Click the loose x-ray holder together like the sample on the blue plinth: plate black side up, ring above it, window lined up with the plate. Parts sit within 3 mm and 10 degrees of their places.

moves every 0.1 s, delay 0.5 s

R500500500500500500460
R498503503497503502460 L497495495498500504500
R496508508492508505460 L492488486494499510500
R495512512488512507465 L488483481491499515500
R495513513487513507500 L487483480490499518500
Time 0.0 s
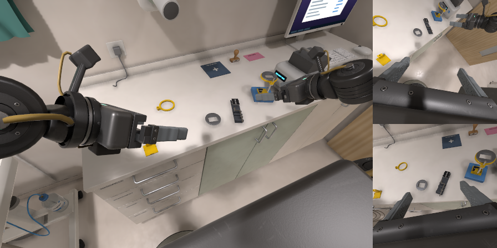C551 R569589361461565565586501551110e646525282 L487562302561565545576466445110e384505277

R495513514487513507500 L487483479490499518500
R494513514487514507500 L486481478490499518500
R494513514487515506500 L486480478491499515500
R494512513488515505500 L487480479493499511500
R494513514489515505500e476551537 L491485485495499507500
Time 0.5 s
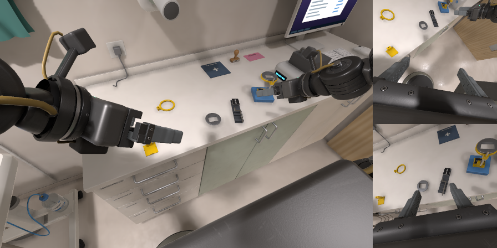C551 R568594366464571561592515538057e645532292 L483557296548579538582475449110e389491269

R494513514489516504500e477532533 L495493493
R494512514489516504500e477515530
R494512514489517503500e480503527 L499500500
R494512514490517503500e483494523
R495512514491517503500e485490520
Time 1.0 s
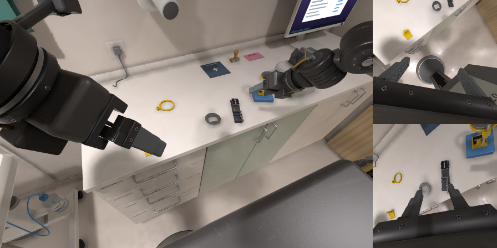C551 R565600373469579553595531508057e638557309 L476547285527592528587488453110e394478258

R495512513492517503500e483490520
R495512513492518502500e481490521
R495512514492518502500e481491520
R494513514492518502500e481492519
R494513513492518502500e481491518
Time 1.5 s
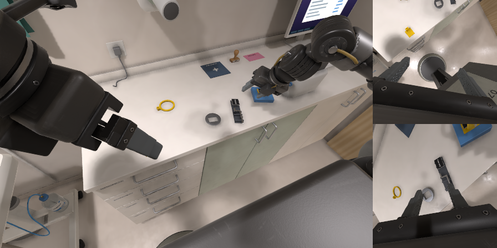C551 R562606379477586545591536478057e630560320 L476547285527593527588489453110e395478258

R494512513492518502500e478490519
R494512513492518502500e478490518
R494512513492518502500e478490517
R494511513492518502500e479488516
R494512512492518501500e477487515
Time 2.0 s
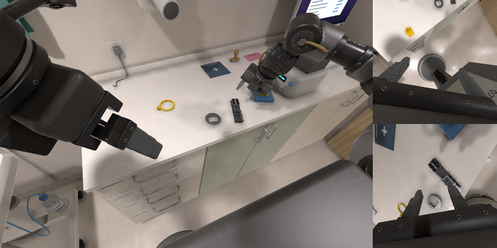C551 R559613387488592537575533443057e619554332 L476547285527593527588489453110e395478258

R494511512492517501500e477487514
R494511512492518501500e476489514
R494511512492518501500e472488514
R494511512492518501500e470490514
R494511512492518501500e469491513
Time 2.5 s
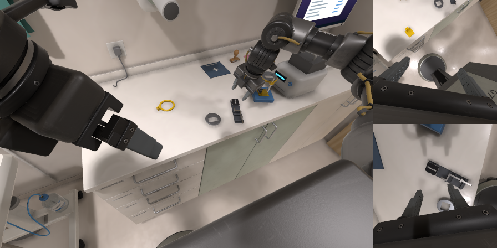C551 R556620394495596526551525418057e608548341 L476547285527593527588489453110e395478258

R494511511492517501500e468492512
R494511512492517500500e464493512
R494511512491518500500
R494507509493513500500
hold
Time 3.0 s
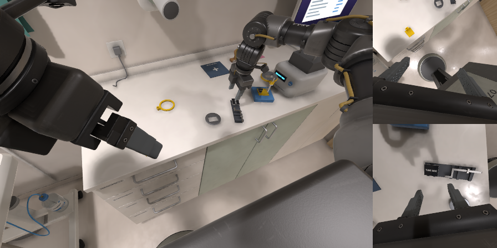C551 R553626400499599512521512403057e593543348 L476547285527593527588489453110e395478258

R500501500500501500500
hold
R501499499
hold
hold
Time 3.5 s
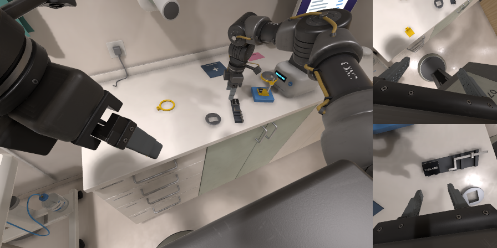C551 R551630405500600500498500400057e578543353 L476547285527593527588488453110e395478257

R499500501 L499500501
L499500501
hold
R500500500
hold
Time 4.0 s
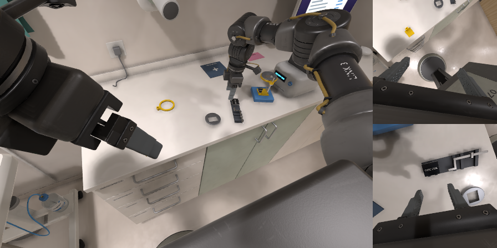C551 R551630405500600500498500400057e578543353 L476547285527593527588489453110e395478258

hold
R508506500
R516512500
R520516500
R518516500
R514515500
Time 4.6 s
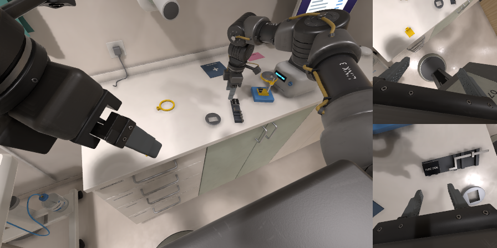C551 R551630405500600500498500400057e577543353 L476547285527593527588489453110e394478258

R508514500500501500500
R503513499
R500510499
R499505500
R500502500
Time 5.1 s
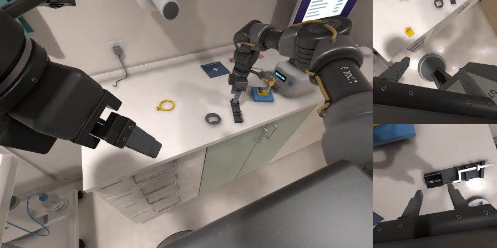C551 R558637405500600500498500400057e581547352 L476547285527593527588489453110e394478258

hold
R500500499500500499460
R500500499500500499460
R500500500500500500460
R500499500500500500460
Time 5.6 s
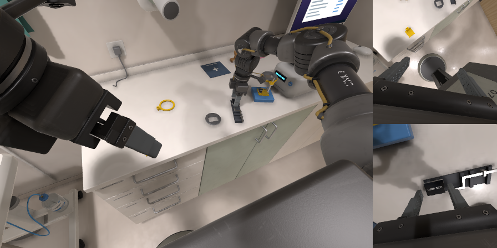C551 R559642405500600500497500400057e581550352 L476547285527593527588489453110e394478258

R500500500500500500469
hold
hold
hold
hold
hold
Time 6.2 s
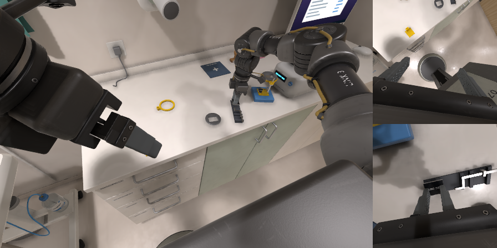C551 R560641405500600500497500400017e581550352 L476547285527593527588489453110e395478258

R501500499
hold
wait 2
R500500500500500500540
R500500500500500500540
R500500500500500500540
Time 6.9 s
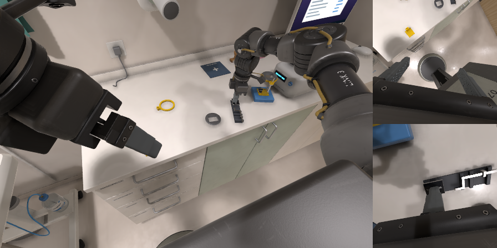C551 R560642405500600500497500400000e581550352 L476547285527593527588489453110e395478258

R500500499500500500540
R500500500500500500527
hold
hold
hold
R499494499
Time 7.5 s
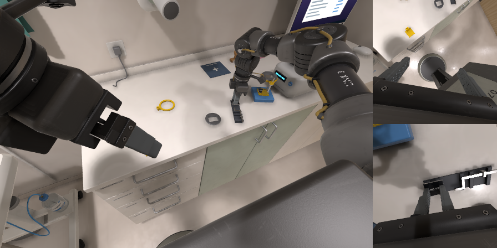C551 R560642405500600500497500400037e582550352 L476547285527593527588489453110e395478258

R498484500
R493477500
R485475500
R480479500
R480483501
R486490500
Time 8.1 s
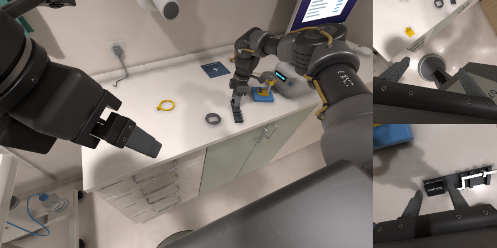C551 R560641405500600500497500400057e582550352 L476547285527593527588489453110e395478258

R494495500
hold
hold
R500500500
R501501500
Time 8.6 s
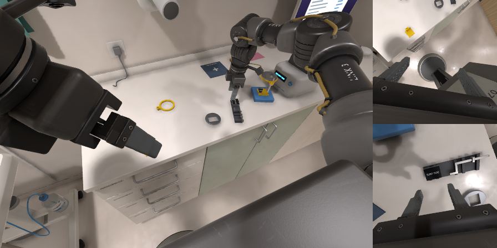C551 R552630405500600500497500400057e578543353 L476547285527593527588489453110e395478258

R507507500
R515514499
R518518499
R517518499
R512517500
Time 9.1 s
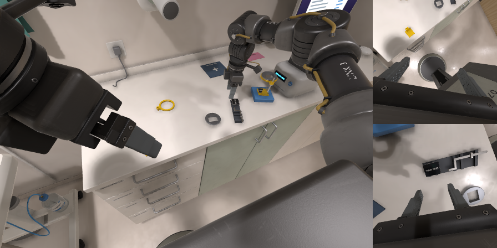C551 R551629405500600500497500400057e577543353 L476547285527593527588489453110e394478258

R507516499500499500500e502506498
R503513499
R501510500
R500506500
hold
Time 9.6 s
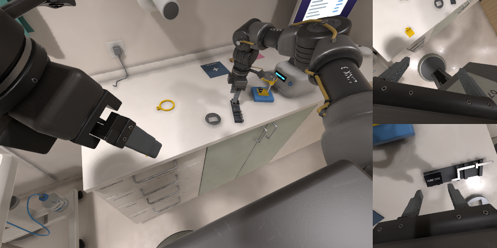C551 R558636405500600500497500400057e581548352 L476547285527593527588489453110e394478258

hold
hold
R500499500500500500460
R500500500500500500460
R500500500500500500460
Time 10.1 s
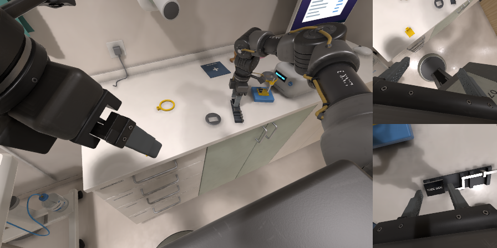C551 R560642405500600500498500400057e581550352 L476547285527593527587489453110e395478258

R500500500500500500460
R500500500500500500490
R500500499500500500490
R500500499500500500490
hold
hold
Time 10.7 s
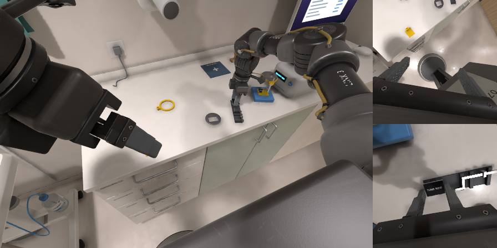C551 R560642405500600500498500400042e581550352 L476547285527593527588489453110e395478258

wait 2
R500486500
R498473499501499500500
R489469494503494501500
R480477487506488501500
R474486483508484501500
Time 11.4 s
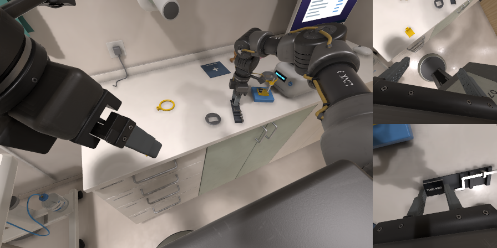C551 R560642404500600500498500400042e581550352 L476547285527593527588489453110e395478258

R471492482508483501500
R471497481508483500500
R470497481508482500500e504494498
R470497480508482500500
R469497478507481499500
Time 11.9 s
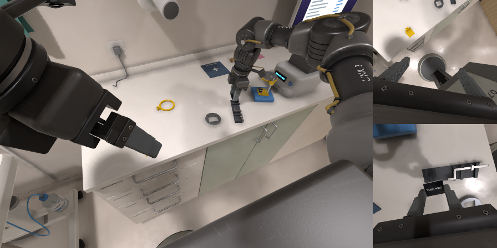C551 R553630401499600508512508401042e589542350 L476547285527593527587489453110e394478258

R468498476506481499500
R467498476505481498500
R466499474504481498500
R466499473503481498500e480496506
R465500471503480498500e478495506
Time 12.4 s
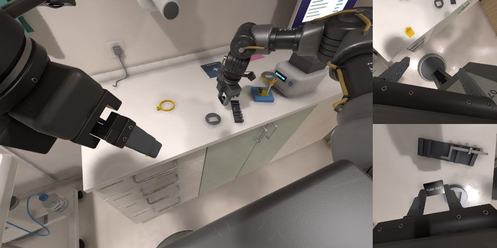C551 R537629390495598521543521412042e591540349 L476547285527593527587489453110e394478258

R466500471502480498500e476496506
R466500470501480498500e473499506
R465500469500481498500e471498506
R465502469500481498500e469498505 Le500499497
R466502469499480498500
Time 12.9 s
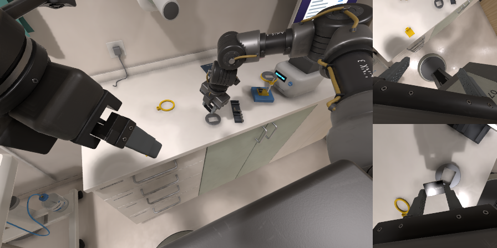C551 R522629378491596525568525431042e585540350 L476547285527593527588489453110e395478258

R467502469499480497500
R467501470499480496500
R469503470499481495500
R470504471498481495500
R470504471497481495500
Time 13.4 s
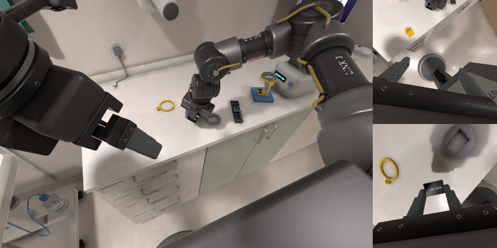C551 R502629361486596522590522462042e567538354 L476547285527593527587488453110e395477257

R471504473497481495500e460499495
R472504472497481494500e458499493
R474504473496482494500e460498491
R474504473495482494500e462500490
R475504475495482494500
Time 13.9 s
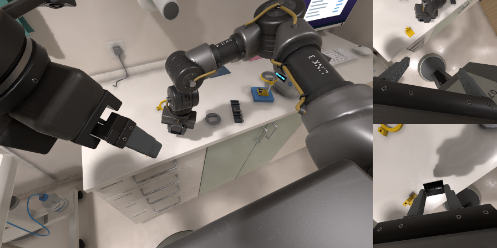C551 R486631346487598515599514494042e548538354 L476547285527593527588489453110e395477257

R477505477495483494500
R481504480496486495500
R489502488498492497500
R496501495499497499500
hold
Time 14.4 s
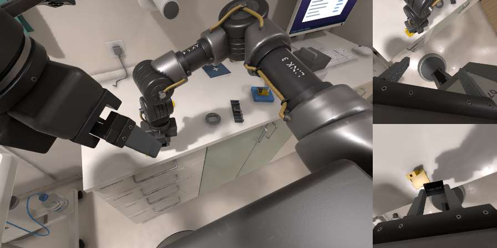C551 R473632333495600504596504527042e527537350 L476547285527593527588489453110e395477257

hold
hold
hold
R497504507
R494508513
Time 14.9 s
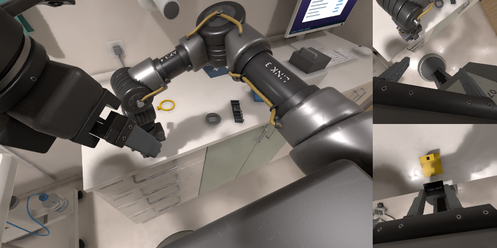C551 R467634327500600500592500539042e519538347 L476547285527593527587489453110e395477257

R494511516
R495511515
R495510513501499500500
R495508510
R497507506
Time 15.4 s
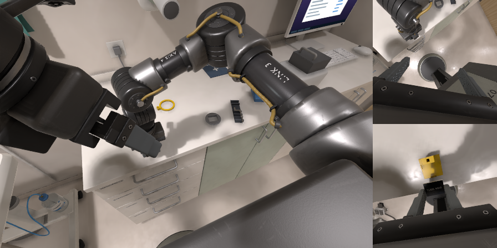C551 R466635330500600500592500539042e519540347 L476547285527593527587489453110e395477257

R499507504
R499506502
R500504501
R500504500
R500504500
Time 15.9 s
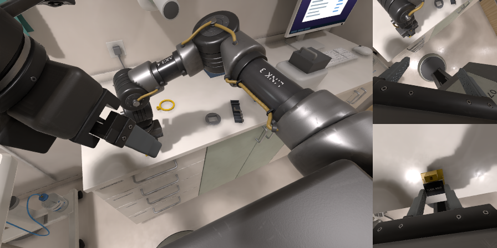C551 R464640336500600500592500540042e517543346 L476547285527593527588489453110e395477257

R500506500
R500508500
R500509500
R501511500
hold
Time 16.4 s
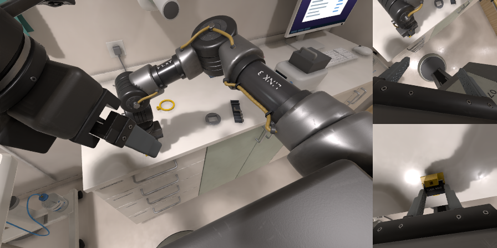C551 R464643336500600500592500540042e517545346 L476547285527593527588489453110e395477257

R501508500
R501501500
R501495500
R500494500
R500495499
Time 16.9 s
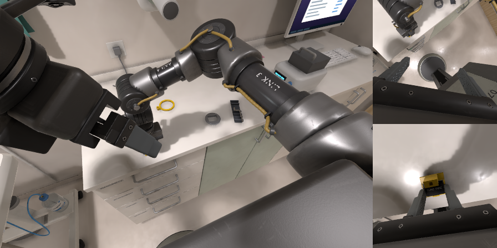C551 R463644337499600501592500540042e516546347 L476547285527592527588489453110e394477258

hold
hold
hold
hold
R500502500
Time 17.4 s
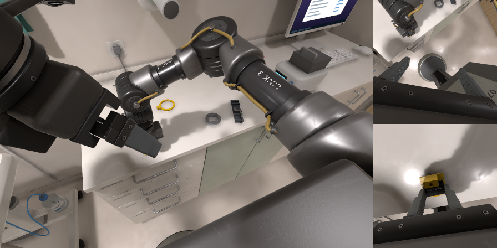C551 R464643336500600500592500540042e517545346 L476547285527593527587488453110e395477257

R500503500500500500515
hold
hold
hold
hold
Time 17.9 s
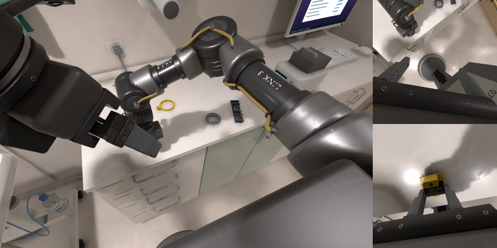C551 R464642336500600500592500540042e517545346 L476547285527593527588488453110e395477257

hold
R500487500
R500474500
R500466500501500502500
R499467499503500504473e509473501
R498470501506500507500
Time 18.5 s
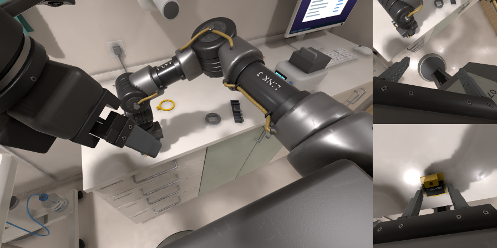C551 R464643336500600500592500540057e517546346 L476547285527593527587489453110e395477257

R498477502507500509500
R499487501505500506500
R500495501 L500500500
R499500500500500500500
hold
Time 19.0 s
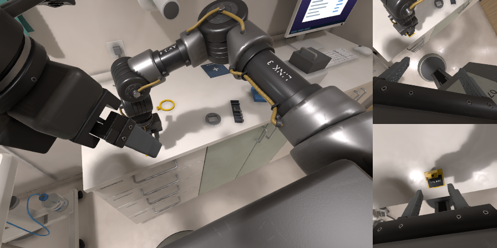C551 R463629336494600505592503540052e521534347 L476547285527592527587489453110e395477257

hold
hold
hold
hold
hold
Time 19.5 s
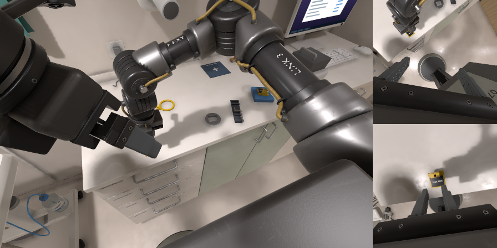C551 R463625337489599509591506540030e523532347 L476547285527593527587488453110e395477257

R500501501
hold
R501500500
hold
hold
R500500500
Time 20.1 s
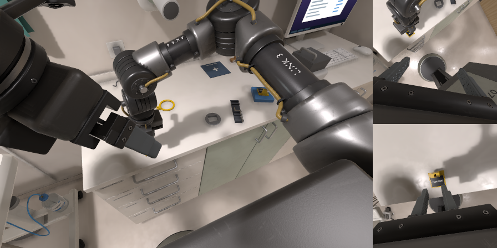C551 R463625337489599509591506540030e523532347 L476547285527593527588489453110e394477257

R500498500 L500498500
R500492500e501493500 L500492500e500492500
R500483500e501484500 L500483500e500483500
R500476500e501477500 L501476499e500477499
R500473499e501474500 L501473499e500477498
R500475499e501476500 L500475499e500478498
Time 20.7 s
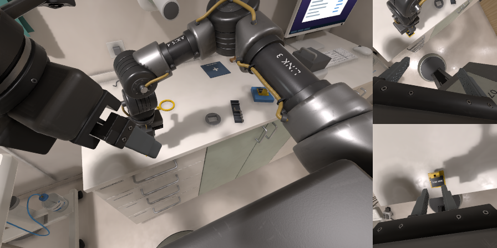C551 R463626337489599509591506540030e524532348 L476547285527593527587489453110e395477257

R500477500e501478500 L500477500e500478500
R500480500e500479500 L500480500e500479501
R500480501e500479500 L500480501e500479501
R500483500e499482500 L500483500e500480502
R500490500e499489501 Le500485503
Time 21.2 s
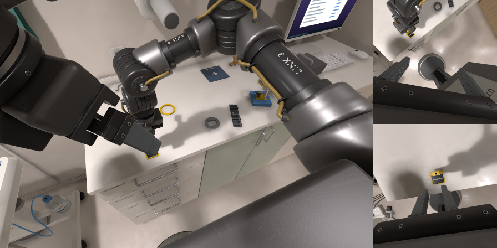C551 R463624337489599509591507540030e524531348 L476545285527592527588489453110e394477256

hold
L500500500
hold
hold
hold
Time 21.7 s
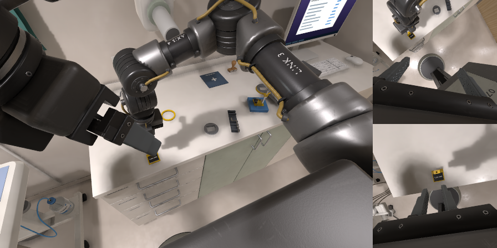C551 R463625337489599509591506540030e524533348 L476546285527593527587488453110e394478257

R507506504503499507500
R515512510506498513500
R526516516509499516500
R533515521511501515500
R540515523513504513500
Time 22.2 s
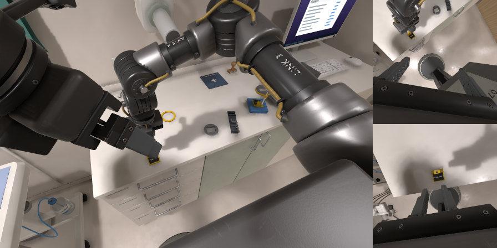C551 R463626337489599509591506540030e524533348 L476547285527593527587488453110e395477257

R543514524513507510500e553520506
R545513524514509508500e549520504
R546512524514510506500e547521500
R548512523512510504500e548521497
R551512522511510502500e549521493
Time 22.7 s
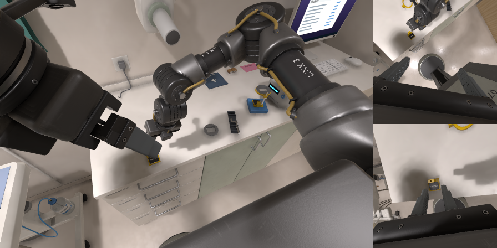C551 R474632344468592523588520542030e542540353 L476547285527593527587489453110e394477257

R552513519510510501500e550521490
R553513515509510500500e551519486
R553512513508510498500e553521483
R553512511508510497500e556522478
R552513509507509497500e557520471
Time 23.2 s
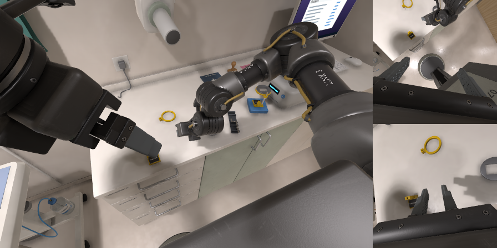C551 R501639357465579550593521531030e573553354 L476547285527592527587488453110e395477257

R553513508506509496500e559522464 L500500500
R549511507506509496500e553526461
R546510506506508496500e542528462
R544509506505508495500e529526469
R544508507505508495500e517520478
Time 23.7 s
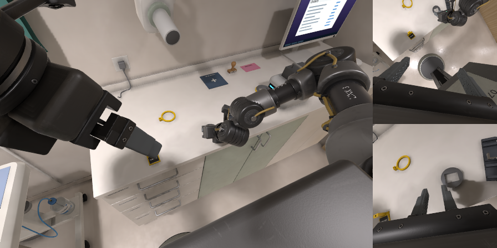C551 R528646364478572566597514517030e600563344 L476547285527592527587488453110e395477257

R540507507505507496500
R535507506505505496500
R524505505504504497500
hold
hold
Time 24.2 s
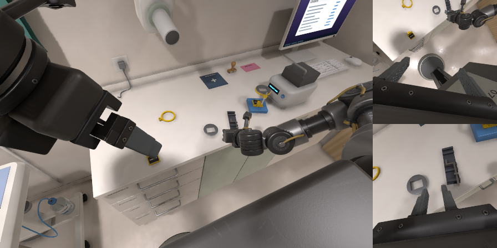C551 R552652366495568574600505503030e619575327 L476547285527593527587489453110e394477257

hold
hold
R500500500
hold
R500502505
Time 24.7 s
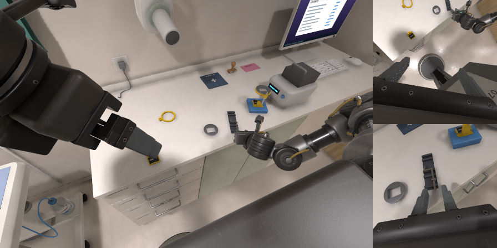C551 R563655367502564577600500497030e620579325 L476547285527593527588489453110e394477257

R499507513
R499510519
R500511520
R500510518
R501510514
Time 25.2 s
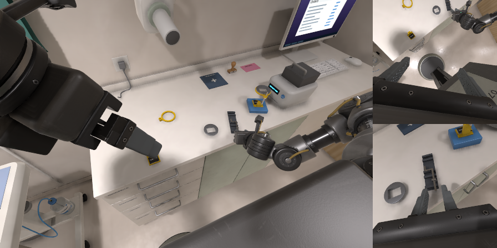C551 R563655368502564577600500497030e620578325 L476547285527593527588489453110e394477257

R501509510
R500507508
R499504506
hold
hold
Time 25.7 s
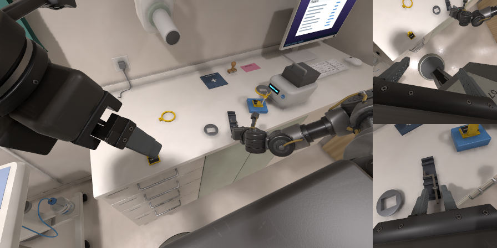C551 R563660377502564577600500497030e620577326 L476547285527593527588489453110e395477257

R500500500
R500500500500500500470
hold
hold
hold
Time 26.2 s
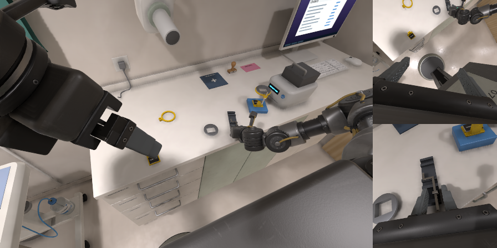C551 R563662380502564577600500497030e619577326 L476547285527593527588489453110e395477257

hold
hold
hold
hold
hold
hold
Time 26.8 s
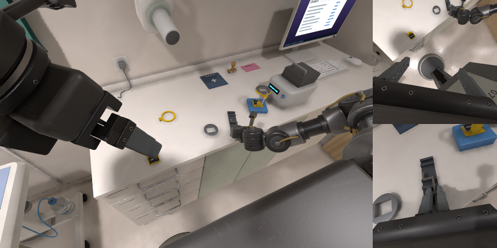C551 R563662380502564577600500497011e619577326 L476547285527593527588489453110e395477257

hold
R500499499
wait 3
R499486500
R497473500499499500500
R488466500497496499500
R478466500495492497500
R469468500494488496500e490480516
R465472500492485495500e479481523
R466478500491485493500e472483528
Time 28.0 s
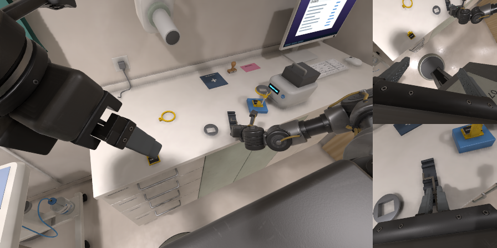C551 R562657380502564577600500498011e621574325 L476547285527593527588489453110e395477257

R471483499490485490500
R476488498490486489500
R480492498489487489500
R484495498490488488500e470484521
R487496498490488487500e470483519
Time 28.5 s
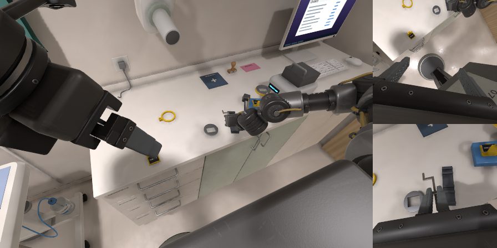C551 R547642380491572568598494519011e616565333 L476547285527593527588489453110e395477257

R492497499491489486500e472483517
R496497501492489485500e471481515
R501497502493490484500e469474515
R506496504494492483500e466470513
R506496504496495487500e472476510
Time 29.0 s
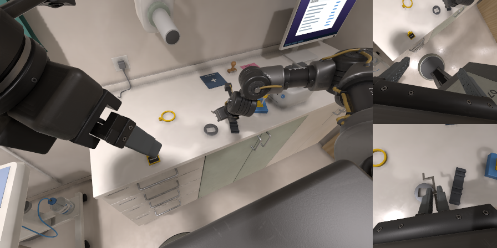C551 R538637379492585553588481544011e601557344 L476547285527593527588489453110e395477257

R503498502498498493500
R501499500
hold
hold
hold
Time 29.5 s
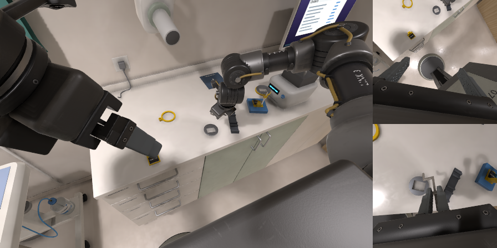C551 R539636380508590542573466559011e587545350 L476547285527593527588489453110e395477257

hold
B500500504
B500500516
B500500532
R498499500 L498500499 B500500546
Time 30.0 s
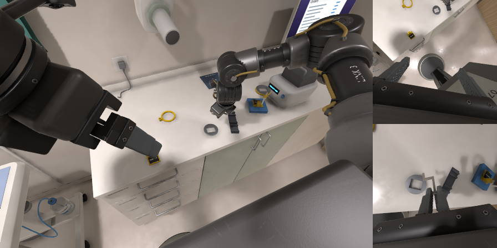C551 R539636380510590542572465560011e585545351 L476547285527593527588489453110e394477257

B500500558
R496499500 B500500566
B500500572
B500500574
B500500570
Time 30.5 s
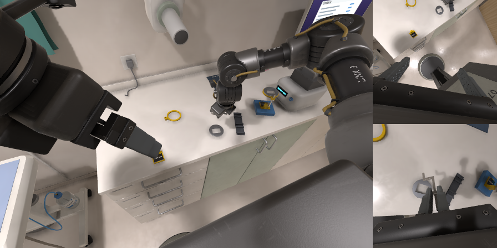C551 R538636380509590542572465560011e584545351 L476547285526593527588489453110e394477257

B500500564
R501500499 B500500555
B500500542
B500500526
R502500500 B500500511
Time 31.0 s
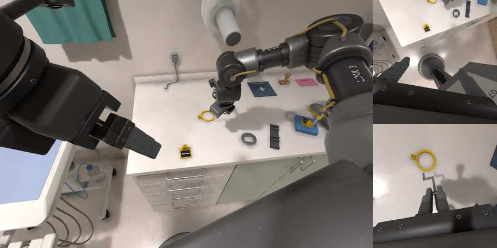C551 R538636381510590542572465560011e585545351 L476547285527593527587488453110e395477257

R504500500
hold
L502500500
L500500500
hold
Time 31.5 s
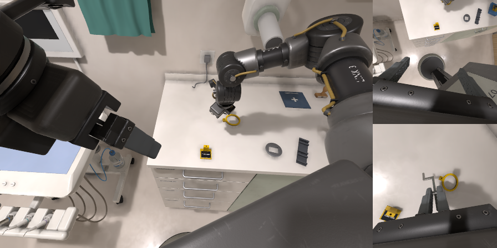C551 R539636381510590542572465560011e586545351 L476547285527592527587488453110e395477258

hold
hold
hold
R495499490496494499500e496493501
R488498481491488498500e494487501
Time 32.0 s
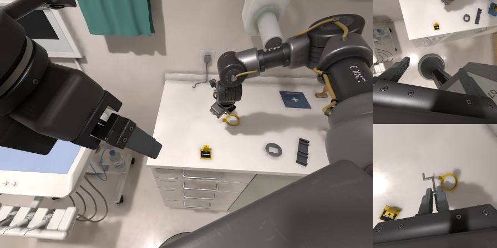C551 R539636380510590542572465560011e585545351 L476547285527593527587489453110e395477257

R484496475489485498500e493486501
R485496474489485498500e492489501
R485496474490484497500e490494502
R486497474491484496500e488495503
R486496474492484496500
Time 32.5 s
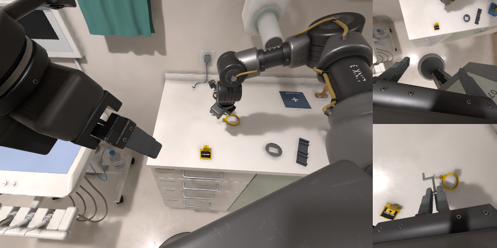C551 R536636377508592537566467567011e584542351 L476547285527593527588489453110e394477257

R486496474492484496500
R486496474491484495500
R487496475490485494500e475488502
R488496476489486493500e472484502
R490496477489487492500e470485501
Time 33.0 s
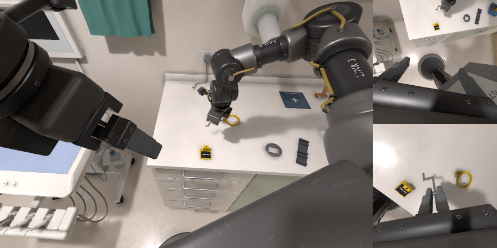C551 R529635364505597523543477587011e579539352 L476548285527593527588489453110e395478258

R490495478489488493500
R491497480489489493500
R494497487492493495500
hold
hold
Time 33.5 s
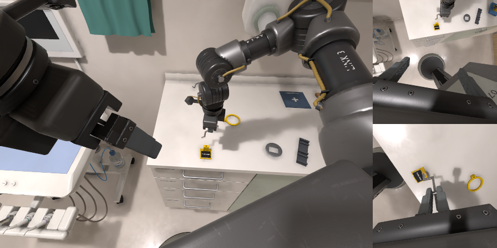C551 R523632351511599508517490598011e567533353 L476547285527593527588489453110e395477257

hold
hold
hold
R501505504500500493500e480499500
R502510508499500486500e457497498
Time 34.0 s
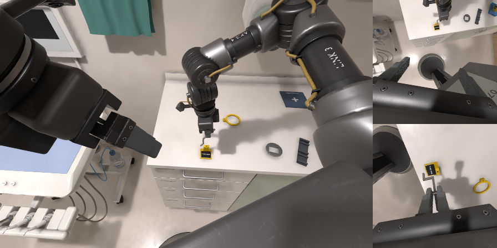C551 R520630346518598499506500600011e560531354 L476547285527593527588488453110e395477257

R501512511499500482500e446500496
R500512512499500482500e444505493
R501511511500500482500e446509491
R502510510500500482500e448514489
R502510509500500484500e453519488
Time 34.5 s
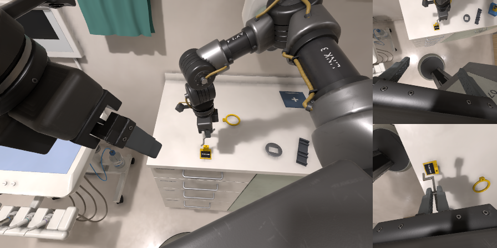C551 R521633347526596498506501600011e551531353 L476547285526593527588489453110e394477257

R501510508499500486500e458519487
R501509506500500490500e468513488
R500508504500499494500e478509491
R500506501e489505495
R500504500
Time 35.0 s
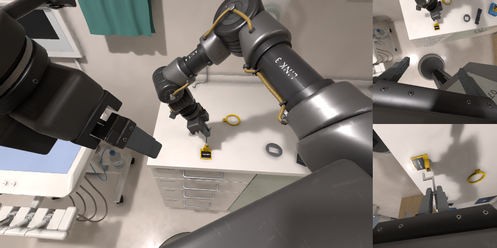C551 R522639353555583496507500600011e525537349 L476547285527593527588489453110e395477257

R501505500
R501505500
hold
hold
hold
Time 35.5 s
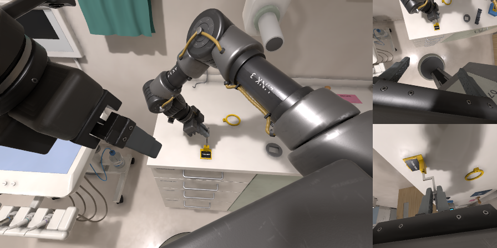C551 R522642355563577496506500600011e516541345 L476547285527593527587488453110e395477257

R500500500
hold
R500503500
R500507500
R500509500
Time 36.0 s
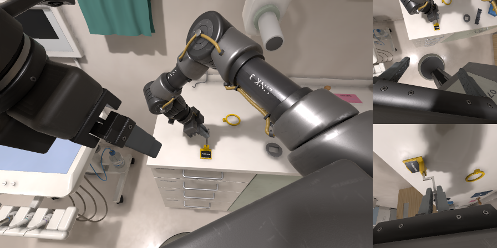C551 R522643355563578496506500600011e515542345 L476547285527593527587488453110e395477257

R500510500
R500509500
R500509499
R500510498
hold
R500505498
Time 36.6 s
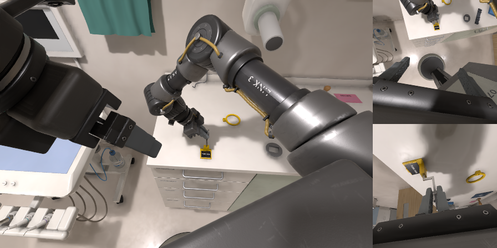C551 R522646355563577496506500600011e515544345 L476547285527593527588489453110e395477257

R500498498
R500494498
hold
hold
hold
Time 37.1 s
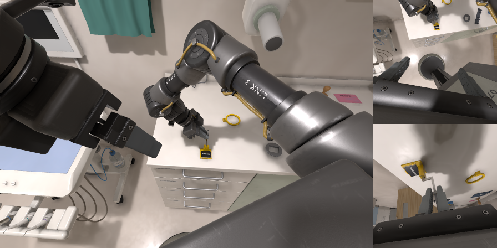C551 R522647356564576497506499600011e513546345 L476547285527592527587489453110e395477258

R500499500
hold
hold
R500502500
R500503500500500500519
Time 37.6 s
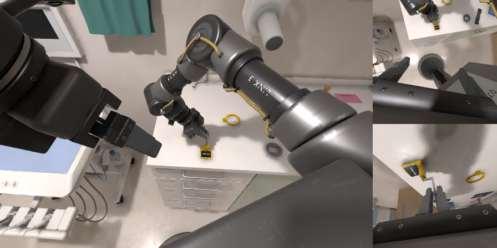C551 R522645355563578496506500600011e515544345 L476547285527593527588489453110e395477257

R500503500
R500501500
hold
hold
hold
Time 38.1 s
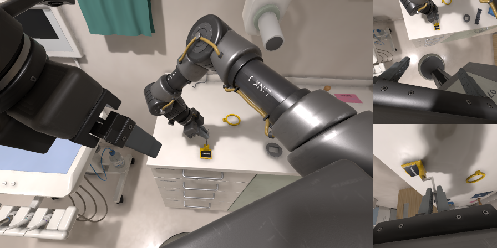C551 R522645355563578496506500600011e515544345 L476547285527593527588489453110e395477257

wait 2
R491489500
R484478502500500500508
R485468507501499505500
R493465512501498511500
R505465518500498516500
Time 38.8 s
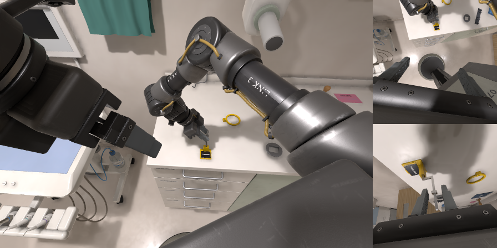C551 R522646355563578496506500600030e515544345 L476547285527593527587489453110e395477257

R514469522500497518500
R524476529501496519500
R530484533501495518500e576482511
R534494536501495515500e576501510
R537504537501496513500e569512507
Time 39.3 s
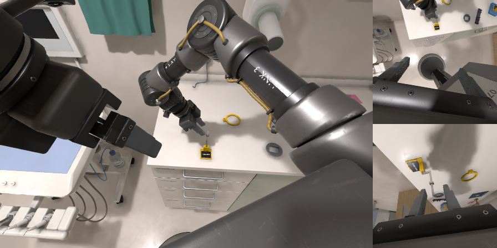C551 R517635357558582498505499600038e518534345 L476547285527592527587488453110e395477257

R538517535500496510500e558523505
R537526532500497507500e545531504
R535534528499497505500e536538503
R532537525499498505500e528541502
R529538522499498504500e520538501
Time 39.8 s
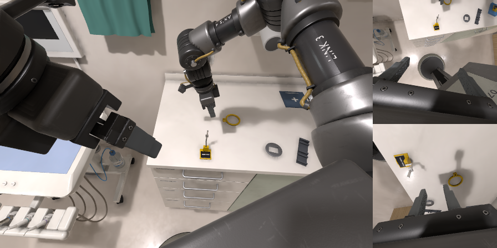C551 R530624374528596503497498600038e559523352 L476547285527592527587489453110e394477257

R526536518e512533500
R521532514500499502500e508527500
R515525510e505523500
R508512506e503512500
R503506501e501506500
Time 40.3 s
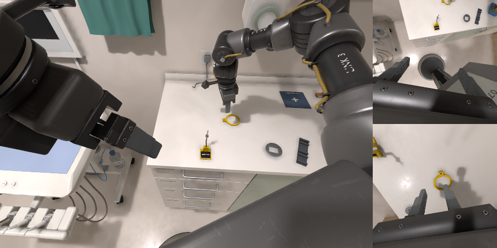C551 R547638388517599502492499600038e575537353 L476547285527593527587489453110e394477257

Re501501499
hold
hold
R491507498500500495500
R483513497500500491500
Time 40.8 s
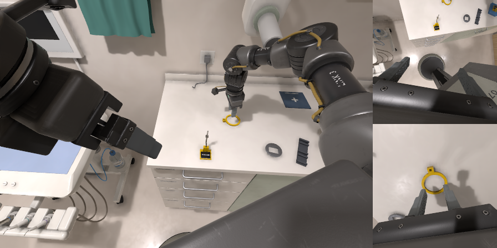C551 R557652395514599501491500600038e579551353 L476547285527593527587489453110e394477257

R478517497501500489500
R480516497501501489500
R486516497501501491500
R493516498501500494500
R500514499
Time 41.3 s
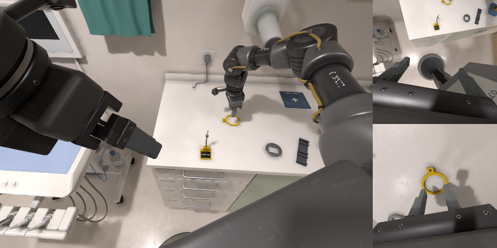C551 R554654394517598502491500600038e572553354 L476547285527593527588489453110e394477257

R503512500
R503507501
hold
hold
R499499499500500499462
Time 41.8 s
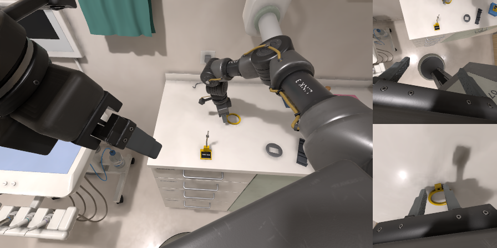C551 R548662393532595503492500600038e558561354 L476547285527592527587488453110e395477257

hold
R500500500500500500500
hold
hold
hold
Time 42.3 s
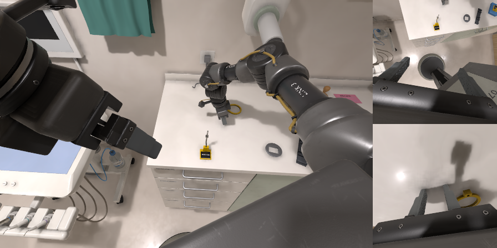C551 R549665393532595503491500600038e557562354 L476547285527593527588489453110e395477257

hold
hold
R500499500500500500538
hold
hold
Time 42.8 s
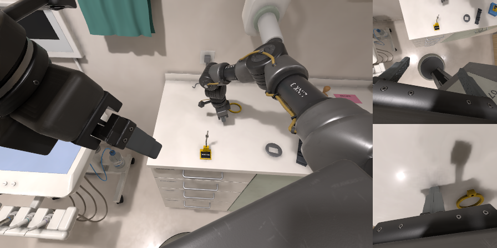C551 R548665393532595503491500600000e557562354 L476547285527593527588489453110e394477257

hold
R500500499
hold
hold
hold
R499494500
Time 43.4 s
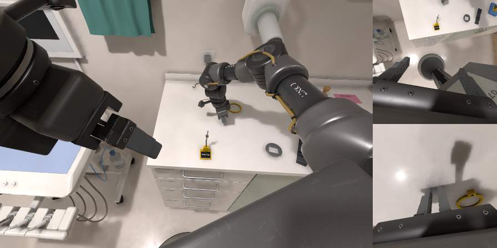C551 R548665393532595503491500600022e557562354 L476547285527593527588489453110e395477257

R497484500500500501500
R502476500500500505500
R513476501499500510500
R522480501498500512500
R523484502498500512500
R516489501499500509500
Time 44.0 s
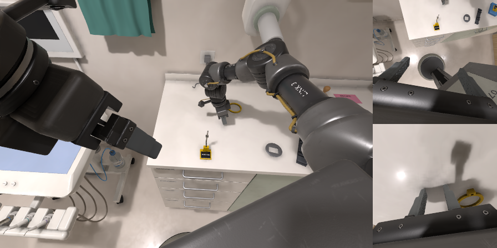C551 R548662393532595503491500600038e558560354 L476547285527593527587489453110e395477257

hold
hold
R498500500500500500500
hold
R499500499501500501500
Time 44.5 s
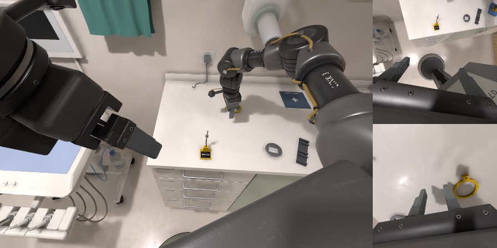C551 R556653394515599501491500600038e577551353 L476547285527593527587489453110e394477257

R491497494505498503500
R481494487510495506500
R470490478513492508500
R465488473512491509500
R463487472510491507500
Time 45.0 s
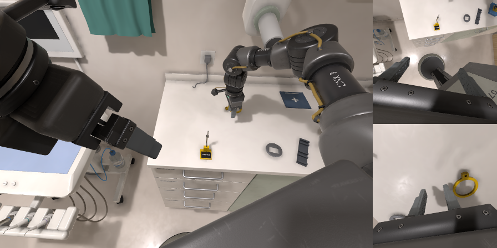C551 R556652394514599501491500600038e580551353 L476547285527592527587488453110e395477257

R466489473507491505500
R470491477505492504500
R478493483504494503500
R487496490
hold
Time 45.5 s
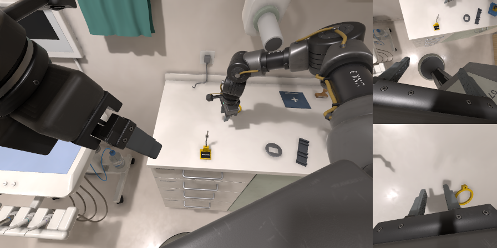C551 R542648383500598521480479596038e590548350 L476547285527593527587489453110e394477258

hold
hold
hold
B501500497
B503500490
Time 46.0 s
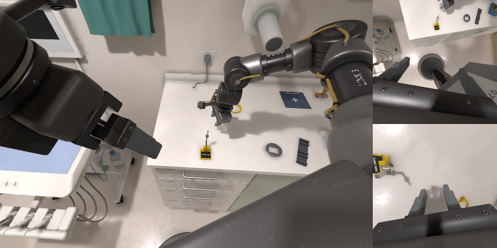C551 R532644376494596527473472592038e589547350 L476547285527593527587488453110e395477257

B506500478
B510500465
R502501501 B513499454
L502500503 B516499445
R502501501 B518499438
B521499430
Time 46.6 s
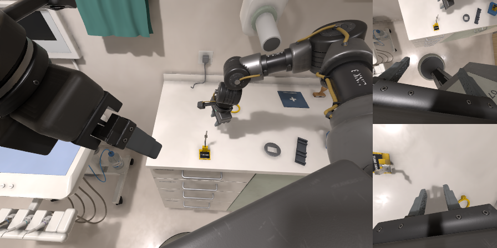C551 R532644376494596527473472592038e589547350 L476547285527592527587489453110e395477258

R501500499 B522499425
B523498420
B523498420
R502500500 L502500500 B523498420
B522498424
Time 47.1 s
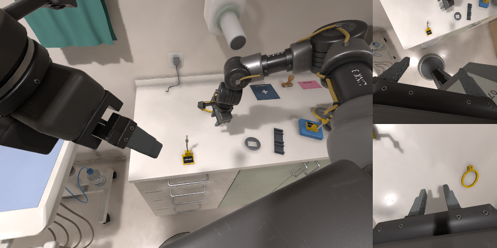C551 R532645376494596527473472592038e589547350 L476547285527593527587488453110e395477257

B521498426
R499499499 B520499433
B518499440
L499500499 B515499449
B512499457
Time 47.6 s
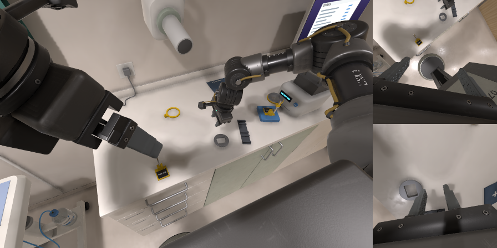C551 R533645375494596527473473592038e590547349 L476547285527593527587488453110e395477257

R499499499 B509499470
R499499499 B505499482
R498499499 B502500492
R498499499 L498500498
Re497496501 L498500498
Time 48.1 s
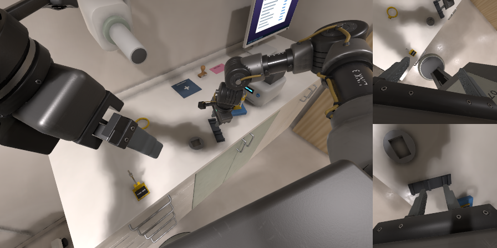C551 R533645375494596527473473592038e590547349 L476547285527593527587488453110e395477257

hold
hold
hold
hold
hold
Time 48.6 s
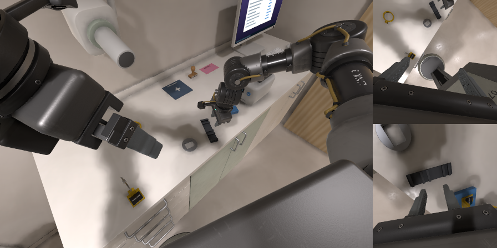C551 R532645376494596527473472592038e589547350 L476547285527593527587489453110e395477258

hold
L493511507500500502460
L487522517499501504460
L482533525499501506460
L478538530499501507460
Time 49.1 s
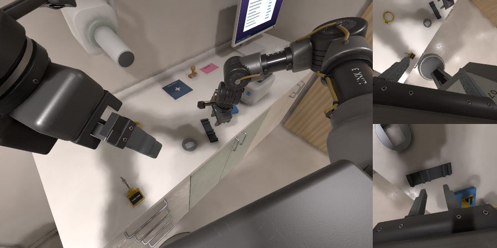C551 R532644376494596527473472592038e588546350 L476547285527593527588489453110e394477257

L476542532500501508460
L475542532500501508470
L475543532500501507500e500524524
L476543533501501506500
L476543533501501505500
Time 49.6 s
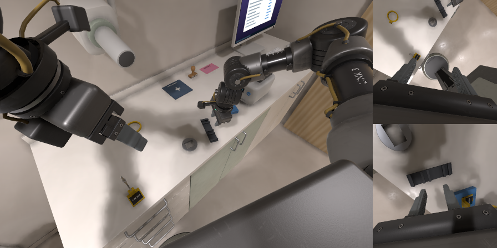C551 R532644376494596527473472592038e588546350 L470557293521594526588493452075e394481263

L476543533501501505500
L475543534502501505500
L476543534502502504500
L476542533503502503500
L476543534e491534511
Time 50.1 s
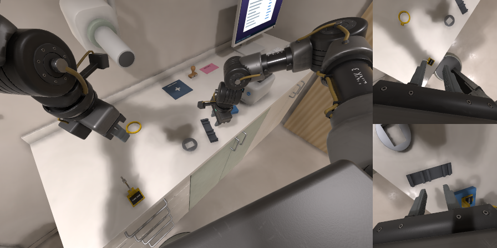C551 R532644376494596527473472592038e588546350 L458579309510596525587504450038e394494276

L476543534503501501500
L477542534503502500500
L477542534503502499500
L478542534502502498500
L478543534502503497500
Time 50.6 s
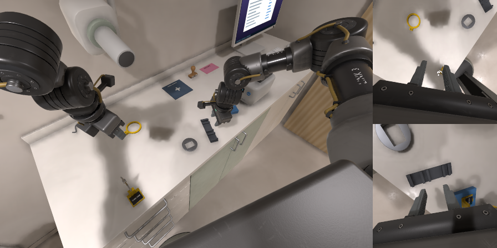C551 R532644376494596527473472592038e588546350 L446601326504596527585510448038e391512285

L478543534502503496500
L478542534502502495500
L478542534502502494500
L480539532502503493500
L482536529501503494500
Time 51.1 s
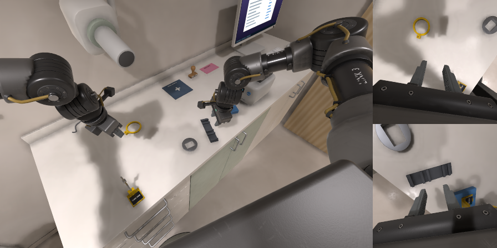C551 R532644376494596527473472592038e589546350 L434625345507595529583510445038e385534290

L485530525501502495500
L489522520501501495500
L493512511502501497500
hold
L500499501501500500500
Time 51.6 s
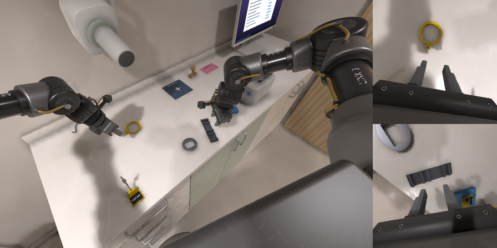C551 R532644376494596527473472592038e589546350 L424645360517594529581504441038e385549291

hold
hold
L504508505
L508515509
L510518510500499500500
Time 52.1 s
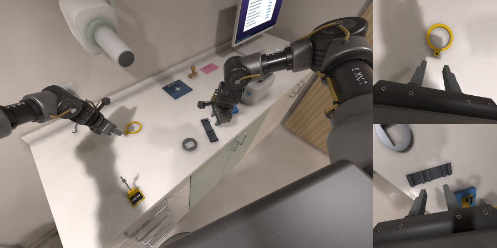C551 R532644376494596527473472592038e589546350 L420653366522593530580500439038e389559292

L509516510
L507515508
L505514506
L503511504
L502509502
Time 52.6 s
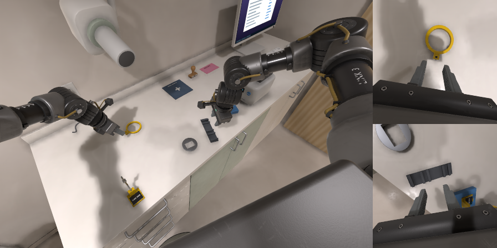C551 R532644376494596527473472592038e589546350 L422656369522593530580500440038e392561294

L501505501
hold
hold
L500500500500500500463
hold
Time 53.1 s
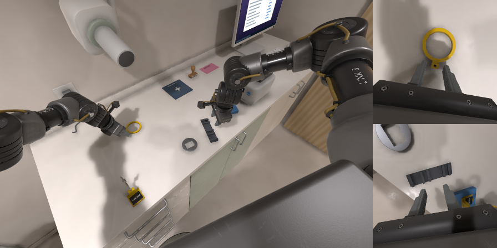C551 R532644376494596527473472592038e588546350 L425663372522593530580500440038e400568297

hold
hold
hold
hold
hold
hold
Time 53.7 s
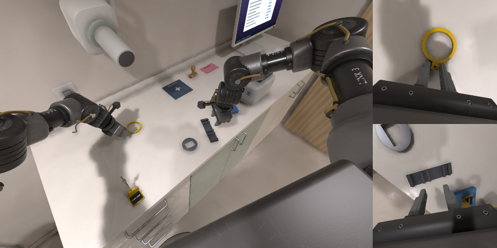C551 R532644376494596527473472592038e588546350 L425664373522593530580500440015e401569297

hold
hold
L501499499
hold
hold
L500500500
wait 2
L500486500
L500471499500501500500
L501458494500506502500
L505455487500512504500
L507455484500517506500e489455499
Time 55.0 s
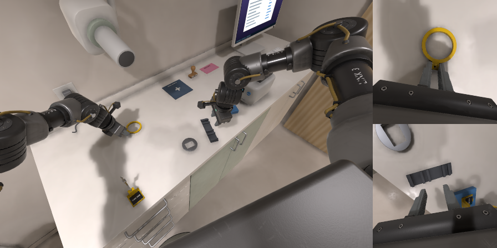C551 R532644376494596527473472592038e588546350 L425664372522593530580500440015e401569297

L509459483500519506500
L509464481500520506500
L508468481499520506500
L507472480499520506500
L507477479499520505500
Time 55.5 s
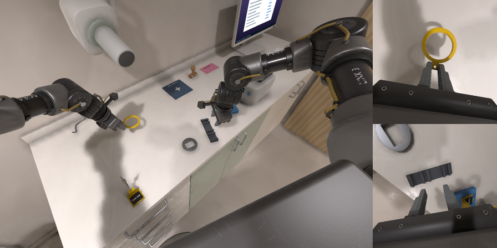C551 R532644376494596527473472592038e589546350 L427645369522594528571505430015e394552296

L507482478499520504500
L506485478499520504500
L505489478498519504500
L506491477498520503500
L506492477498520502500
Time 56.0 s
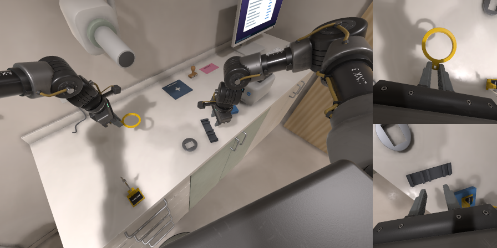C551 R532644376494596527473472592038e588546350 L431630359520596521542511410015e392535294

L505495477498520502500
L504497476498520501500
L504499475498521501500
L504500476497520500500
L504502475496520499500
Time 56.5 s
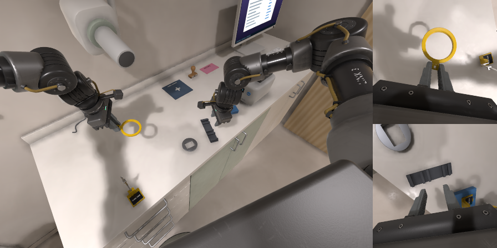C551 R532644376494596527473472592038e588546350 L434624347520597512507510401015e391526291

L504504476496519499500
L503505475495519498500
L503507474495520497500
L502508474495519497500
L501509474495519496500
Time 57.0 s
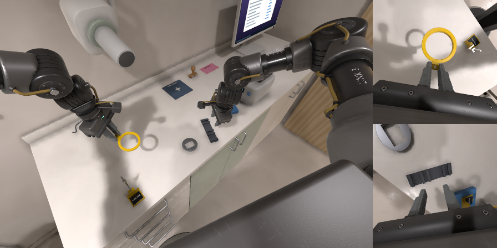C551 R532644376494596527473472592038e588546350 L436624335521598500471506404015e391522290

L501510474494519495500
L501511474494518495500
L502511477494516495500e505504504
L501507485496510497500
hold
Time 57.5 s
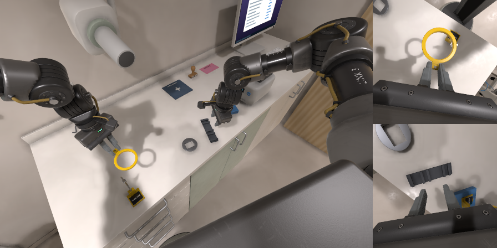C551 R532644376494596527473472592038e588546350 L437627322523596484441501419015e391523290

hold
L500500500500500500500
hold
L503500496
L508500489
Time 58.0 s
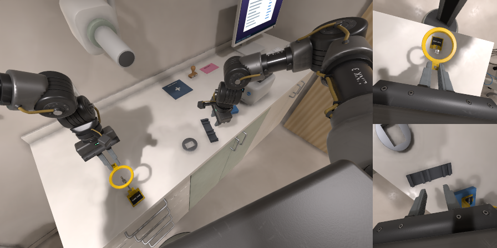C551 R532644376494596527473472592038e588546350 L438631313524593472424500435015e392524291

L512500484
L512501484
L510502487
L507504491
L504505495
L502505498
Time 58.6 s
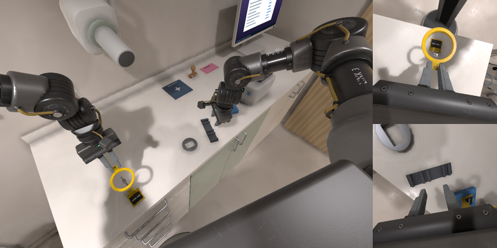C551 R532644376494596527473472592038e589546350 L440631310524593472424500435015e392524291

L500504499
L500505500
L500505500
hold
hold
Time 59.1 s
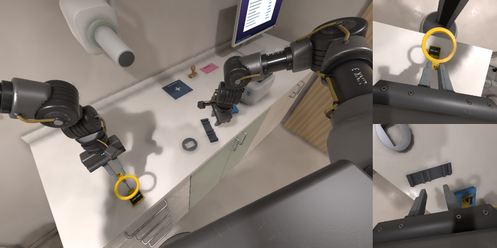C551 R532644376494596527473472592038e588546350 L444633305524593472424500435015e392525291

hold
L500507500
L500514500
L500518499
L500517500
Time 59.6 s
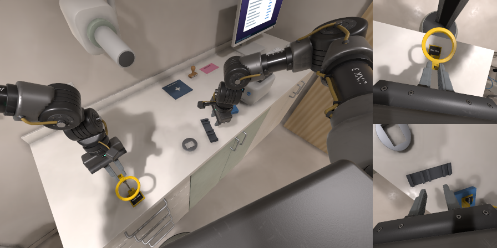C551 R532644376494596527473472592038e588546350 L444635305524593472424500435015e392527292

L500515500501500500500
L500511500
L500508499
L500510499
L500510499
L500509499
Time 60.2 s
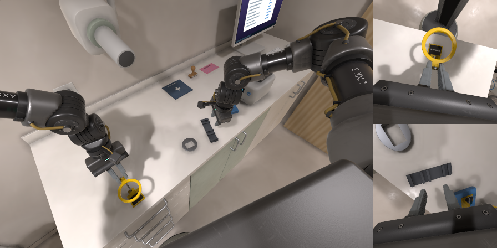C551 R532644376494596527473472592038e588546350 L444641305524593471424500435015e393532294

L500502499
L500496499
L500495499
hold
hold
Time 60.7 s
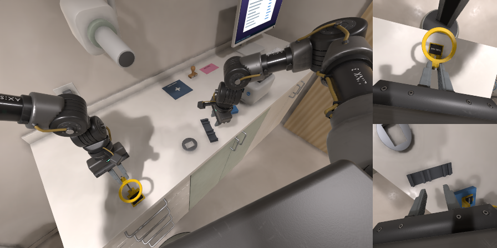C551 R532644376494596527473472592038e588546350 L444643306525593472424500435015e392534295

hold
L500499500
hold
L500500500
L500503499
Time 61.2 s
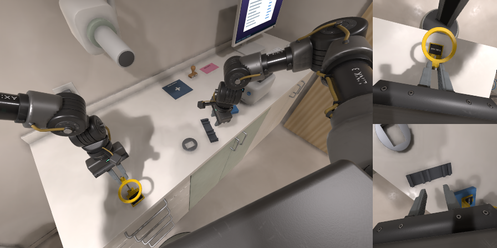C551 R532644376494596527473472592038e588546350 L444642305524593472424500434015e392533293

L500503499500500500523
L500502500
hold
hold
hold
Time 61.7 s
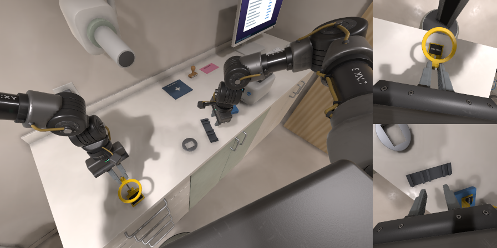C551 R532644376494596527473472592038e588546350 L444642305524593472424500434015e392533293

hold
hold
hold
R491503492498506503540 L497487503
R482505484496511506540 L493474508
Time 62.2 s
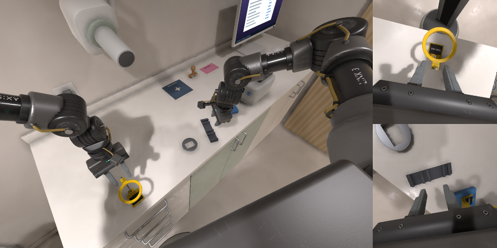C551 R532644376494596527473472592038e588546350 L444643305524593472424500434038e392533294

R475507478494514508540 L489466512504499502500
R474507477494515509540 L486467513508498504500
R474507477493516509500 L485473513512497507500
R474507477493515509500 L485480513515496509500
R475507479492514509500 L485483514516496509500
R476507479490513509500 L482480516517495509500e491483487
R478506480490511509500 L477474519516493509500
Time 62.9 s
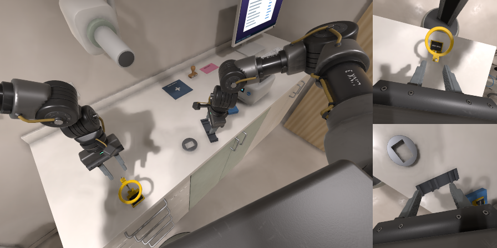C551 R525646369490597522489477597072e586548351 L441633309523594476425501434038e391527291

R480505482490509509500 L471468521515492508500
R488503489494506506500 L469465522514492507500
L470465521512492506500
L476471518510494505500
R500500500 L481477514508495504500
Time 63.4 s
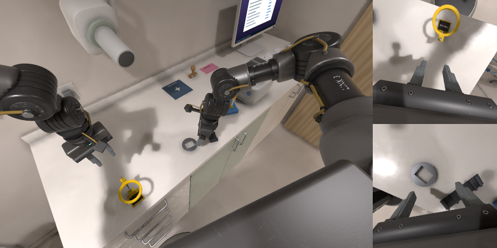C551 R511651357478597511519493598090e581556352 L431620317508600506431510429038e387512283

L489487508
hold
hold
hold
hold
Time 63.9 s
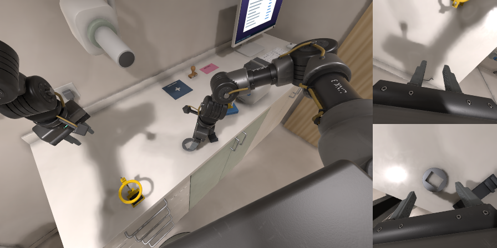C551 R508651355473596507525500597090e582558352 L417605327496596526438518424038e383502274

R495507501
R490515502e486506503
R488518502e484508503
R489517503e487512501
R492515502e490512500
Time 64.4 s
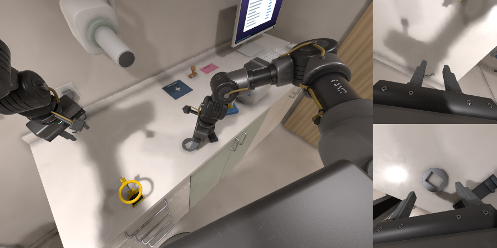C551 R508651354473596507525500597090e582558351 L416603328495596527439519423038e383501274

R495514501
R496512500
R497509500
hold
hold
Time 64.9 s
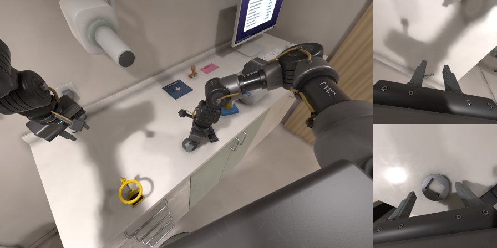C551 R503660356473596507524500597090e576563352 L417603328495596527439519423038e383502274

hold
R500500500500501500460
R500500500500501500460
R500500500500500500460 L500500500
R500500500500499500460
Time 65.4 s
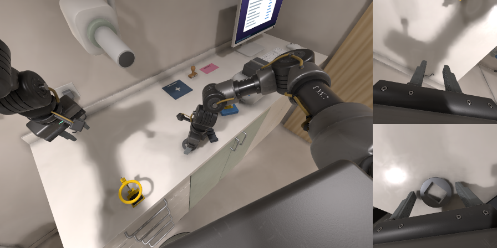C551 R502663356473596507524500597090e574565352 L416603328495596527439519423038e383501274

R500500499500500500460
R500500500500500500490
R500500500500500500490
R500500500500500500490
hold
hold
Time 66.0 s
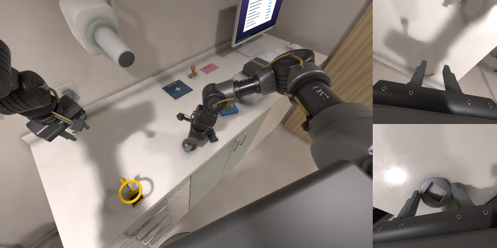C551 R502663356473596507525500597070e574566352 L416603328495596527439519423038e383502274

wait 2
R500487500
R499474498
R492465490501504498500
R485466478501508496500
R477469468502511496500
R473474463503511496500e446479505
R471478459503509496500
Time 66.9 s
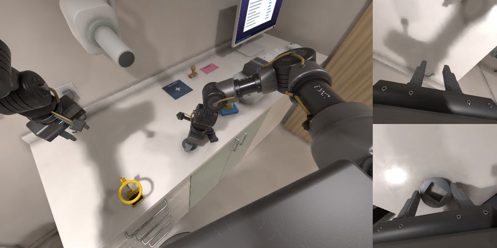C551 R501658356473596507525500597070e575562352 L416603328495596527439519423038e383501273

R470480458502505497500
R469482456500502499500
R469484456499499500500e443482490
R469485455498496501500e445476486 Le500498500
R468487454498492501500e450479484
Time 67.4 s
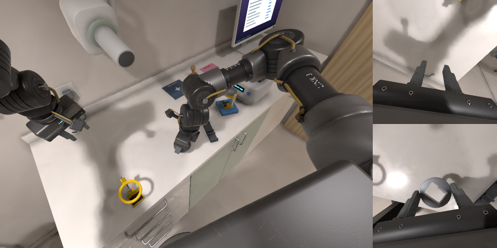C551 R491643340480597515540494591070e554552355 L416603328495596527439519423038e383501273

R468490454497489501500
R467488456497486502500
R468492459498483503500
R472495464498482503500
R475497469498483503500
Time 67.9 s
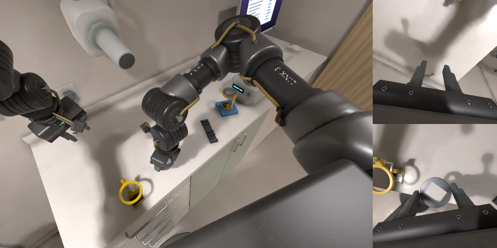C551 R474636318480597513537495593070e525543349 L416603328495596527439519423038e383501274

R480498476499485502500
R488499486499491502500
hold
hold
hold
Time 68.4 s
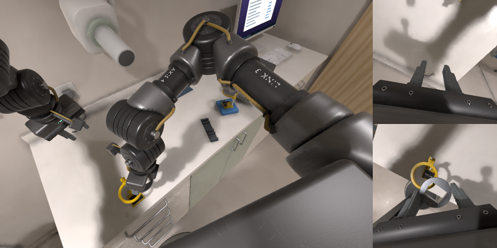C551 R460631300475597504512499599070e512542343 L416602328495596527439519423038e384501273

hold
R494505501
R488511503
R487513503
R489512503
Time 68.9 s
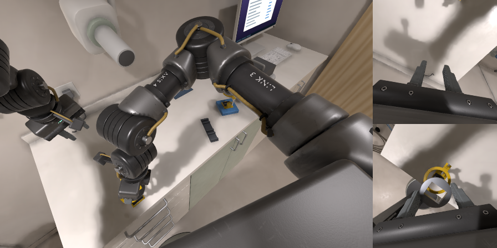C551 R456631295472596500502501600070e508543341 L416603328495596527439519423038e384501273

R493509502501500500500
R496508501
R499506500
R500505500
R500504500
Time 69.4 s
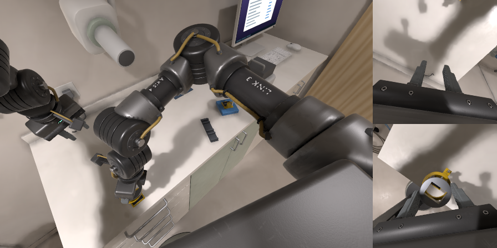C551 R452635296473596500502501600070e507546341 L417603328495596527439519423038e384501273

R500505500
hold
hold
hold
R500501500
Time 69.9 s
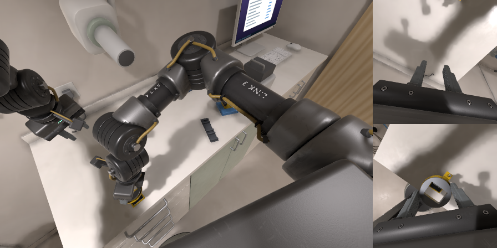C551 R450639296473596501502500600070e505550340 L416603328495596527439519423038e384501273

R500501500500500500510
R500501500500500500509
hold
hold
hold
R500497500
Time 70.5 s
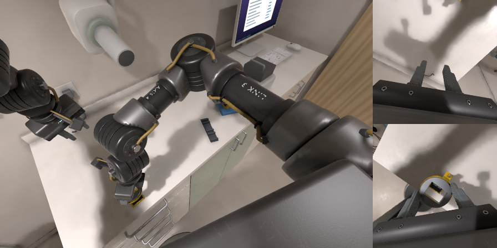C551 R450640296473596501502500600070e505551340 L416603328495596527439519423038e384501273

R500494500
R500494500
hold
hold
R501500500500500500477
hold
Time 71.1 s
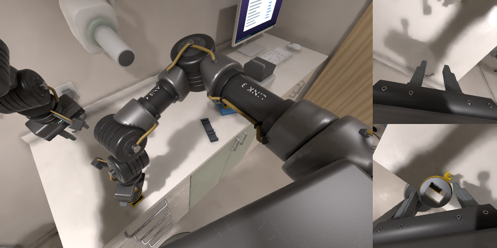C551 R450640296473596501502500600079e505551340 L416603328495596527439519423038e384501273

hold
hold
hold
hold
R500501500
R500504500
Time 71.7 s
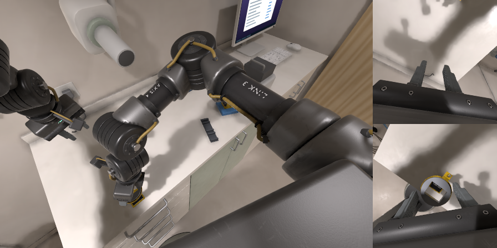C551 R450639296473596501502500600078e505550340 L416603328495596527439519423038e384501273

R500508500
R500509500
R500511500e499506499
R500511500
R500509500
R500502500
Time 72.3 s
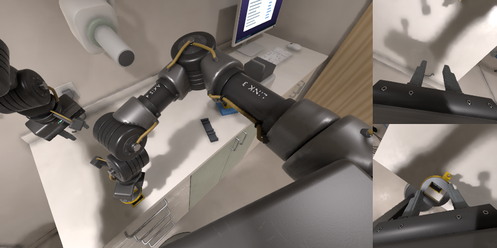C551 R450640296473596501502500600056e505551340 L416603328495596527439519423038e384501273

R500495500499500499523
R500494500
hold
hold
R500500499
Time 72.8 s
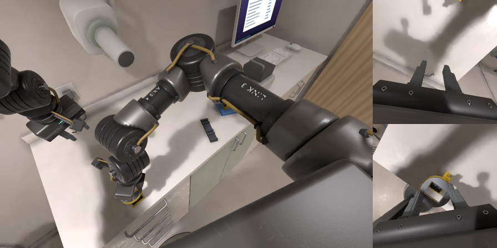C551 R450641297472596501502499600056e504551340 L416603328495596527439519423038e383501274

R499504500
R499507500500500500460
R500506500500500500460
R501502500500500500460
R501500500500500500460
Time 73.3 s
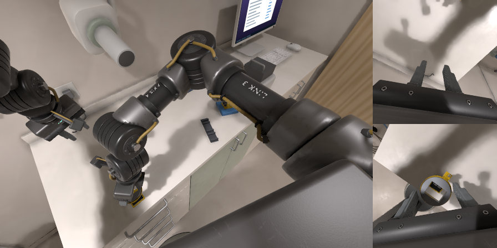C551 R450639296473596501502500600079e505549340 L416603328495596527439519423038e383501274

R500500500500500500490
R500498500500501500490
R500496500500500500490
hold
hold
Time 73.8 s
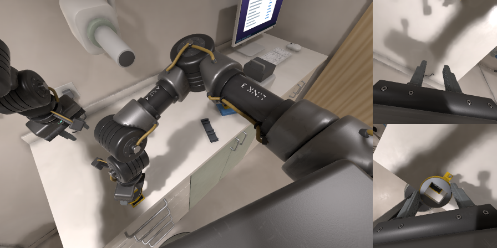C551 R450641296473596500502500600070e505551339 L416603328495596527439519423038e384501273

hold
hold
hold
hold
hold
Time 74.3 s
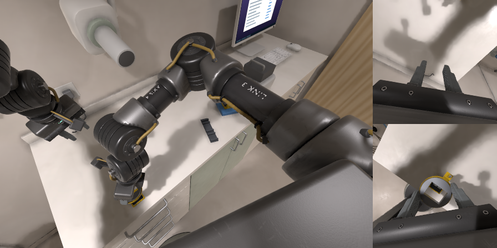C551 R450640296473596500502500600070e505550339 L416603328495596527439519423038e384501273

R500501499
R500503499500500501521
hold
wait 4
R501498500
R504488500
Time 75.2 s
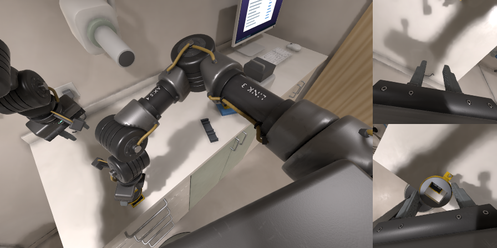C551 R450641296472596500502500600080e505551340 L416603328495596527439519423038e384501274

R508476500
R515465500501501499500
R522461500501501499509
R527462499501500499500
R530468499
R528475500
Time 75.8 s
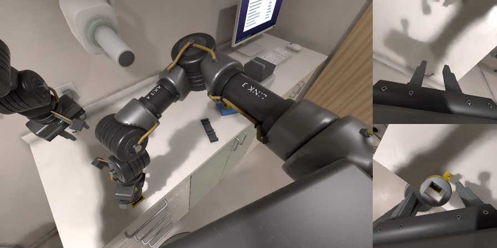C551 R451638296472596500502500600091e506547340 L416603328495596527439519423038e384501273

R522481500499500500500e517479505
R512489499
R504496499499500500500
hold
hold
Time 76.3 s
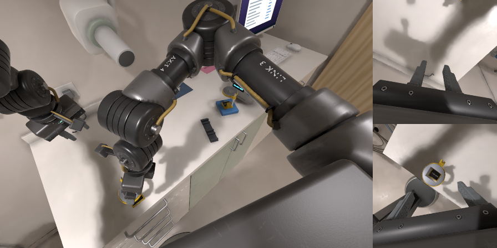C551 R463620296473596502502499600100e513531343 L416603328495596527439519423038e383501274

hold
hold
hold
hold
hold
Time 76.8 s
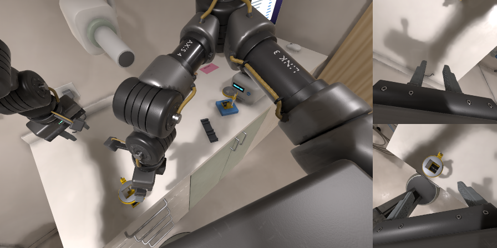C551 R468616296473596501502500600100e516528344 L416603328495596527439519423038e384501274

hold
hold
hold
hold
hold
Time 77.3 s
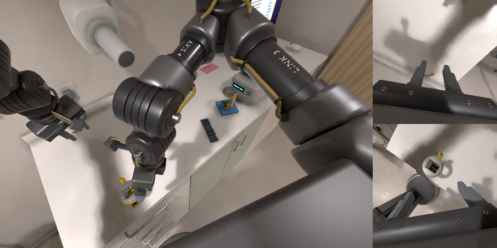C551 R468616296473596501502500600100e516528344 L416603328495596527439519423038e383501274

hold
hold
hold
hold
hold
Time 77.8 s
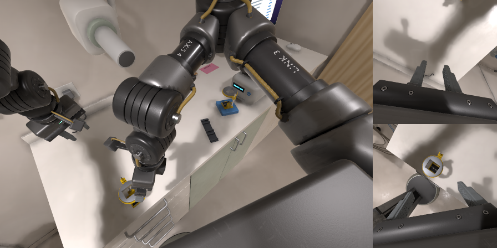C551 R468616296473596501502500600100e516528343 L416603328495596527439519423038e384501274

done
